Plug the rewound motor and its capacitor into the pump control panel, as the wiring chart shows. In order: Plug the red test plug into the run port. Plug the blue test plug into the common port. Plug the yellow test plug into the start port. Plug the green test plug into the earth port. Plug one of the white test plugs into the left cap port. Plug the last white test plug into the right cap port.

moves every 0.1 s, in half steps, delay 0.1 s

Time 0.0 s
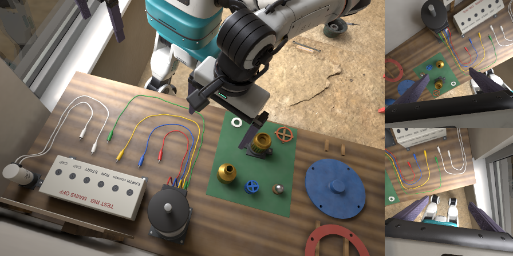C564 R442637394500600500421500561128e396582453 L520630313500600500421500561128e576576362

hold
B499500504
B497500516
B495500531
L504500501 B493500545
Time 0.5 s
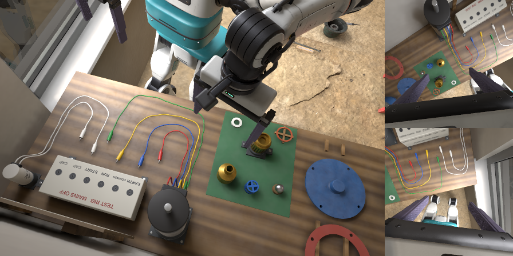C564 R446637392500600500418500557128e397582448 L528630315500600500418500557128e581576366

R502500498 L504500501 B490499556
R502500498 L504500501 B489499564
B488499568
B488500569
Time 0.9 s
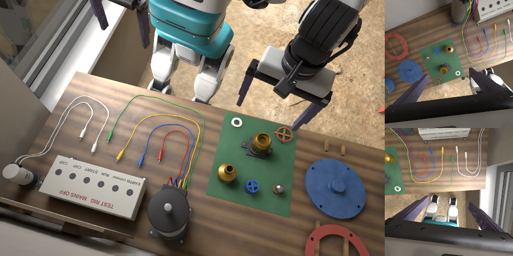C564 R463637386500600500409500540128e405582431 L559630326500600500409500540128e601576387

B489500566
B490499559
B492499548
B494500536
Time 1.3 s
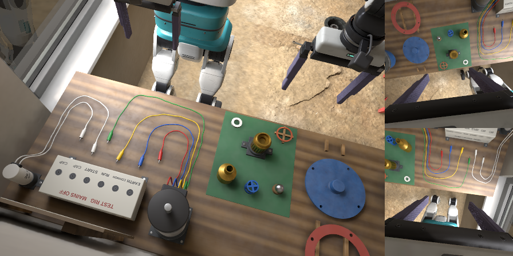C564 R479637383500600500403500525128e413582420 L584630341500600500403500524128e614576405

R498500500 B497500522
L498500498
R496500499 L495500497
hold
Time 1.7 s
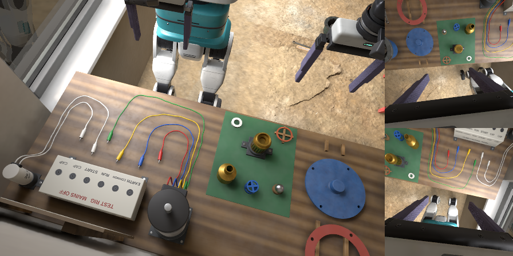C564 R484637383500600500402500519128e417582414 L590630346500600500402500519128e618576414

hold
hold
L500500500
R502502500500500498500
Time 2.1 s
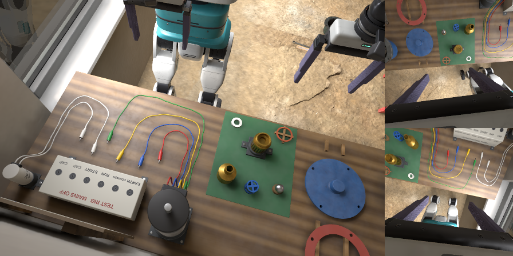C564 R484637383500600500402500519128e417582414 L590630346500600500402500519128e618576414

R512506502503500495500
R522512504506498489500
R534516505509496486500e497512493
R544520507510498480500e500512492
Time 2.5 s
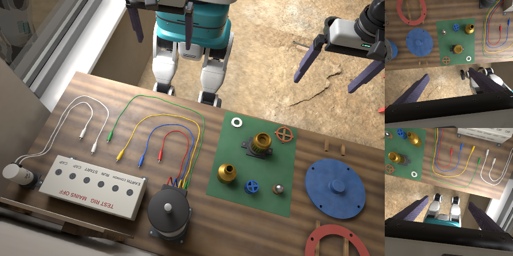C564 R487639384506600503402505518128e416584413 L590630346500600500402500519128e618576414

R553522509513498474500e496520489
R561522510517498469500e495528487
R571520510517500465500e495532485
R580516510519504459500e493538482
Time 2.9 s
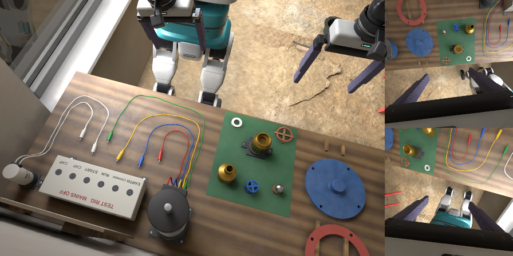C564 R500644386526595515405524519128e416588411 L590630346500600500402500519128e618576414

R584510507519506455500e493542482
R588504500522510453500e493546482
R590498490523516449500e493550482
R588492477523522448500e493554484
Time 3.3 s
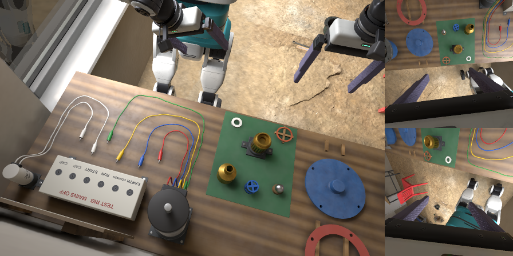C564 R522645386562574527422553533128e415599406 L590630346500600500402500519128e618576414

R581488461525528448500e493560486
R573488443524534450500e495564487
R562494425526542452500e494564491
R547506408527550457500e493572493
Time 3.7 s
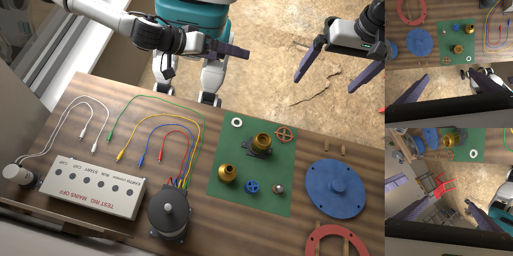C564 R539643374590540518458568560128e415613403 L590630346500600500402500519128e618576414

R528526391528556463500e495574497
R508548379531562470500e494570501
R494566380538566475500e499576504 Le500500500
R489566394548566477500
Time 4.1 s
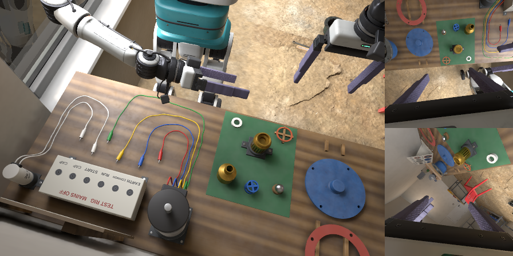C564 R542653349597517481507553584128e414629402 L590630345500600500402500519128e618576414

R493558413561564472500
R494556429570562465500
R486562440575562462500e522582513
R473574452575562462500e523578517
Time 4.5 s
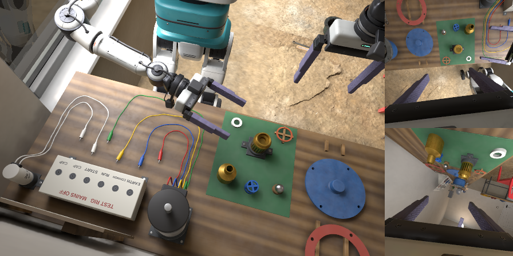C564 R540667332582516446555499583128e418647404 L590630346500600500402500519128e618576414

R464582466570560465500e524576521
R466570479554554476500
R472528486520544500500
R478482489494532521500e531514496
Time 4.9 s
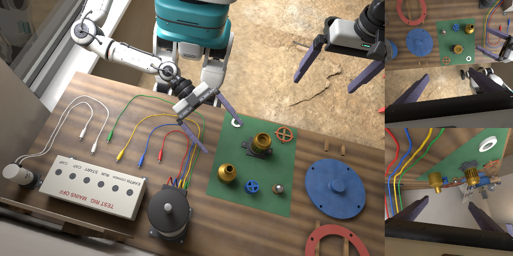C564 R533680327559529424580463548128e424659407 L590630346500600500402500519128e618576414

R470466488486528528500e528508493
R451486488497532524500e523510497
R432514492511536517500e518516504
R420534500520538512500e511518508
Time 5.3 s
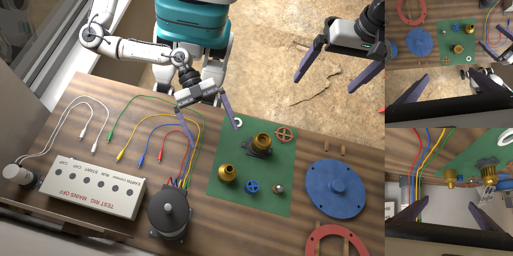C564 R524676325537534414593478531128e428661406 L590630346500600500402500519128e618576414

R421540508522536513500e511518508
R423542515522532513500e509518508
R430540523522530511500e509516508
R435536528522528511500e509514506
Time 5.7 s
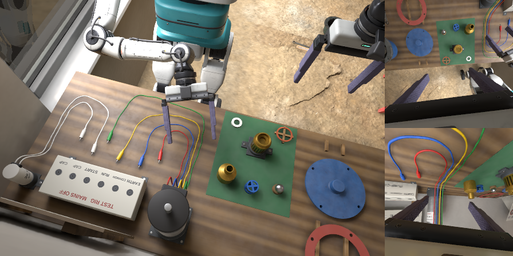C564 R505686328508553415599485500128e430666409 L590630346500600500402500519128e618576414

R443530531522524511500e509512506
R450528533520520510500e507510506
R457524530517518508500e507508504
R464520527515516507500e505508503
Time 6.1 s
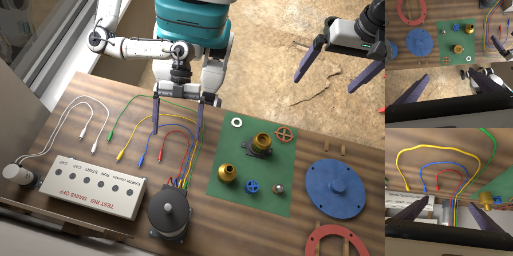C564 R495692334492564423598493484128e431667410 L590630346500600500402500519128e618576414

R470516525513512507500e505506503
R478512520511508506500e505506503
R485508515507506504500
R490504508504504501500
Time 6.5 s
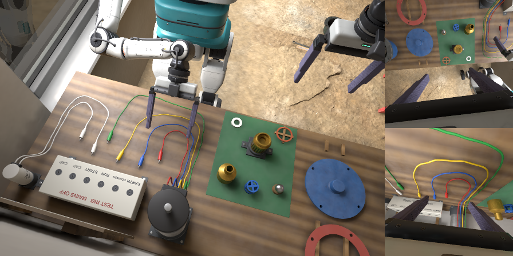C564 R488695339483570431597499475128e432669411 L590630346500600500402500519128e618576414

R495502503502502500500
hold
hold
R497504493500498500460
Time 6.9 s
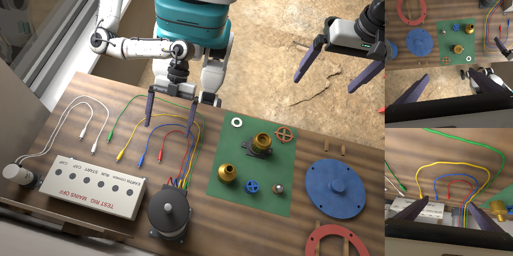C564 R488695340482571432597500474128e432669411 L590630346500600500402500519128e618576414

R495510485500498500460
R491518472500496500460
R489524463500492500500
R488526461500492500460
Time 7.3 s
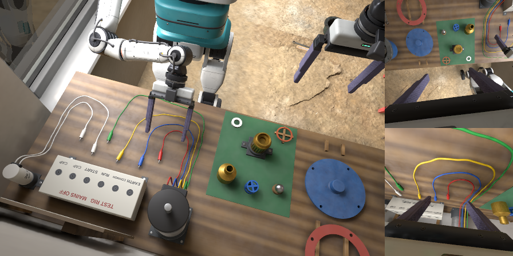C564 R486699334484571431597500478092e430669411 L590630346500600500402500519128e618576414

R486528460500492500460
R488528461500492500460
R491528465500492500478
R493528472498492500500
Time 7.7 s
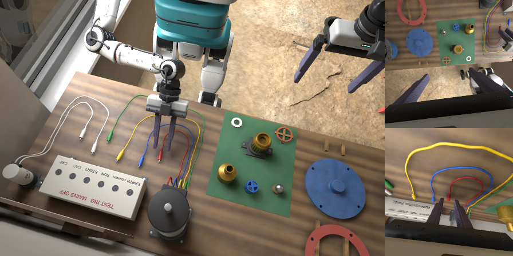C564 R483706325488571431599501483031e428669412 L590630346500600500402500519128e618576414

R494524480498492500500
R496518489
R499512494500496500500
hold
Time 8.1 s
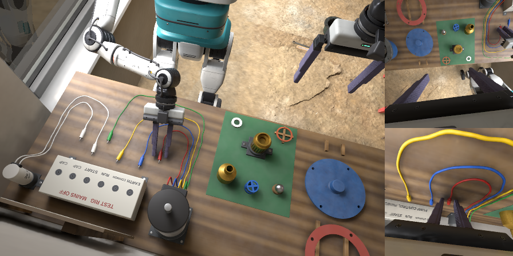C564 R483709322491571430599500488031e427669412 L590630346500600500402500519128e618576414

hold
hold
R500504498500502500469
hold
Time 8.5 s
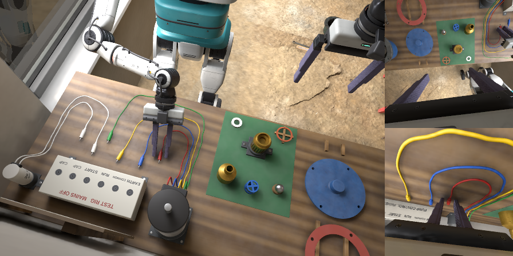C564 R483709322491570430599500488031e427669413 L590630346500600500402500519128e618576414

hold
hold
R496504499
hold
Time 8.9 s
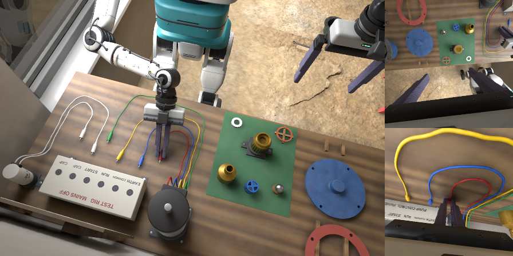C564 R483709322491570429599500488012e427669412 L590630346500600500402500519128e618576414

R496504499502500500500
hold
hold
hold
R499490506
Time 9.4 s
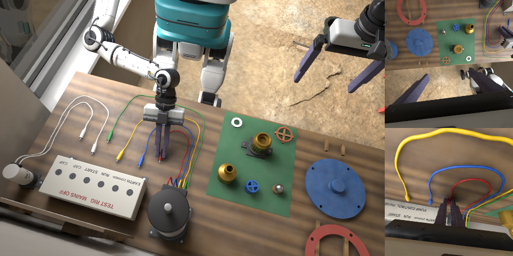C564 R483709322492571430599500488012e427669412 L590630346500600500402500519128e618576414

R499474514500502498500
R500448518498512487500
R498428520497528475500
R495420513494548458500
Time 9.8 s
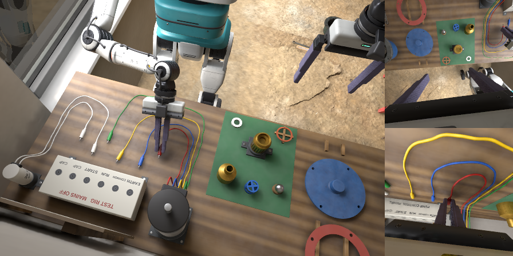C564 R482699326492571430597490478012e426668412 L590630346500600500402500519128e618576414

R493418505491564443500
R489420496490570437500
R482422488489572434500e548510495
R470430478489572434500e548508495
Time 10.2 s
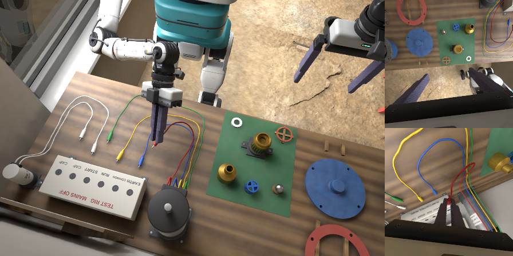C564 R480681325489571430558448438012e434670411 L590630346500600500402500519128e618576414

R458442467488572436500
R448462457486572436500
R441476451485572436500
R435488450485572436500
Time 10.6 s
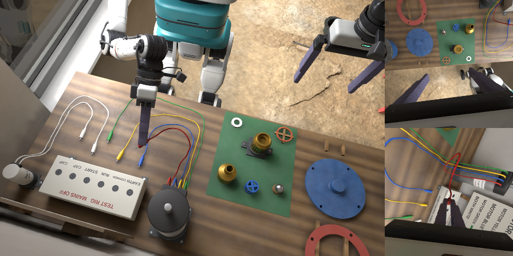C564 R468671316487571431486430430012e442671410 L590630346500600500402500519128e618576414

R435494450485572436500
R435498448485572436500
R435498448484572438500
R435500448482572437500
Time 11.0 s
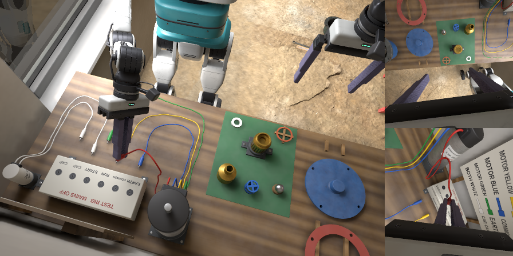C564 R456671306485572432429444457012e447670409 L590630346500600500402500519128e618576414

R437506448482570437500
R446526456482566439500
R458544467482562447500
R475552481487544463500e505512507
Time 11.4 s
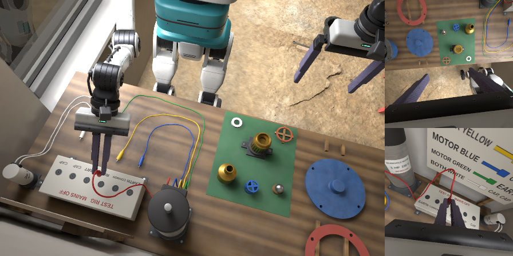C564 R443675296483571432402485509012e452666406 L590630346500600500402500519128e618576414

R489546492492524480500e490518510
R496534497e490516510
R500520500498502498500e495508505
R502508498
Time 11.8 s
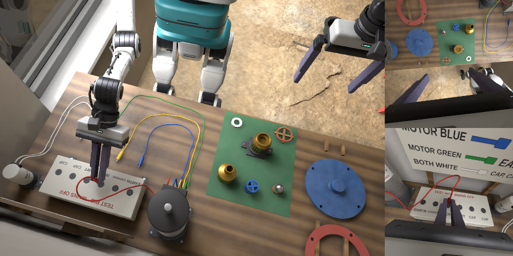C564 R441685294482570432403500526012e451669409 L590630346500600500402500519128e618576414

R500502500
hold
R500500500
hold
R500504500
R500510500502500498500
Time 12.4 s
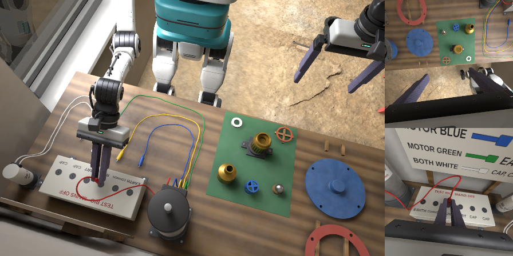C564 R441685294482570431403500526012e451669409 L590630346500600500402500519128e618576414

R500512500
R500510500
R500514500
R500518500
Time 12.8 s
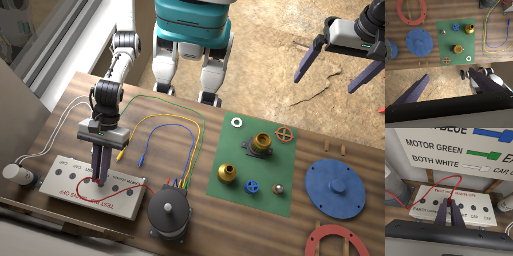C564 R441687294482571432403500526012e451670409 L590630346500600500402500519128e618576414

R500518502
hold
hold
hold
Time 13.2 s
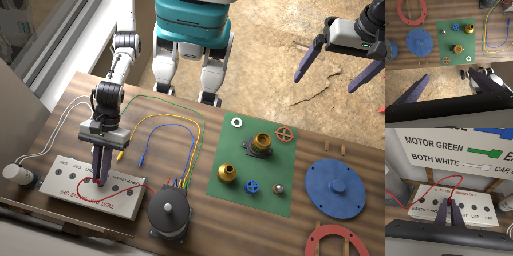C564 R441689294482570431403500526012e451671410 L590630346500600500402500519128e618576414

R500522500504500499500
R500536500506500499500
R500544500
R500550500507500497500
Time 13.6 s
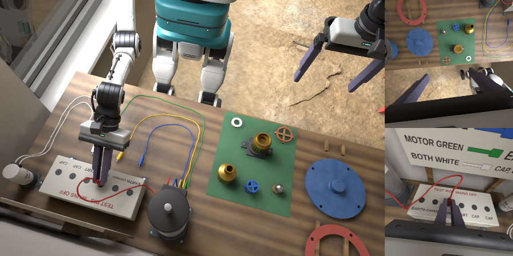C564 R441690294482570431403500526012e451670410 L590630346500600500402500519128e618576414

hold
hold
R500528502
R500514502507500497500
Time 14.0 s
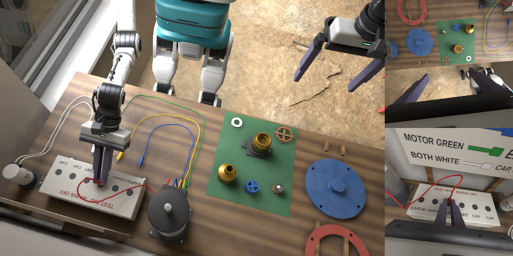C564 R441691294482570431403500526012e451671410 L590630346500600500402500519128e618576414

R502504500504500499500
R502496500
R502494500
hold
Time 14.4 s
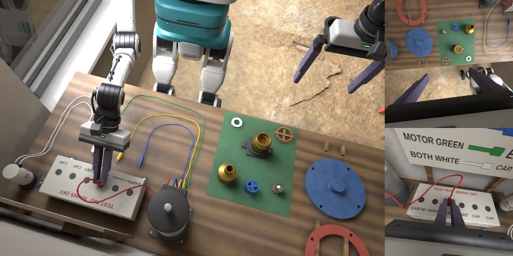C564 R441690294482571432403500526012e451671410 L590630345500600500402500519128e618576414

hold
R502498502498500500511
R502500502
hold
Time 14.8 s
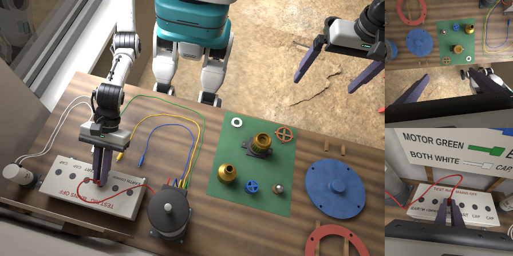C564 R441690294482571432403500526012e451671410 L590630345500600500402500519128e618576414

R502498500
R502496500
R502494502
R502484509
R505472517
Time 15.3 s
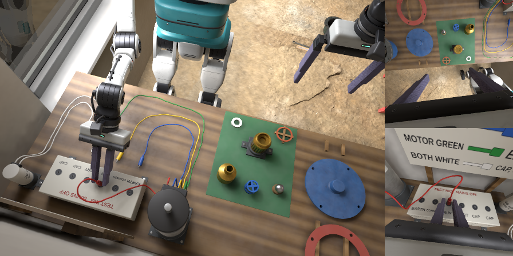C564 R441689294482571432403500526023e451671410 L590630346500600500402500519128e618576414

R507460526502496502500
R509446535504490509500
R512442541509472528500
R517444544515450548508
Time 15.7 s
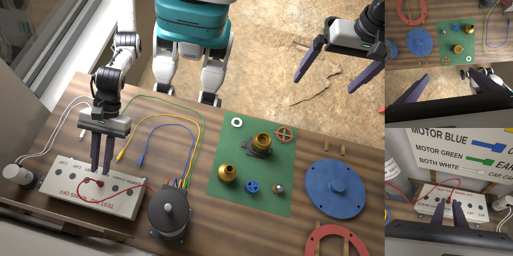C564 R443677302482571431402490515023e451672411 L590630346500600500402500519128e618576414

R525456548518438561500
R534466552519430569500
R544484554520426571500
R548500553521426569500
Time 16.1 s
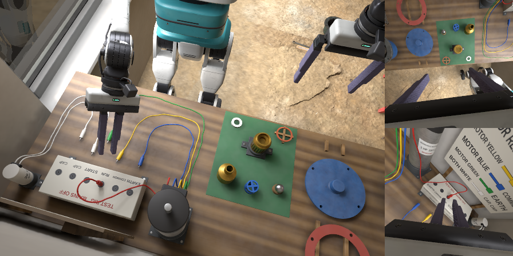C564 R451669314482570431425445464031e442672412 L590630346500600500402500519128e618576414

R551512551521428569500
R553520552520428571500
R554526548522426572500
R550534543523426570500
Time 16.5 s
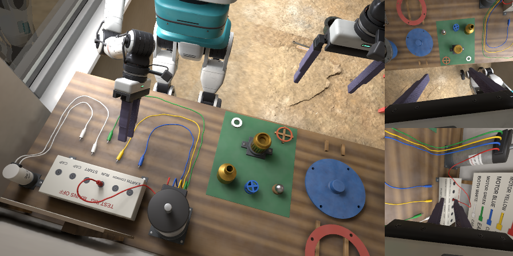C564 R463673325481570431493429430031e434672413 L590630346500600500402500519128e618576414

R540548535521428569500
R529562526521428569500
R518570512521428569500
R510574502521428568500
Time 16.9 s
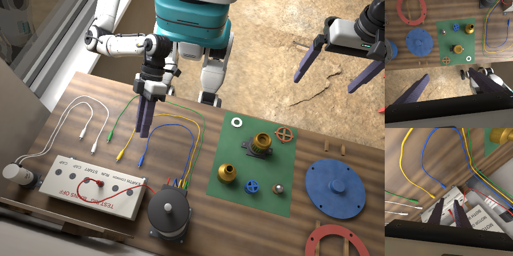C564 R469683331481570431557451434031e427670414 L590630346500600500402500519128e618576414

R503574496520434563500
R497566495517442555500
R497548495513460537500
R498528498507478518500
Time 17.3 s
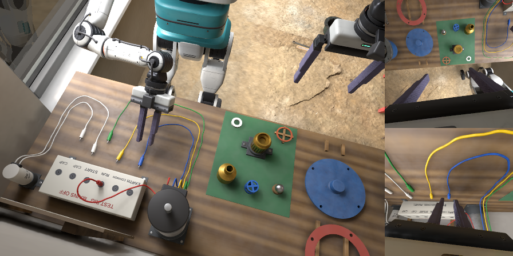C564 R470700330480571432595497470031e419665413 L590630346500600500402500519128e618576414

R500512500503492507500
hold
hold
hold
R495506483
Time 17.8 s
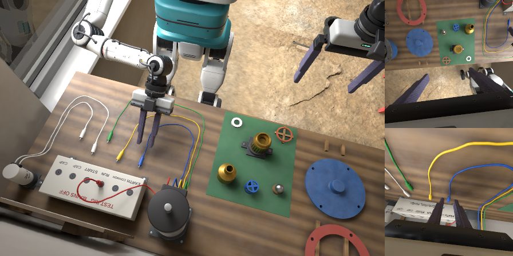C564 R470701330481571432596501473031e419665413 L590630346500600500402500519128e618576414

R491512465
R488522451
R486530446
R490530461
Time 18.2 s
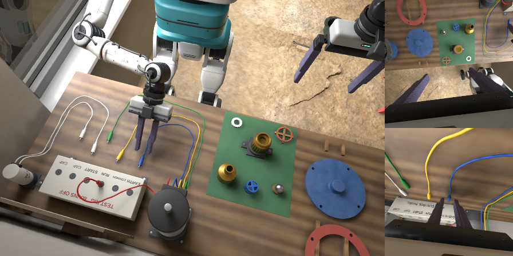C564 R468704323480571432596501473031e420665412 L590630346500600500402500519128e618576414

R494524480498498500500
R497514493
hold
hold
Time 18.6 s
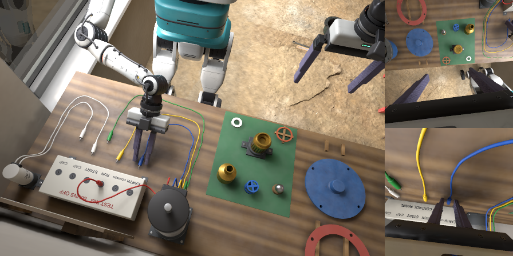C564 R466709317481570432596500474031e422665412 L590630346500600500402500519128e618576414

R500500500500500500469
hold
hold
hold
hold
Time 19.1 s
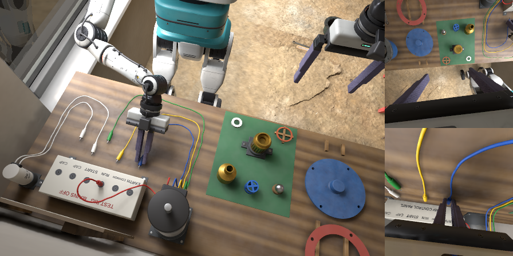C564 R466709317482570431597500474012e422665412 L590630346500600500402500519128e618576414

hold
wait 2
R503488505
R504472511500502498500
R505452517497514485500
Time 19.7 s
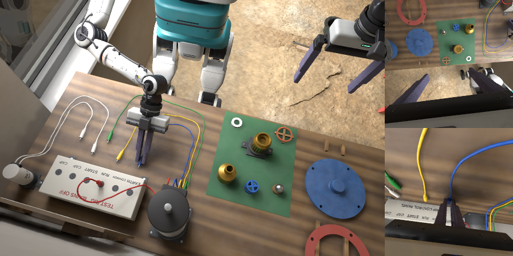C564 R467707318481570432596500474011e421664412 L590630346500600500402500519128e618576414

R504438519493530472500
R503430515487550452500
R502426509482566437500
R498426500479574431500
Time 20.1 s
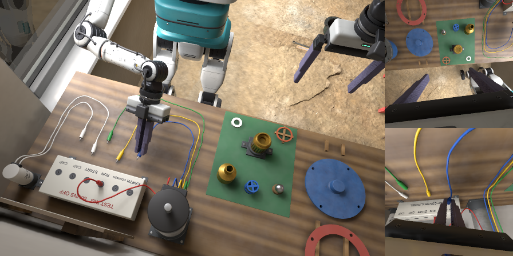C564 R467695321482571432586477454011e422665412 L590630346500600500402500519128e618576414

R494426491480578429500e550518494
R490432480480578427500
R482440468480576429500
R475452454480576429500
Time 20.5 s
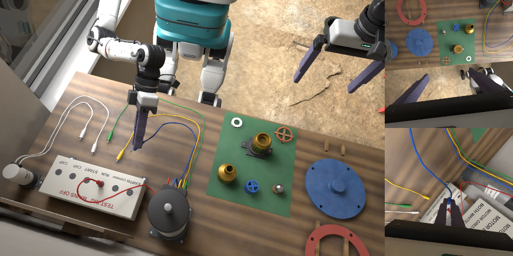C564 R466679319482571432522436427011e432669411 L590630346500600500402500519128e618576414

R471466443478578428500
R468480436478578428500
R465492434478576428500
R465504434478576428500
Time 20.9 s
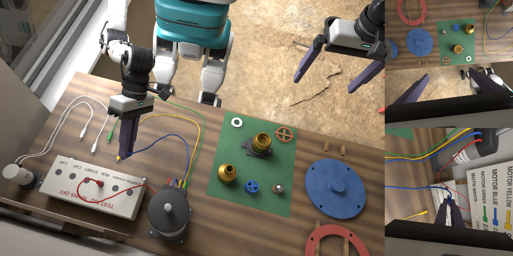C564 R460671307482572433443436448011e443666407 L590630346500600500402500519128e618576414

R466514436477576430500
R474532448479572434500
R481548461482564439500
R490552480486546456500
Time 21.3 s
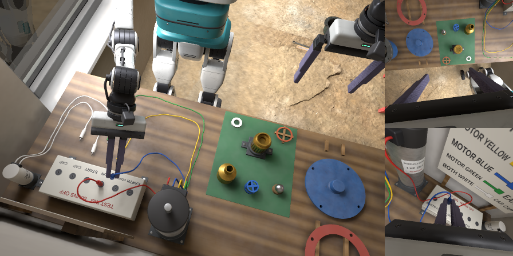C564 R453677293482572433402483508011e454662404 L590630346500600500402500519128e618576414

R495544493490526478500e500518510
R500530498496510491500e488514508
R500520500498502498500e487508503
hold
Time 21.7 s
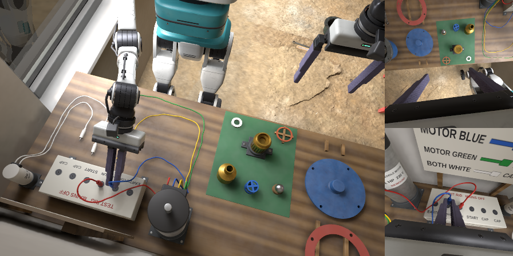C564 R452685291482571432403500526011e453665406 L590630346500600500402500519128e618576414

hold
R500500500
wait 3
R500502500
R500506500
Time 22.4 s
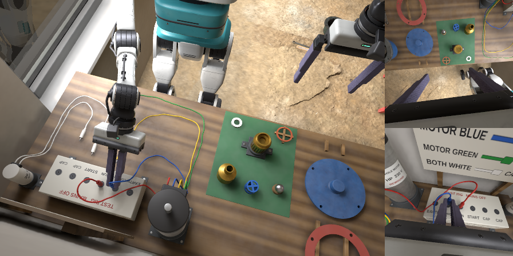C564 R452686291482571432403500526011e452666406 L590630346500600500402500519128e618576414

R500510500
R500512500
R502514502
R500518502502500498500
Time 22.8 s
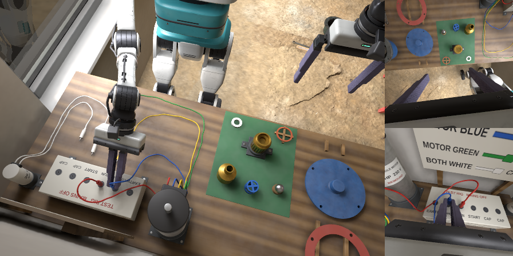C564 R452688291482571432403500526011e452666407 L590630346500600500402500519128e618576414

R500518500
hold
hold
R500522500
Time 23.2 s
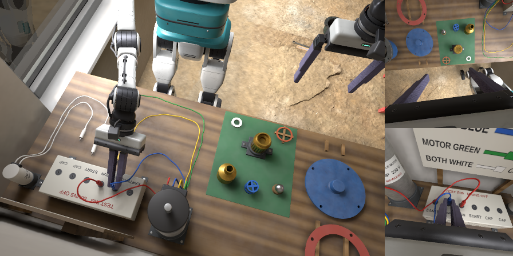C564 R452689291482571432403500526011e452667407 L590630346500600500402500519128e618576414

R500536500504500499500
R500544500506500499500
R500550500
R500542502509500498500
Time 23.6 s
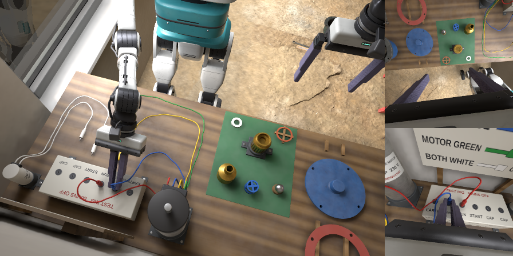C564 R452691291482570431403500526011e452667407 L590630346500600500402500519128e618576414

R500540502
R500528502507500497500
R500514502504500499500
R500504500
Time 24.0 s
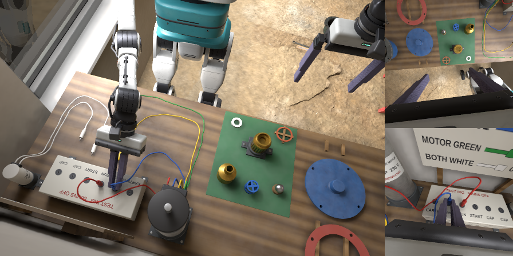C564 R452691291482570431403500526011e452668408 L590630346500600500402500519128e618576414

R500496500
R500494500
R500494500500500500500
hold
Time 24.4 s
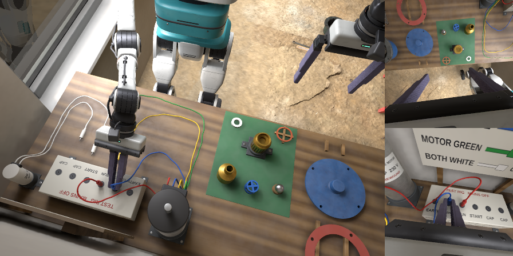C564 R452691291482572432403500526011e453667407 L590630345500600500402500519128e618576414

hold
R500498502500500502512
R500500502
hold
R500498502
R500496502500500500500
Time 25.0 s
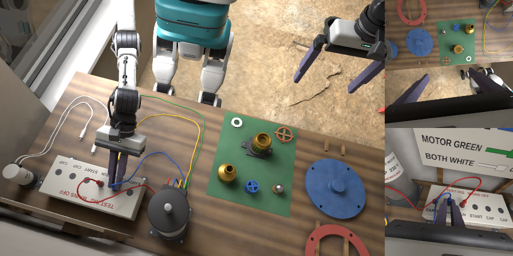C564 R452691291482571432403500526011e453667407 L590630346500600500402500519128e618576414

R502496500
R503490507
R503478515
R507460524502498502500
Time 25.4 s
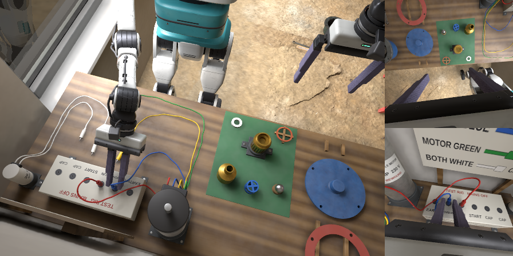C564 R452688292482571432403500526023e453667408 L590630346500600500402500519128e618576414

R510448533502490509500
R510444539509472528500
R508446542515454548508
R506454550519442559500
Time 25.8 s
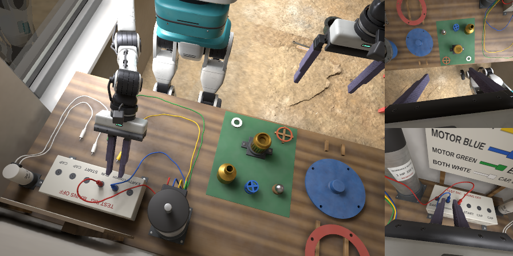C564 R454678299482571432402489515023e452668408 L590630346500600500402500519128e618576414

R506466560521434566500
R503480566523430570500
R500496569523430570500
R498510571525432568500
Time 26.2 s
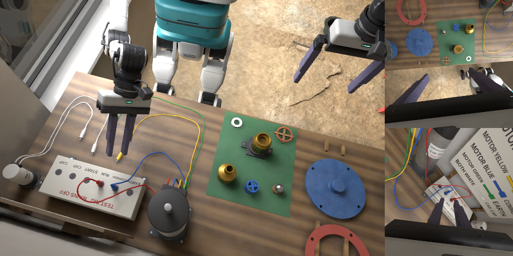C564 R455670312479571432423445466031e441669409 L590630346500600500402500519128e618576414

R496520569525432568500
R497530565525430568500
R496540558527430569500
R494552548527432569500
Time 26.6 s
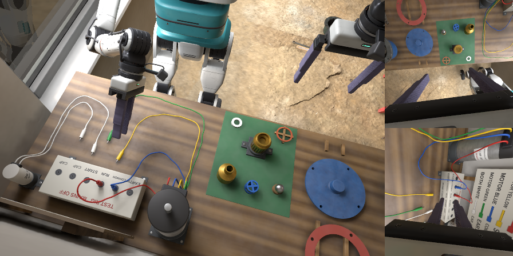C564 R455674329477570433497430428031e423670415 L590630346500600500402500519128e618576414

R495562534527432569500
R494570517529432567500
R495572505528434565500
R496570497526438560500
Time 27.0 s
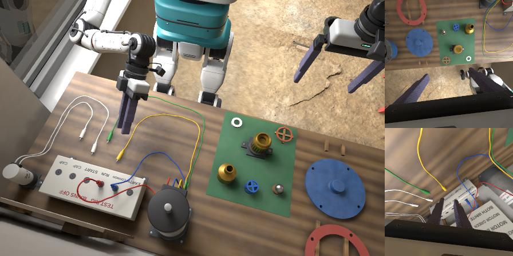C564 R453688335474571434565463434031e412666418 L590630346500600500402500519128e618576414

R497562495524444554500
R497544495515462536500
R498528498509480518500
R500512500
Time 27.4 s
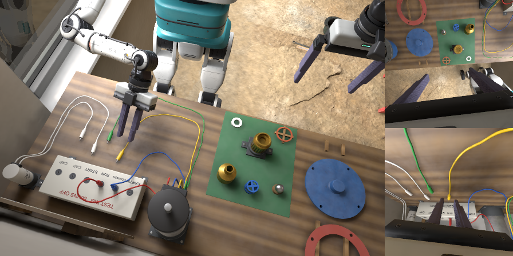C564 R453700334472570435591498459031e409663418 L590630346500600500402500519128e618576414

hold
R500500500
hold
R500500498
R495506485
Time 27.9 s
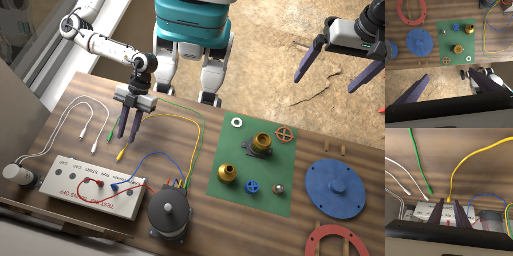C564 R453701334472571435592500461031e409664418 L590630346500600500402500519128e618576414

R488512469500498500500
R481522453
R478530447
R485530462
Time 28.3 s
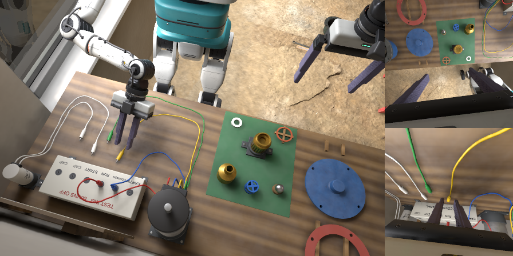C564 R450705325473571435592500461031e410663417 L590630346500600500402500519128e618576414

R491524482
R497514495
hold
hold
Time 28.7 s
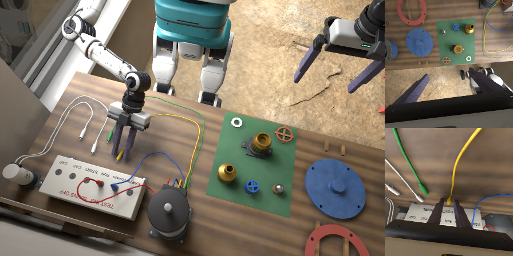C564 R448709322473571435592500461031e411664417 L590630346500600500402500519128e618576414

R500500500500500500469
hold
hold
hold
hold
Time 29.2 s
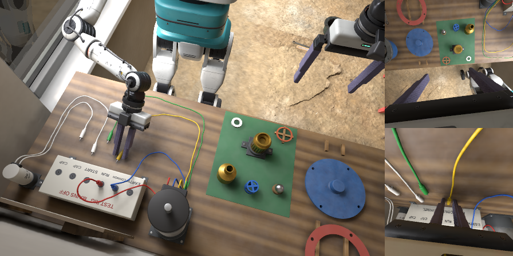C564 R448709322473571435592500462012e411664417 L590630346500600500402500519128e618576414

hold
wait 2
R501488504
R504472511498502498500
R507452516495512487500
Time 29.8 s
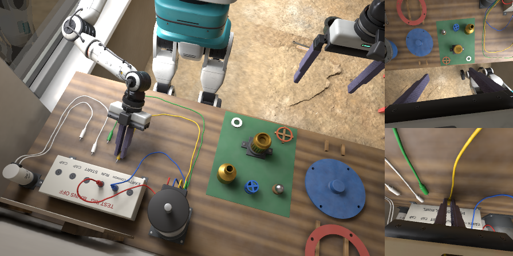C564 R448707322473571435592500461011e410663417 L590630346500600500402500519128e618576414

R509438518489526473500
R505428515483546456500
R500426508475564440500
R498426500473572431500
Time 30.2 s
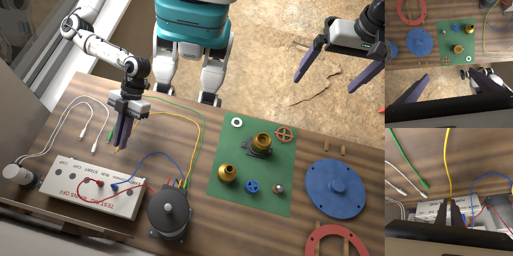C564 R450695326475571434580477445011e410663417 L590630346500600500402500519128e618576414

R494428491474572429500
R486430479473572431500
R478438469474572429500
R468454455474572429500
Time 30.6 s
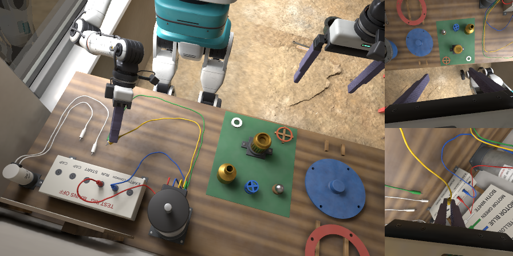C564 R447677323477571433507433426011e419667415 L590630346500600500402500519128e618576414

R462468445476572430500
R459480441476572430500
R457492438474572429500
R458504436474572429500
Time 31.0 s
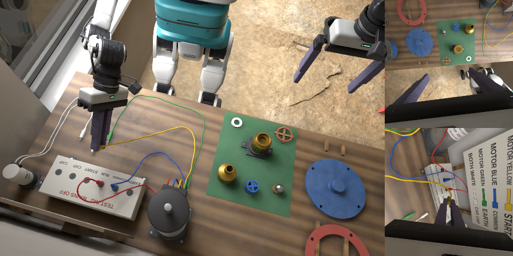C564 R440671312479572433441436450011e427668411 L590630346500600500402500519128e618576414

R459514441476572430500
R465530450479568434500
R475548464481560441500
R486552479484544458500
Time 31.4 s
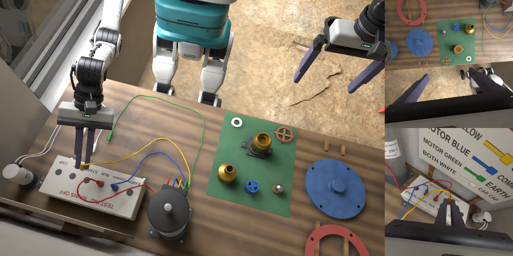C564 R431675300481571432403477503011e437667408 L590630346500600500402500519128e618576414

R495544493491524476500
R498530500496510491500
R500518498
R502510498
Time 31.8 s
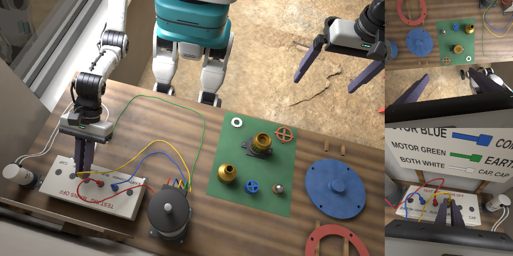C564 R429685297482570431403500526011e440671411 L590630346500600500402500519128e618576414

hold
hold
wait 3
R498498500
hold
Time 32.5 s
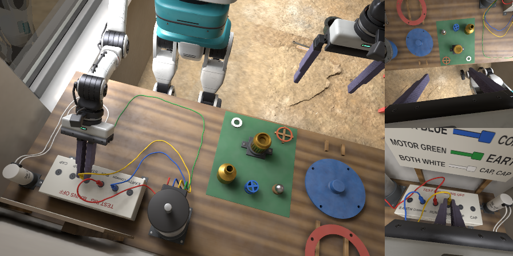C564 R430686297482570431403500526011e440671411 L590630346500600500402500519128e618576414

hold
hold
R500504502500500498500
R502508502
R502510502
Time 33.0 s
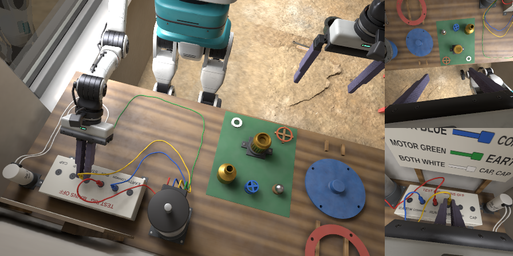C564 R429686297482571431403500526011e440672411 L590630346500600500402500519128e618576414

R502510500
R500514500
R500518502502500498500
R500516502
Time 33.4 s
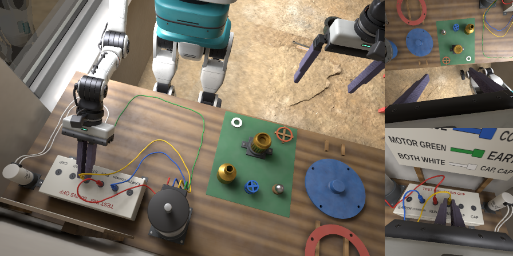C564 R430688297482570431403501526011e440673412 L590630346500600500402500519128e618576414

hold
hold
hold
R500524502
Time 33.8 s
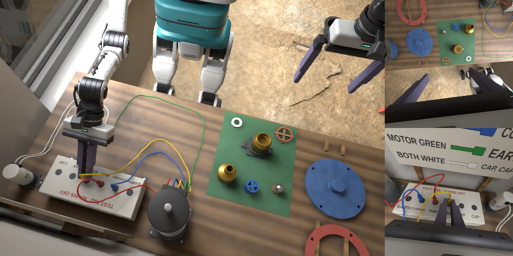C564 R430689297483570431403501526011e441673412 L590630346500600500402500519128e618576414

R500538500504500499500
R500544500
R500550500509500498500
R500542502
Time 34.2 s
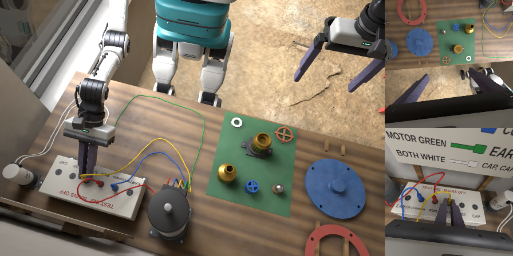C564 R429691297482569430403501526011e441673413 L590630346500600500402500519128e618576414

R500540502
R500528502509500498500
R500514502506500499500
R500504500504500499500
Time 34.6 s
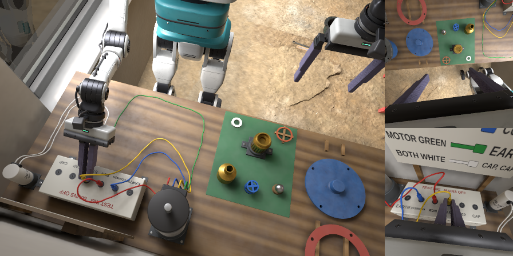C564 R429691297482570430403501526011e441674413 L590630346500600500402500519128e618576414

R500496500
R500494500
R500494502500500500500
hold
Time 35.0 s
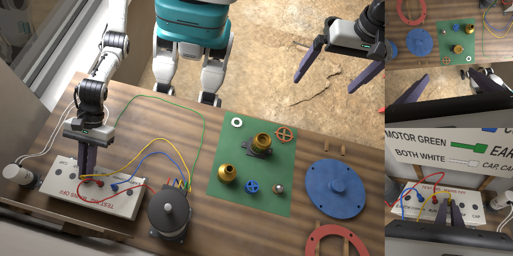C564 R429691297483571432403501526011e441673412 L590630345500600500402500519128e618576414

hold
R500498502500500500512
R500500502
hold
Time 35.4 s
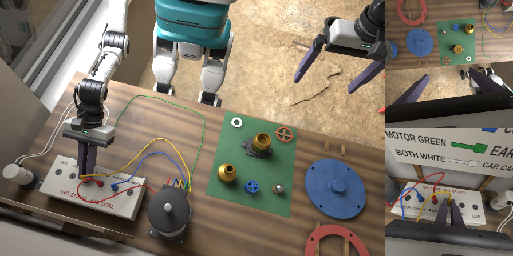C564 R429690297483571431403501525021e441673412 L590630346500600500402500519128e618576414

R500498502
R500498500
R500494500
R503486507
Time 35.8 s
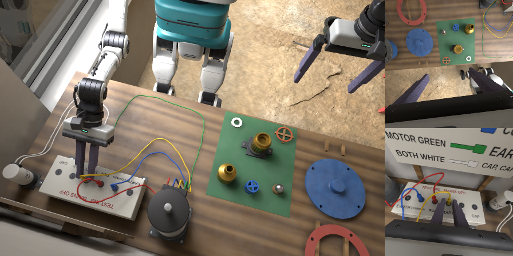C564 R429690297483571432403501526023e440673412 L590630346500600500402500519128e618576414

R505474517500500502500
R508456530501496504500
R510438539502490509500
R513434548507472528500
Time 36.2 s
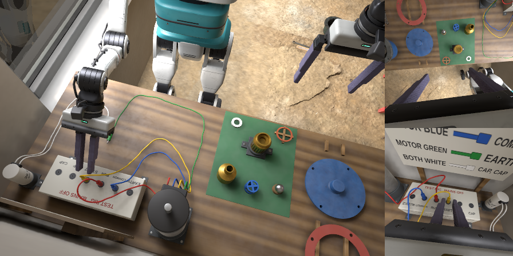C564 R431680303483570431402498522023e440674413 L590630346500600500402500519128e618576414

R513442556513450548508
R511456566518436561500
R513470574519428569500
R515488578520426571500
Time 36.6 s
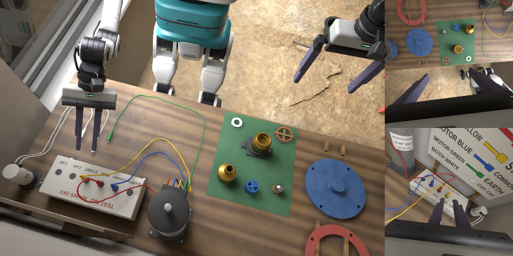C564 R434670318483570431414455476031e428674416 L590630346500600500402500519128e618576414

R514504580520426571500
R512514582520424571500
R512518582520424571500
R512520580520426571500
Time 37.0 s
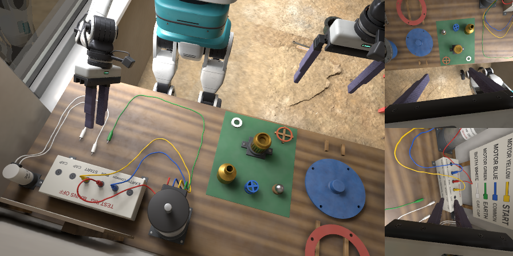C564 R437671336483570430475429434031e411674426 L590630346500600500402500519128e618576414

R513526578520426571500
R512540570519424569500
R508556559519424569500
R505572538518426571500
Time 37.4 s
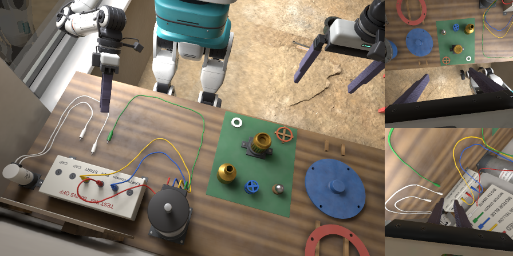C564 R439680351484570430552446434031e396668436 L590630346500600500402500519128e618576414

R503580517518428571500
R500578502517432565500
R497572493515440556500
R497554493509458537500
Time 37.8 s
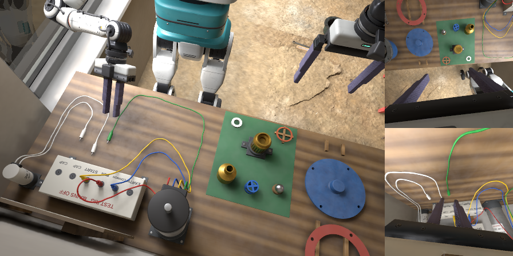C564 R440697353484571431595491469031e389663441 L590630346500600500402500519128e618576414

R498532498504478519500
R500514500503492507500
R502504500
R500500500500500500500
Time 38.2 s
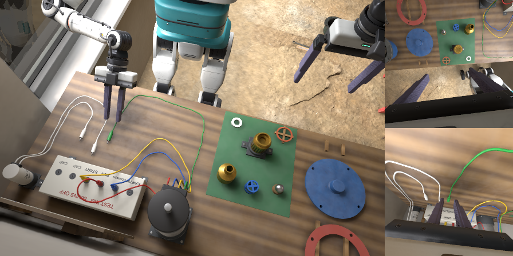C564 R439701352485571431598500479031e389663442 L590630346500600500402500519128e618576414

hold
R500502498
R497506483
R494512468
R489522453
R487532444
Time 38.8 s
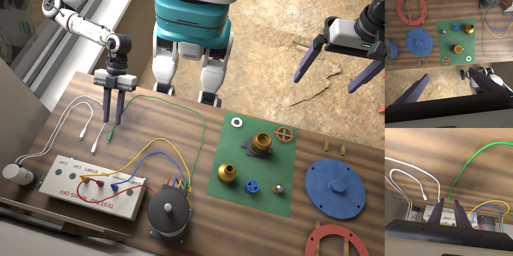C564 R438703347485571431598500479031e390663440 L590630346500600500402500519128e618576414

R492530458
R496522479
R499512494
hold
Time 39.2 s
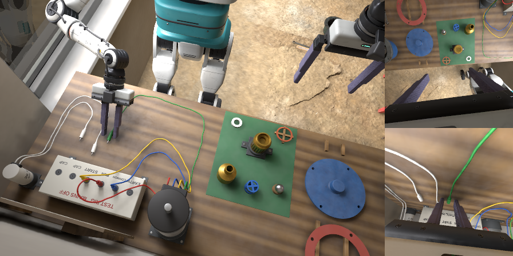C564 R437709339485571431598500479031e392665438 L590630346500600500402500519128e618576414

R500502500500500500469
hold
hold
hold
hold
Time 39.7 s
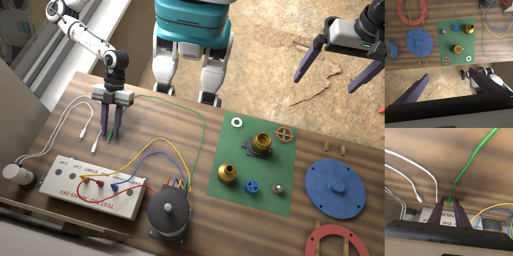C564 R437709339485571431598500479024e392665438 L590630346500600500402500519128e618576414

hold
hold
hold
hold
R499486506
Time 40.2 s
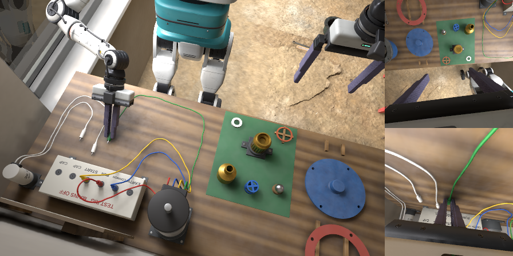C564 R437709339485571431598500479011e392665438 L590630346500600500402500519128e618576414

R501466515500502498500
R506438522497514487500
R510418522493528474500
R511408506490546457500
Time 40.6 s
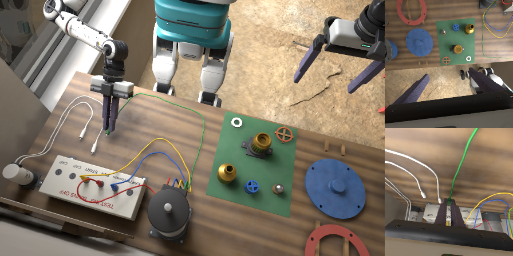C564 R438697344485570431594489469011e391663438 L590630346500600500402500519128e618576414

R513406488488562440500e536518462
R513408476485570434500
R515416468485572434500
R527436448483572433500
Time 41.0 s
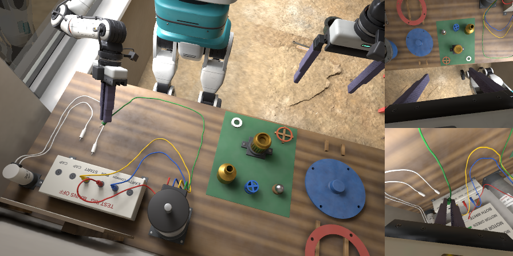C564 R441677339485571432551447433011e401666427 L590630346500600500402500519128e618576414

R539460430483572433500
R545482421483572433500
R547494418481572435500
R548498416481572435500
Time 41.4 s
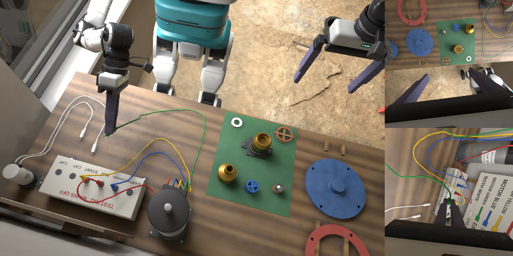C564 R450672323484572432477430432011e423669414 L590630346500600500402500519128e618576414

R548500414481572435500
R548500414481572435500
R548498416479572434500
R548498416479570434500
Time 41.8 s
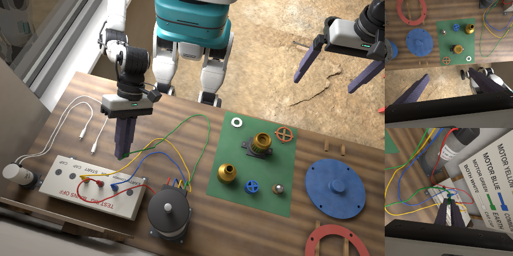C564 R461672304482572433417453471011e446665406 L590630346500600500402500519128e618576414

R550500416479568434500e573444470
R547508420481562443500e545430468
R538520426485550454500e524424470
R513546454488532469500e503468486
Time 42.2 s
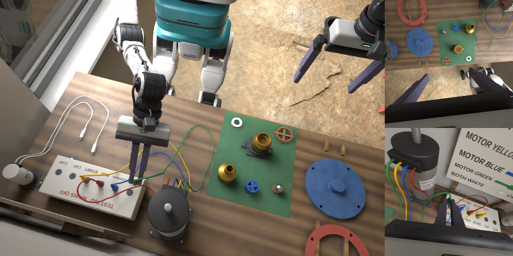C564 R472674287481572433402493519011e459649399 L590630346500600500402500519128e618576414

R486568487493514484500
R466560507
R454532515498500500500
R462514515
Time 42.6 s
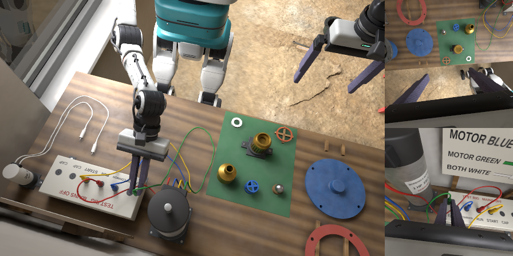C564 R466686287482571432403501526011e453657402 L590630346500600500402500519128e618576414

R476506509
R489500504
R496500501
hold
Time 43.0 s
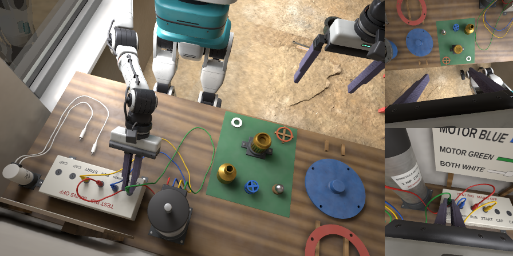C564 R463686288482571432403500526011e451660403 L590630346500600500402500519128e618576414

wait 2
R500502500502500500500
R500506500
R500508500
R500514500
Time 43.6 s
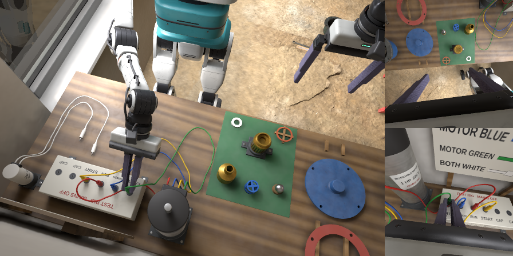C564 R463687288482571432403500526011e451659402 L590630346500600500402500519128e618576414

R500518500
R500516502
hold
hold
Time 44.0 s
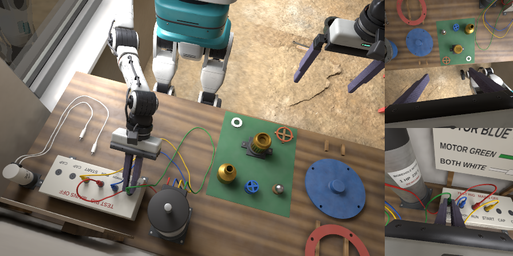C564 R463689288482571432403500526011e451660403 L590630346500600500402500519128e618576414

hold
R500524500504500499500
R500538500506500499500
R500544500
R500548502507500497500
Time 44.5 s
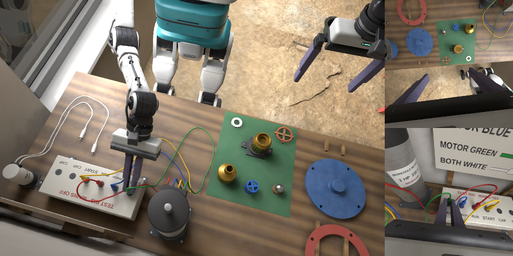C564 R463690288481571432403499526012e452660403 L590630346500600500402500519128e618576414

R500544502
R500540502
R500528502509500498500
R500514502507500497500
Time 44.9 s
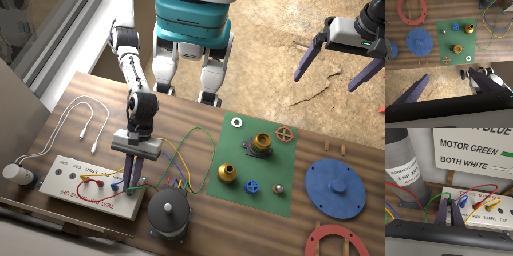C564 R463690288481570431403499526011e452661403 L590630346500600500402500519128e618576414

R500504502504500499500
R500496502
hold
R500494500500500500500
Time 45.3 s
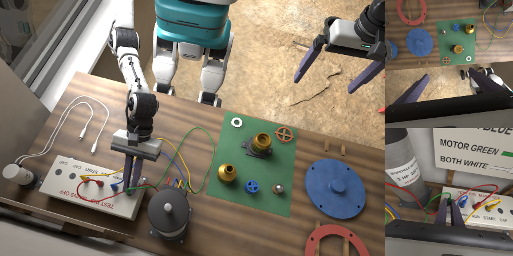C564 R463690288482571432403499525012e452660403 L590630346500600500402500519128e618576414

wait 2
R500498502500500500512
R500500502
hold
R500498502
R500496502
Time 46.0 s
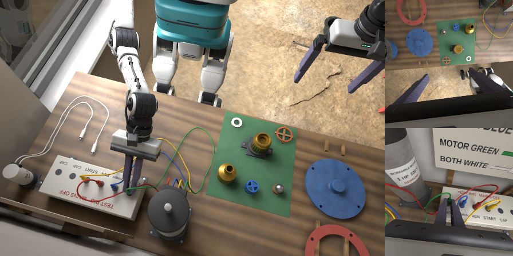C564 R463690288482571432403500525015e452660403 L590630346500600500402500519128e618576414

R500496502
R502484509
R506466522
R509442537499498504500
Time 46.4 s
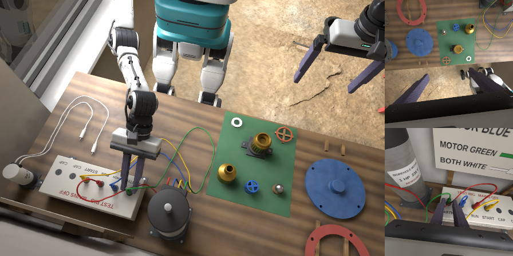C564 R463688289482571432403500525023e451660403 L590630346500600500402500519128e618576414

R508426551502490511500
R495426562509470528500e460504504
R477440573515450546508
R452468576518436561500
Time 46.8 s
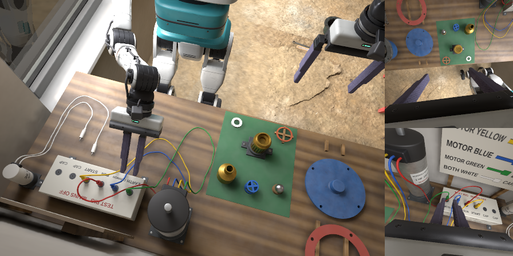C564 R464673300482571432402489514023e447663405 L590630346500600500402500519128e618576414

R434494574519428567500
R424510570521426569500
R422516570520426571500
R421518570520426571500
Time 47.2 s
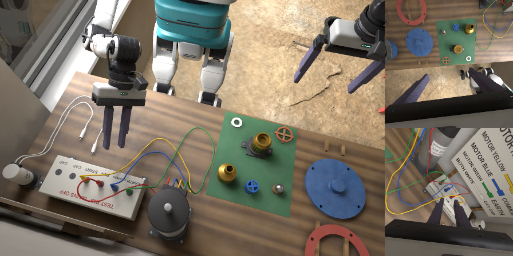C564 R450669316483570431425445463031e424666411 L590630346500600500402500519128e618576414

R421518570521426569500
R421518570521426569500
R421520570520426571500
R423524568520426571500
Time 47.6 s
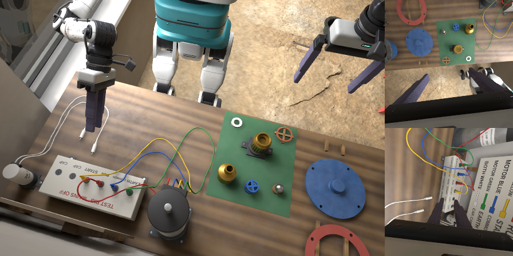C564 R431673334483570431504430428031e393659431 L590630346500600500402500519128e618576414

R428532565519426569500
R443556558519426569500
R459578549519428569500
R479588532517432565500
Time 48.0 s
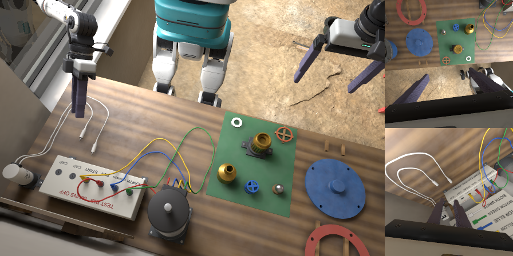C564 R416684347484570431574462444031e379650452 L590630346500600500402500519128e618576414

R494586519515440556500
R500566512508460538500
R500540508504480519500
R501518504503492507500
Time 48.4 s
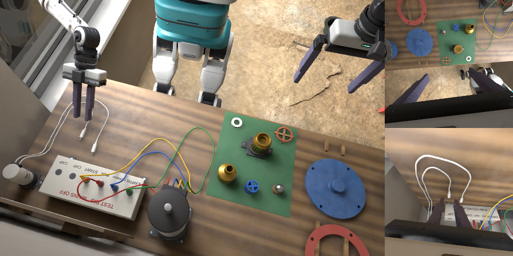C564 R415700352484570431597498476031e377650456 L590630346500600500402500519128e618576414

hold
hold
R500500500500500500500
R500500498
R497506487
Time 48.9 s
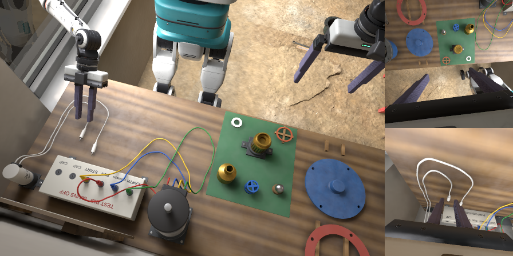C564 R415701352484571431598500478031e377650456 L590630346500600500402500519128e618576414

R493514472
R492524460
R491532455
R492530468
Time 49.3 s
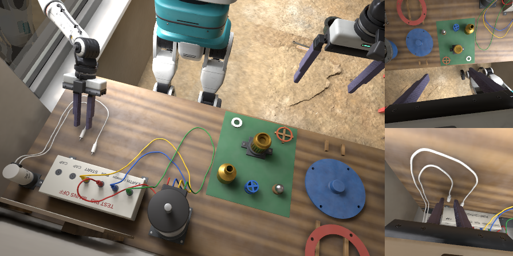C564 R413707344484571431598500478031e380654451 L590630346500600500402500519128e618576414

R495520483
R499510494
R500504500
hold
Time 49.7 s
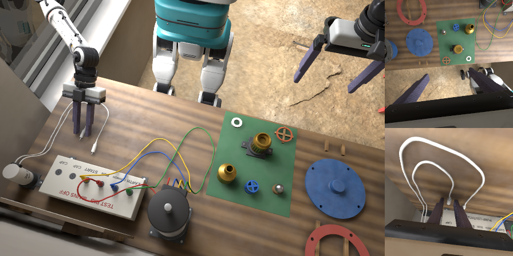C564 R413709341484571431597500478031e381655450 L590630346500600500402500519128e618576414

R500500502500500500469
hold
hold
hold
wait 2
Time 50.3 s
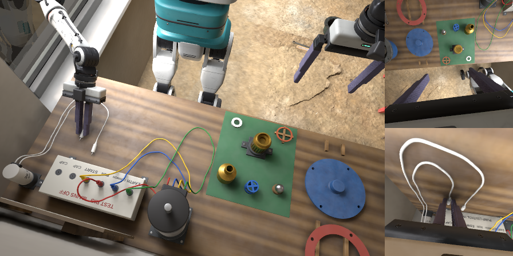C564 R413709342484571431598500478012e381655450 L590630346500600500402500519128e618576414

hold
hold
R501488496
R504470491500502498500
R507448485497514487500
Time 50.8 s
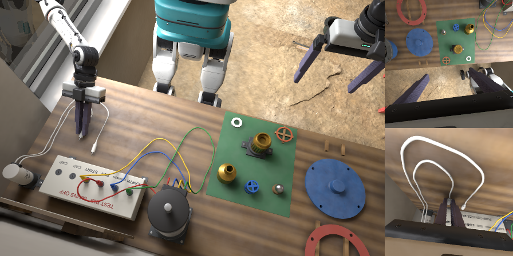C564 R413706341484571431597499477011e381654449 L590630346500600500402500519128e618576414

R508434483493530472500
R506428483489550453500
R506426483485568436500
R504424482482576429500
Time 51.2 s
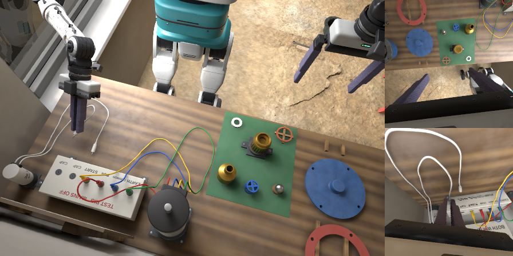C564 R414691337484571431576465446011e383655444 L590630346500600500402500519128e618576414

R502426482482578427500
R502432472480578427500
R504440458480578427500
R506454442480578427500
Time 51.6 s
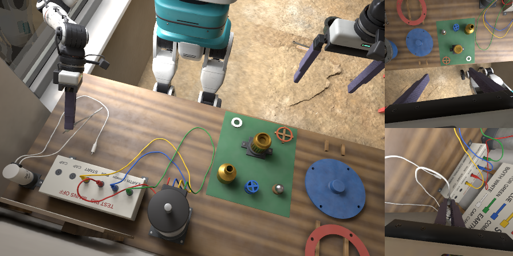C564 R415677332483571431514433427011e388658438 L590630346500600500402500519128e618576414

R506470432482578427500
R507484426480578429500
R507494424480578429500
R507502424478578428500
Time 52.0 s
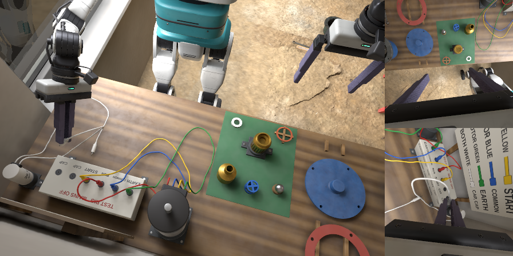C564 R417671316483571432436439452011e402662423 L590630346500600500402500519128e618576414

R507514428478578428500
R506532440479574432500
R503548456482566439500
R501554476486546458500
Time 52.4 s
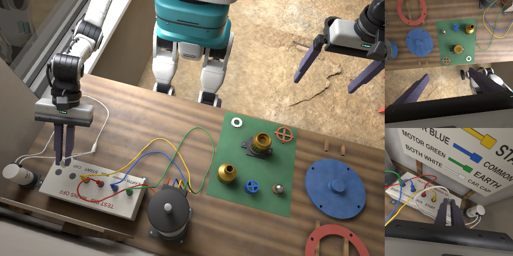C564 R418676302483571432402483508011e419665413 L590630346500600500402500519128e618576414

R500546490490526478500
R498532498496512491500
R498520500
R498510500
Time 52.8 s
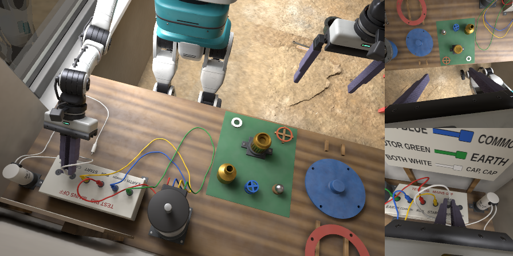C564 R418685300482571432403500526011e425670414 L590630346500600500402500519128e618576414

hold
hold
hold
R502502502
R502506502498500498500
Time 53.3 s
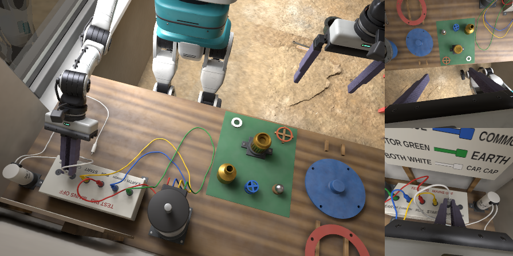C564 R418686300482571432403500526011e425670414 L590630346500600500402500519128e618576414

R502508502
R500510500
R500514500
R500518500502500500500
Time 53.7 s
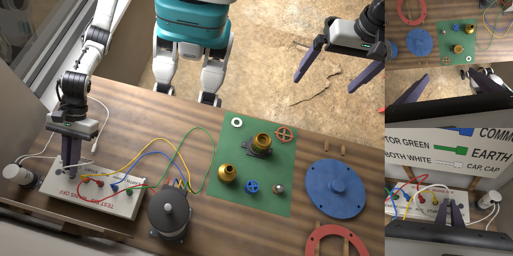C564 R418688300482570431403501526012e425671415 L590630346500600500402500519128e618576414

R500516502
hold
hold
hold
R500522500
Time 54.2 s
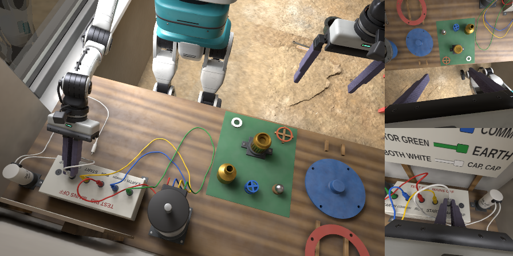C564 R418689300482570431403501526011e425672415 L590630346500600500402500519128e618576414

R500536500504500499500
R502544500507500497500
R502550502509500498500
R502542502
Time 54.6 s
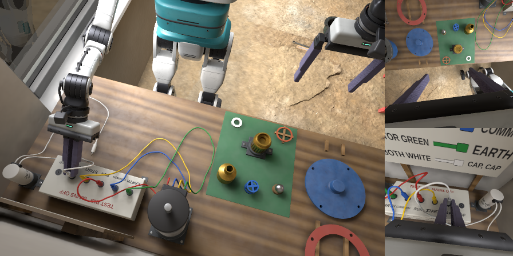C564 R418691300482569430404501526012e425673416 L590630346500600500402500519128e618576414

R502538502
R502526502509498498500
R502512502506498499500
R502502502504500499500
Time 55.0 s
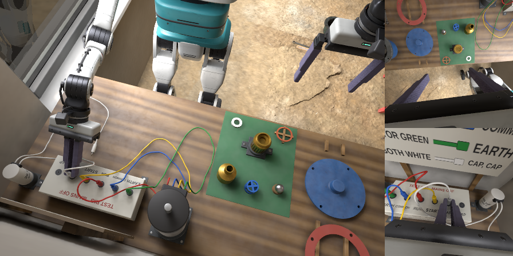C564 R418691300482569430403500526011e425673416 L590630346500600500402500519128e618576414

R502494502
hold
R502492500
hold
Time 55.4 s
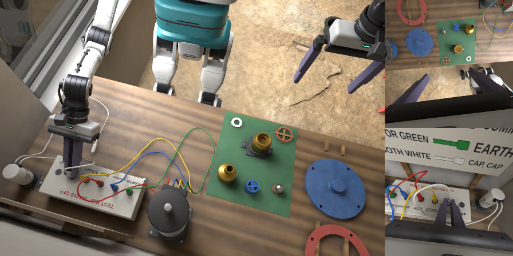C564 R418691300482571432403500526011e425672415 L590630345500600500402500519128e618576414

hold
R500496500498500500512
R500498500
hold
R500496500
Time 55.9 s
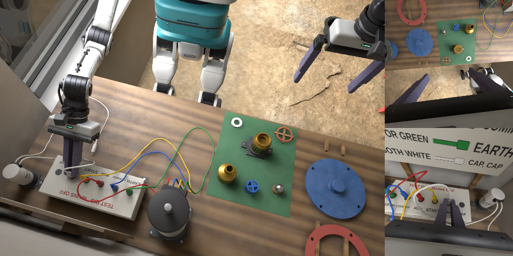C564 R418691300482571431403501526019e425672416 L590630346500600500402500519128e618576414

R500496500
R500496502
R502488509
R503476515500498500500
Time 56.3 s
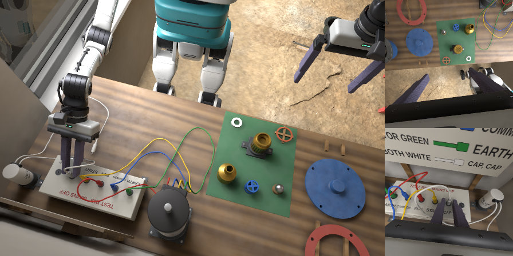C564 R418689300482570431403501526023e425672415 L590630346500600500402500519128e618576414

R507462524501496504500
R510450533502490511500
R510444539509470528500
R510446543515448548508
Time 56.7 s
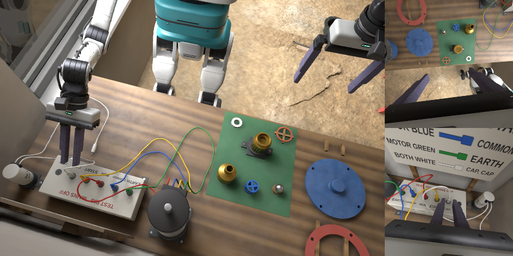C564 R420680307482570431402494519023e423672417 L590630346500600500402500519128e618576414

R510454549516434560500
R513466558519428567500
R514480564518424571500
R513494566518422571500
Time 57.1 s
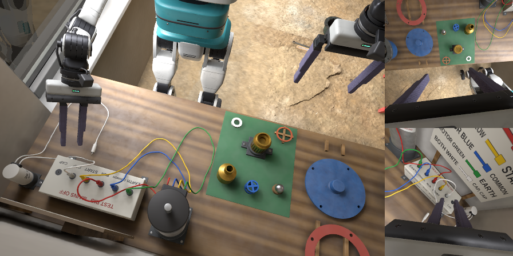C564 R423670320484570430426445462031e407667422 L590630346500600500402500519128e618576414

R513508568518424571500
R513520568518424571500
R512532564518422573500
R509542557518422573500
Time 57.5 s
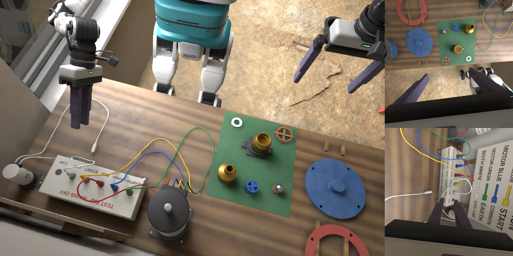C564 R426674335485570430497429430031e393662433 L590630346500600500402500519128e618576414

R507552544516424571500
R506560530516424571500
R503568515516424571500
R500570502515426568500
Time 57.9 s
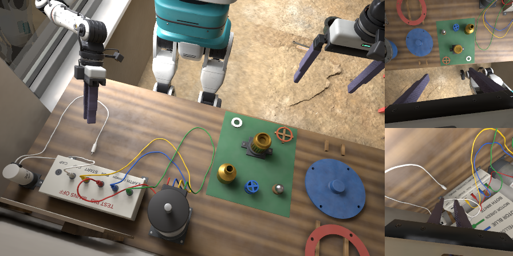C564 R427685342487570430563452439031e386658441 L590630346500600500402500519128e618576414

R499566496512430564500
R499560496511438557500
R499544496506458540500
R500528498502478519500
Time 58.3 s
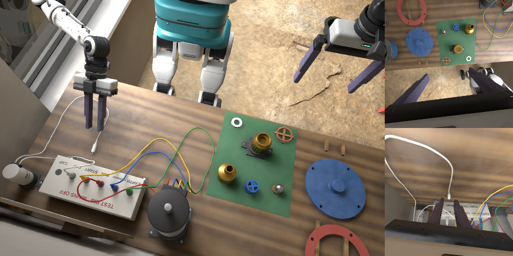C564 R427700341489570430598497481031e383655443 L590630346500600500402500519128e618576414

R500514500503492507500
hold
R500500500500500500500
R500500500
R500500498
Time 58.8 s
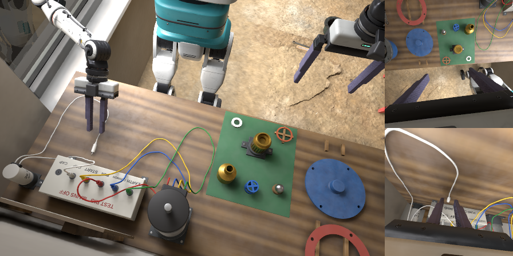C564 R427702341489571430599500485031e383655444 L590630346500600500402500519128e618576414

R497504483
R495512466
R494524452
R491530445
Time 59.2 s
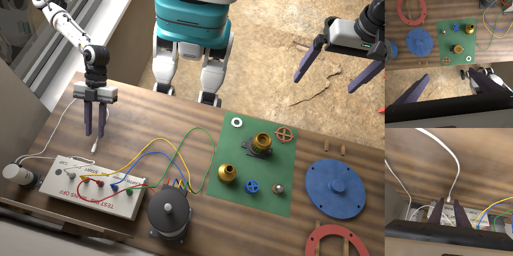C564 R426703336489571430599500484031e385655441 L590630346500600500402500519128e618576414

R494528458
R496522479
R498512491
hold
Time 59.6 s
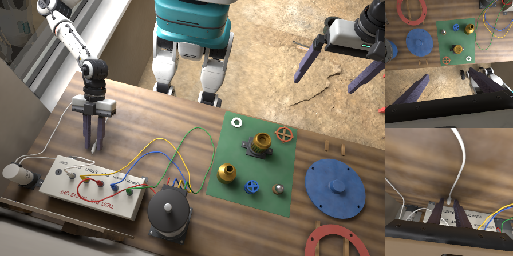C564 R425709328489571430599500484031e389658436 L590630346500600500402500519128e618576414

hold
R500500502500500500469
hold
R500500500
hold
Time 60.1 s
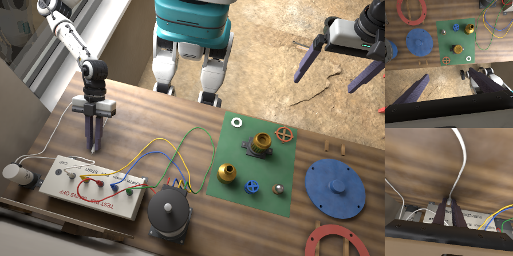C564 R425709328489571430599500484012e389658436 L590630346500600500402500519128e618576414

hold
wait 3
R501488504
R502472511498502498500
R502452519497514487500
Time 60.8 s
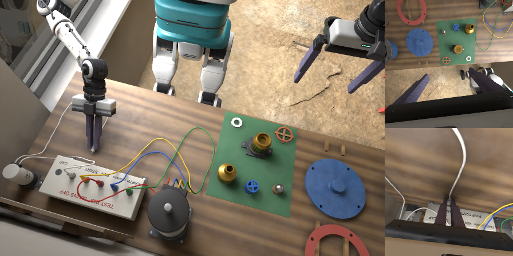C564 R425706329489570430599499484011e388657437 L590630346500600500402500519128e618576414

R502436521496532471500
R501428515494552452500
R498426508489570434500
R496428501487578426500
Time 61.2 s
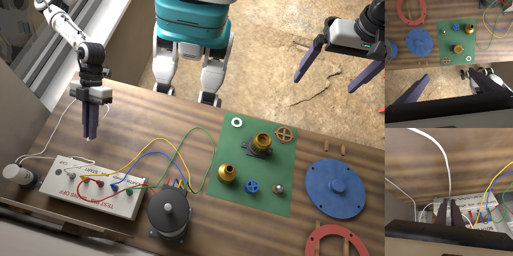C564 R425693332488571430585471456011e387656438 L590630346500600500402500519128e618576414

R493428493487580426500
R488432479487580426500
R482438466485580425500
R473452454484580427500
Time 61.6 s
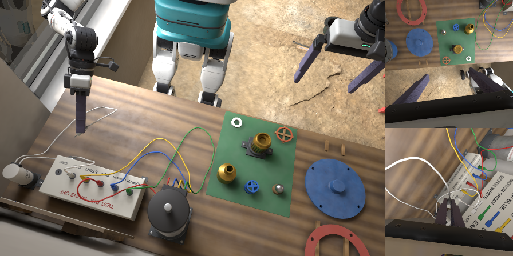C564 R422676328487571431506431428011e393660431 L590630346500600500402500519128e618576414

R466466444484580427500
R463482439482580427500
R462492437482582427500
R460502435480582429500
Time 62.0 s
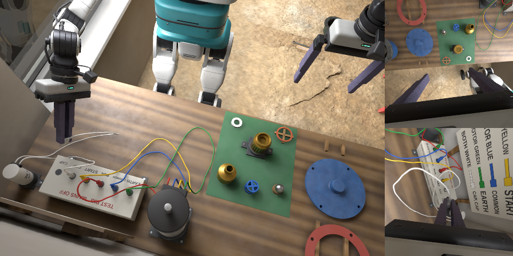C564 R414671315485572432429444457011e405663421 L590630346500600500402500519128e618576414

R462514437480580429500
R469534451481576433500
R479550465482568439500
R488552479486548458500
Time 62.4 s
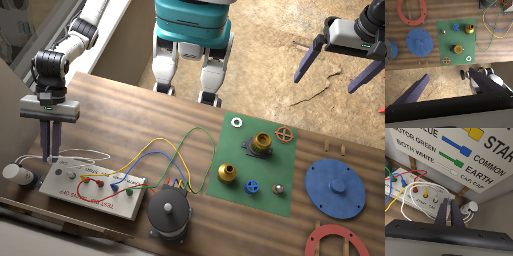C564 R408678304483571432401489513011e417667415 L590630346500600500402500519128e618576414

R493544493492526478500
R498532500498512491500
R500518500
R500510500
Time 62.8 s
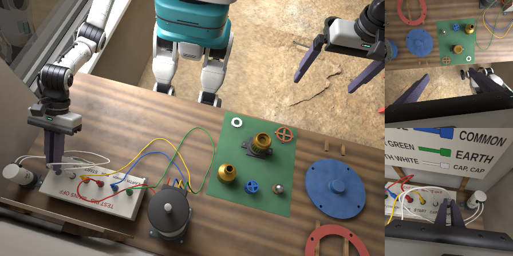C564 R407685303482571432403500526011e420670417 L590630346500600500402500519128e618576414

hold
hold
hold
R500502500498500500500
R500504502496500497500
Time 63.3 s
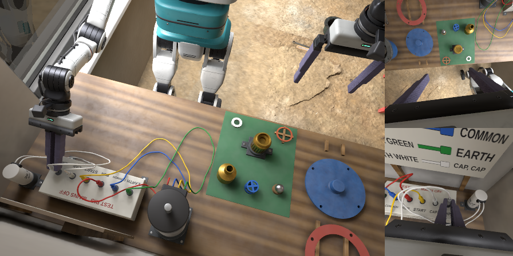C564 R407686303482571432403500526011e420671417 L590630346500600500402500519128e618576414

R500508502
R500510500
R500516500502500500500
R502518500
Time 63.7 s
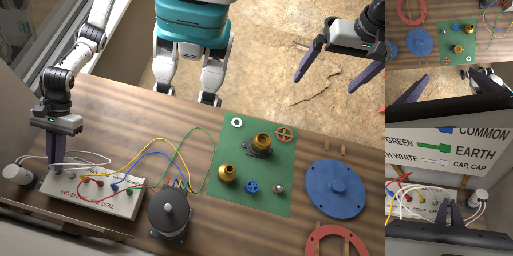C564 R407688303483570431403501526011e420672418 L590630346500600500402500519128e618576414

R500516502
hold
hold
hold
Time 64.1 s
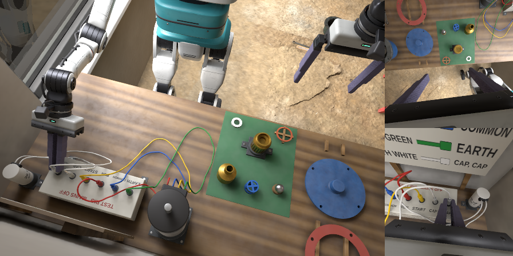C564 R407689303483570431403501526011e420672419 L590630346500600500402500519128e618576414

R500522500504500499500
R500536500
R500544500506500499500
R500548500509500498500
R500542502
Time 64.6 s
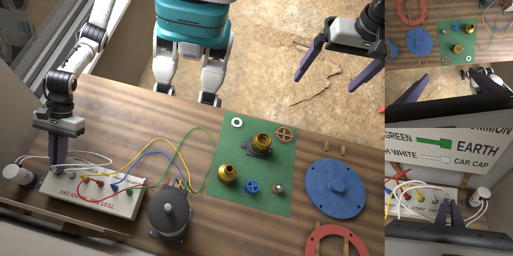C564 R407691303482570430403501526011e420673419 L590630346500600500402500519128e618576414

R500540502
R500526502507500497500
R500512502504500499500
R502502500
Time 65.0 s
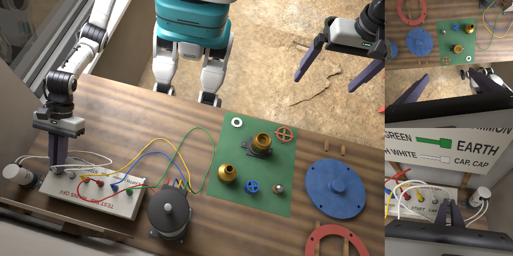C564 R407691303483569430403502526011e420673419 L590630346500600500402500519128e618576414

R502494500
hold
R502494500500500500500
hold
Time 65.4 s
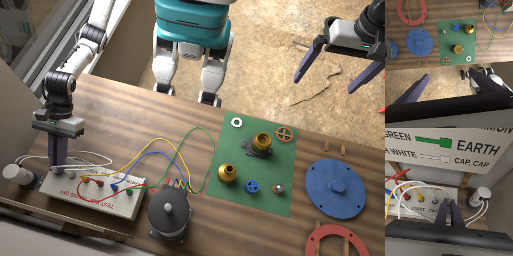C564 R407691303483571432403501526011e420672418 L590630345500600500402500519128e618576414

hold
R502496502498500500512
R502498502
R502498502500500500500
R500500502
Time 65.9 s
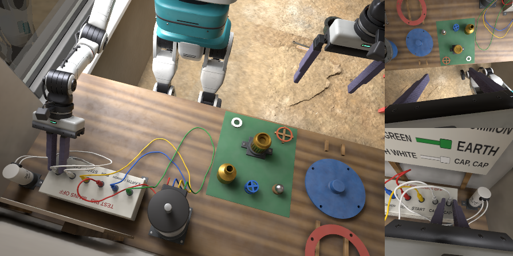C564 R408690303483570431403501526023e420673419 L590630346500600500402500519128e618576414

R498500500
R500496502
R502484511
R504470521
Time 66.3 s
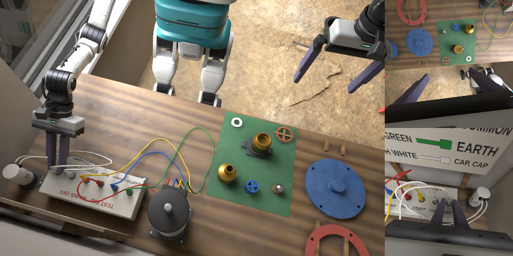C564 R408688304483570431403501526023e420673419 L590630346500600500402500519128e618576414

R509452535
R513436548500500500540
R514428552500500500540
R514428552502500500540
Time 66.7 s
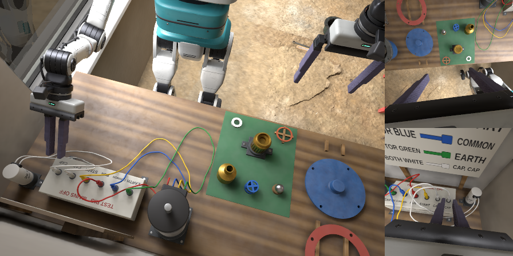C564 R410675314483570431403501526038e417673420 L590630346500600500402500519128e618576414

R512430551502500500532
R511436547
R507452534
R504472519
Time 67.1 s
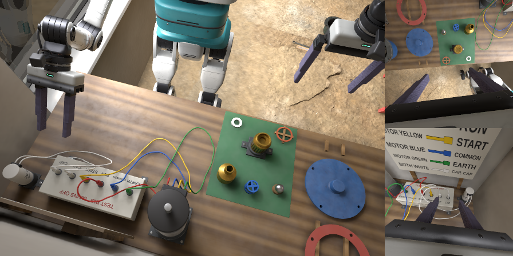C564 R412662323482570431403501526065e416671420 L590630346500600500402500519128e618576414

R502488509
hold
hold
hold
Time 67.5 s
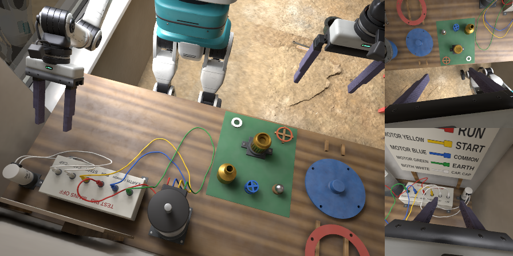C564 R413660325482570431403501526070e415670419 L590630346500600500402500519128e618576414

hold
hold
hold
hold
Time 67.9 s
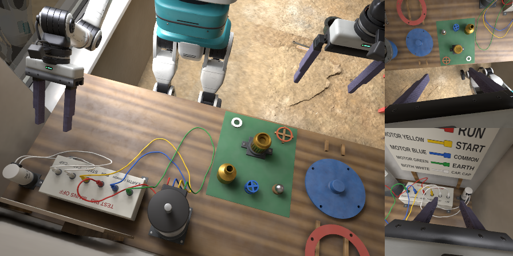C564 R413660325482570431403501526070e415670419 L590630346500600500402500519128e618576414

hold
hold
hold
hold
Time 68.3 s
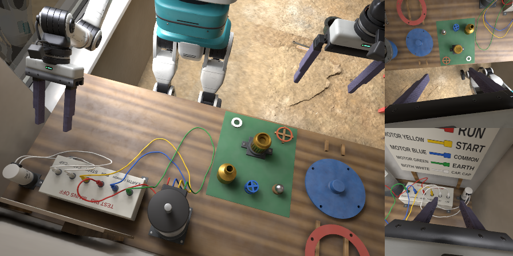C564 R413660325482570431403501526070e415670419 L590630346500600500402500519128e618576414

done
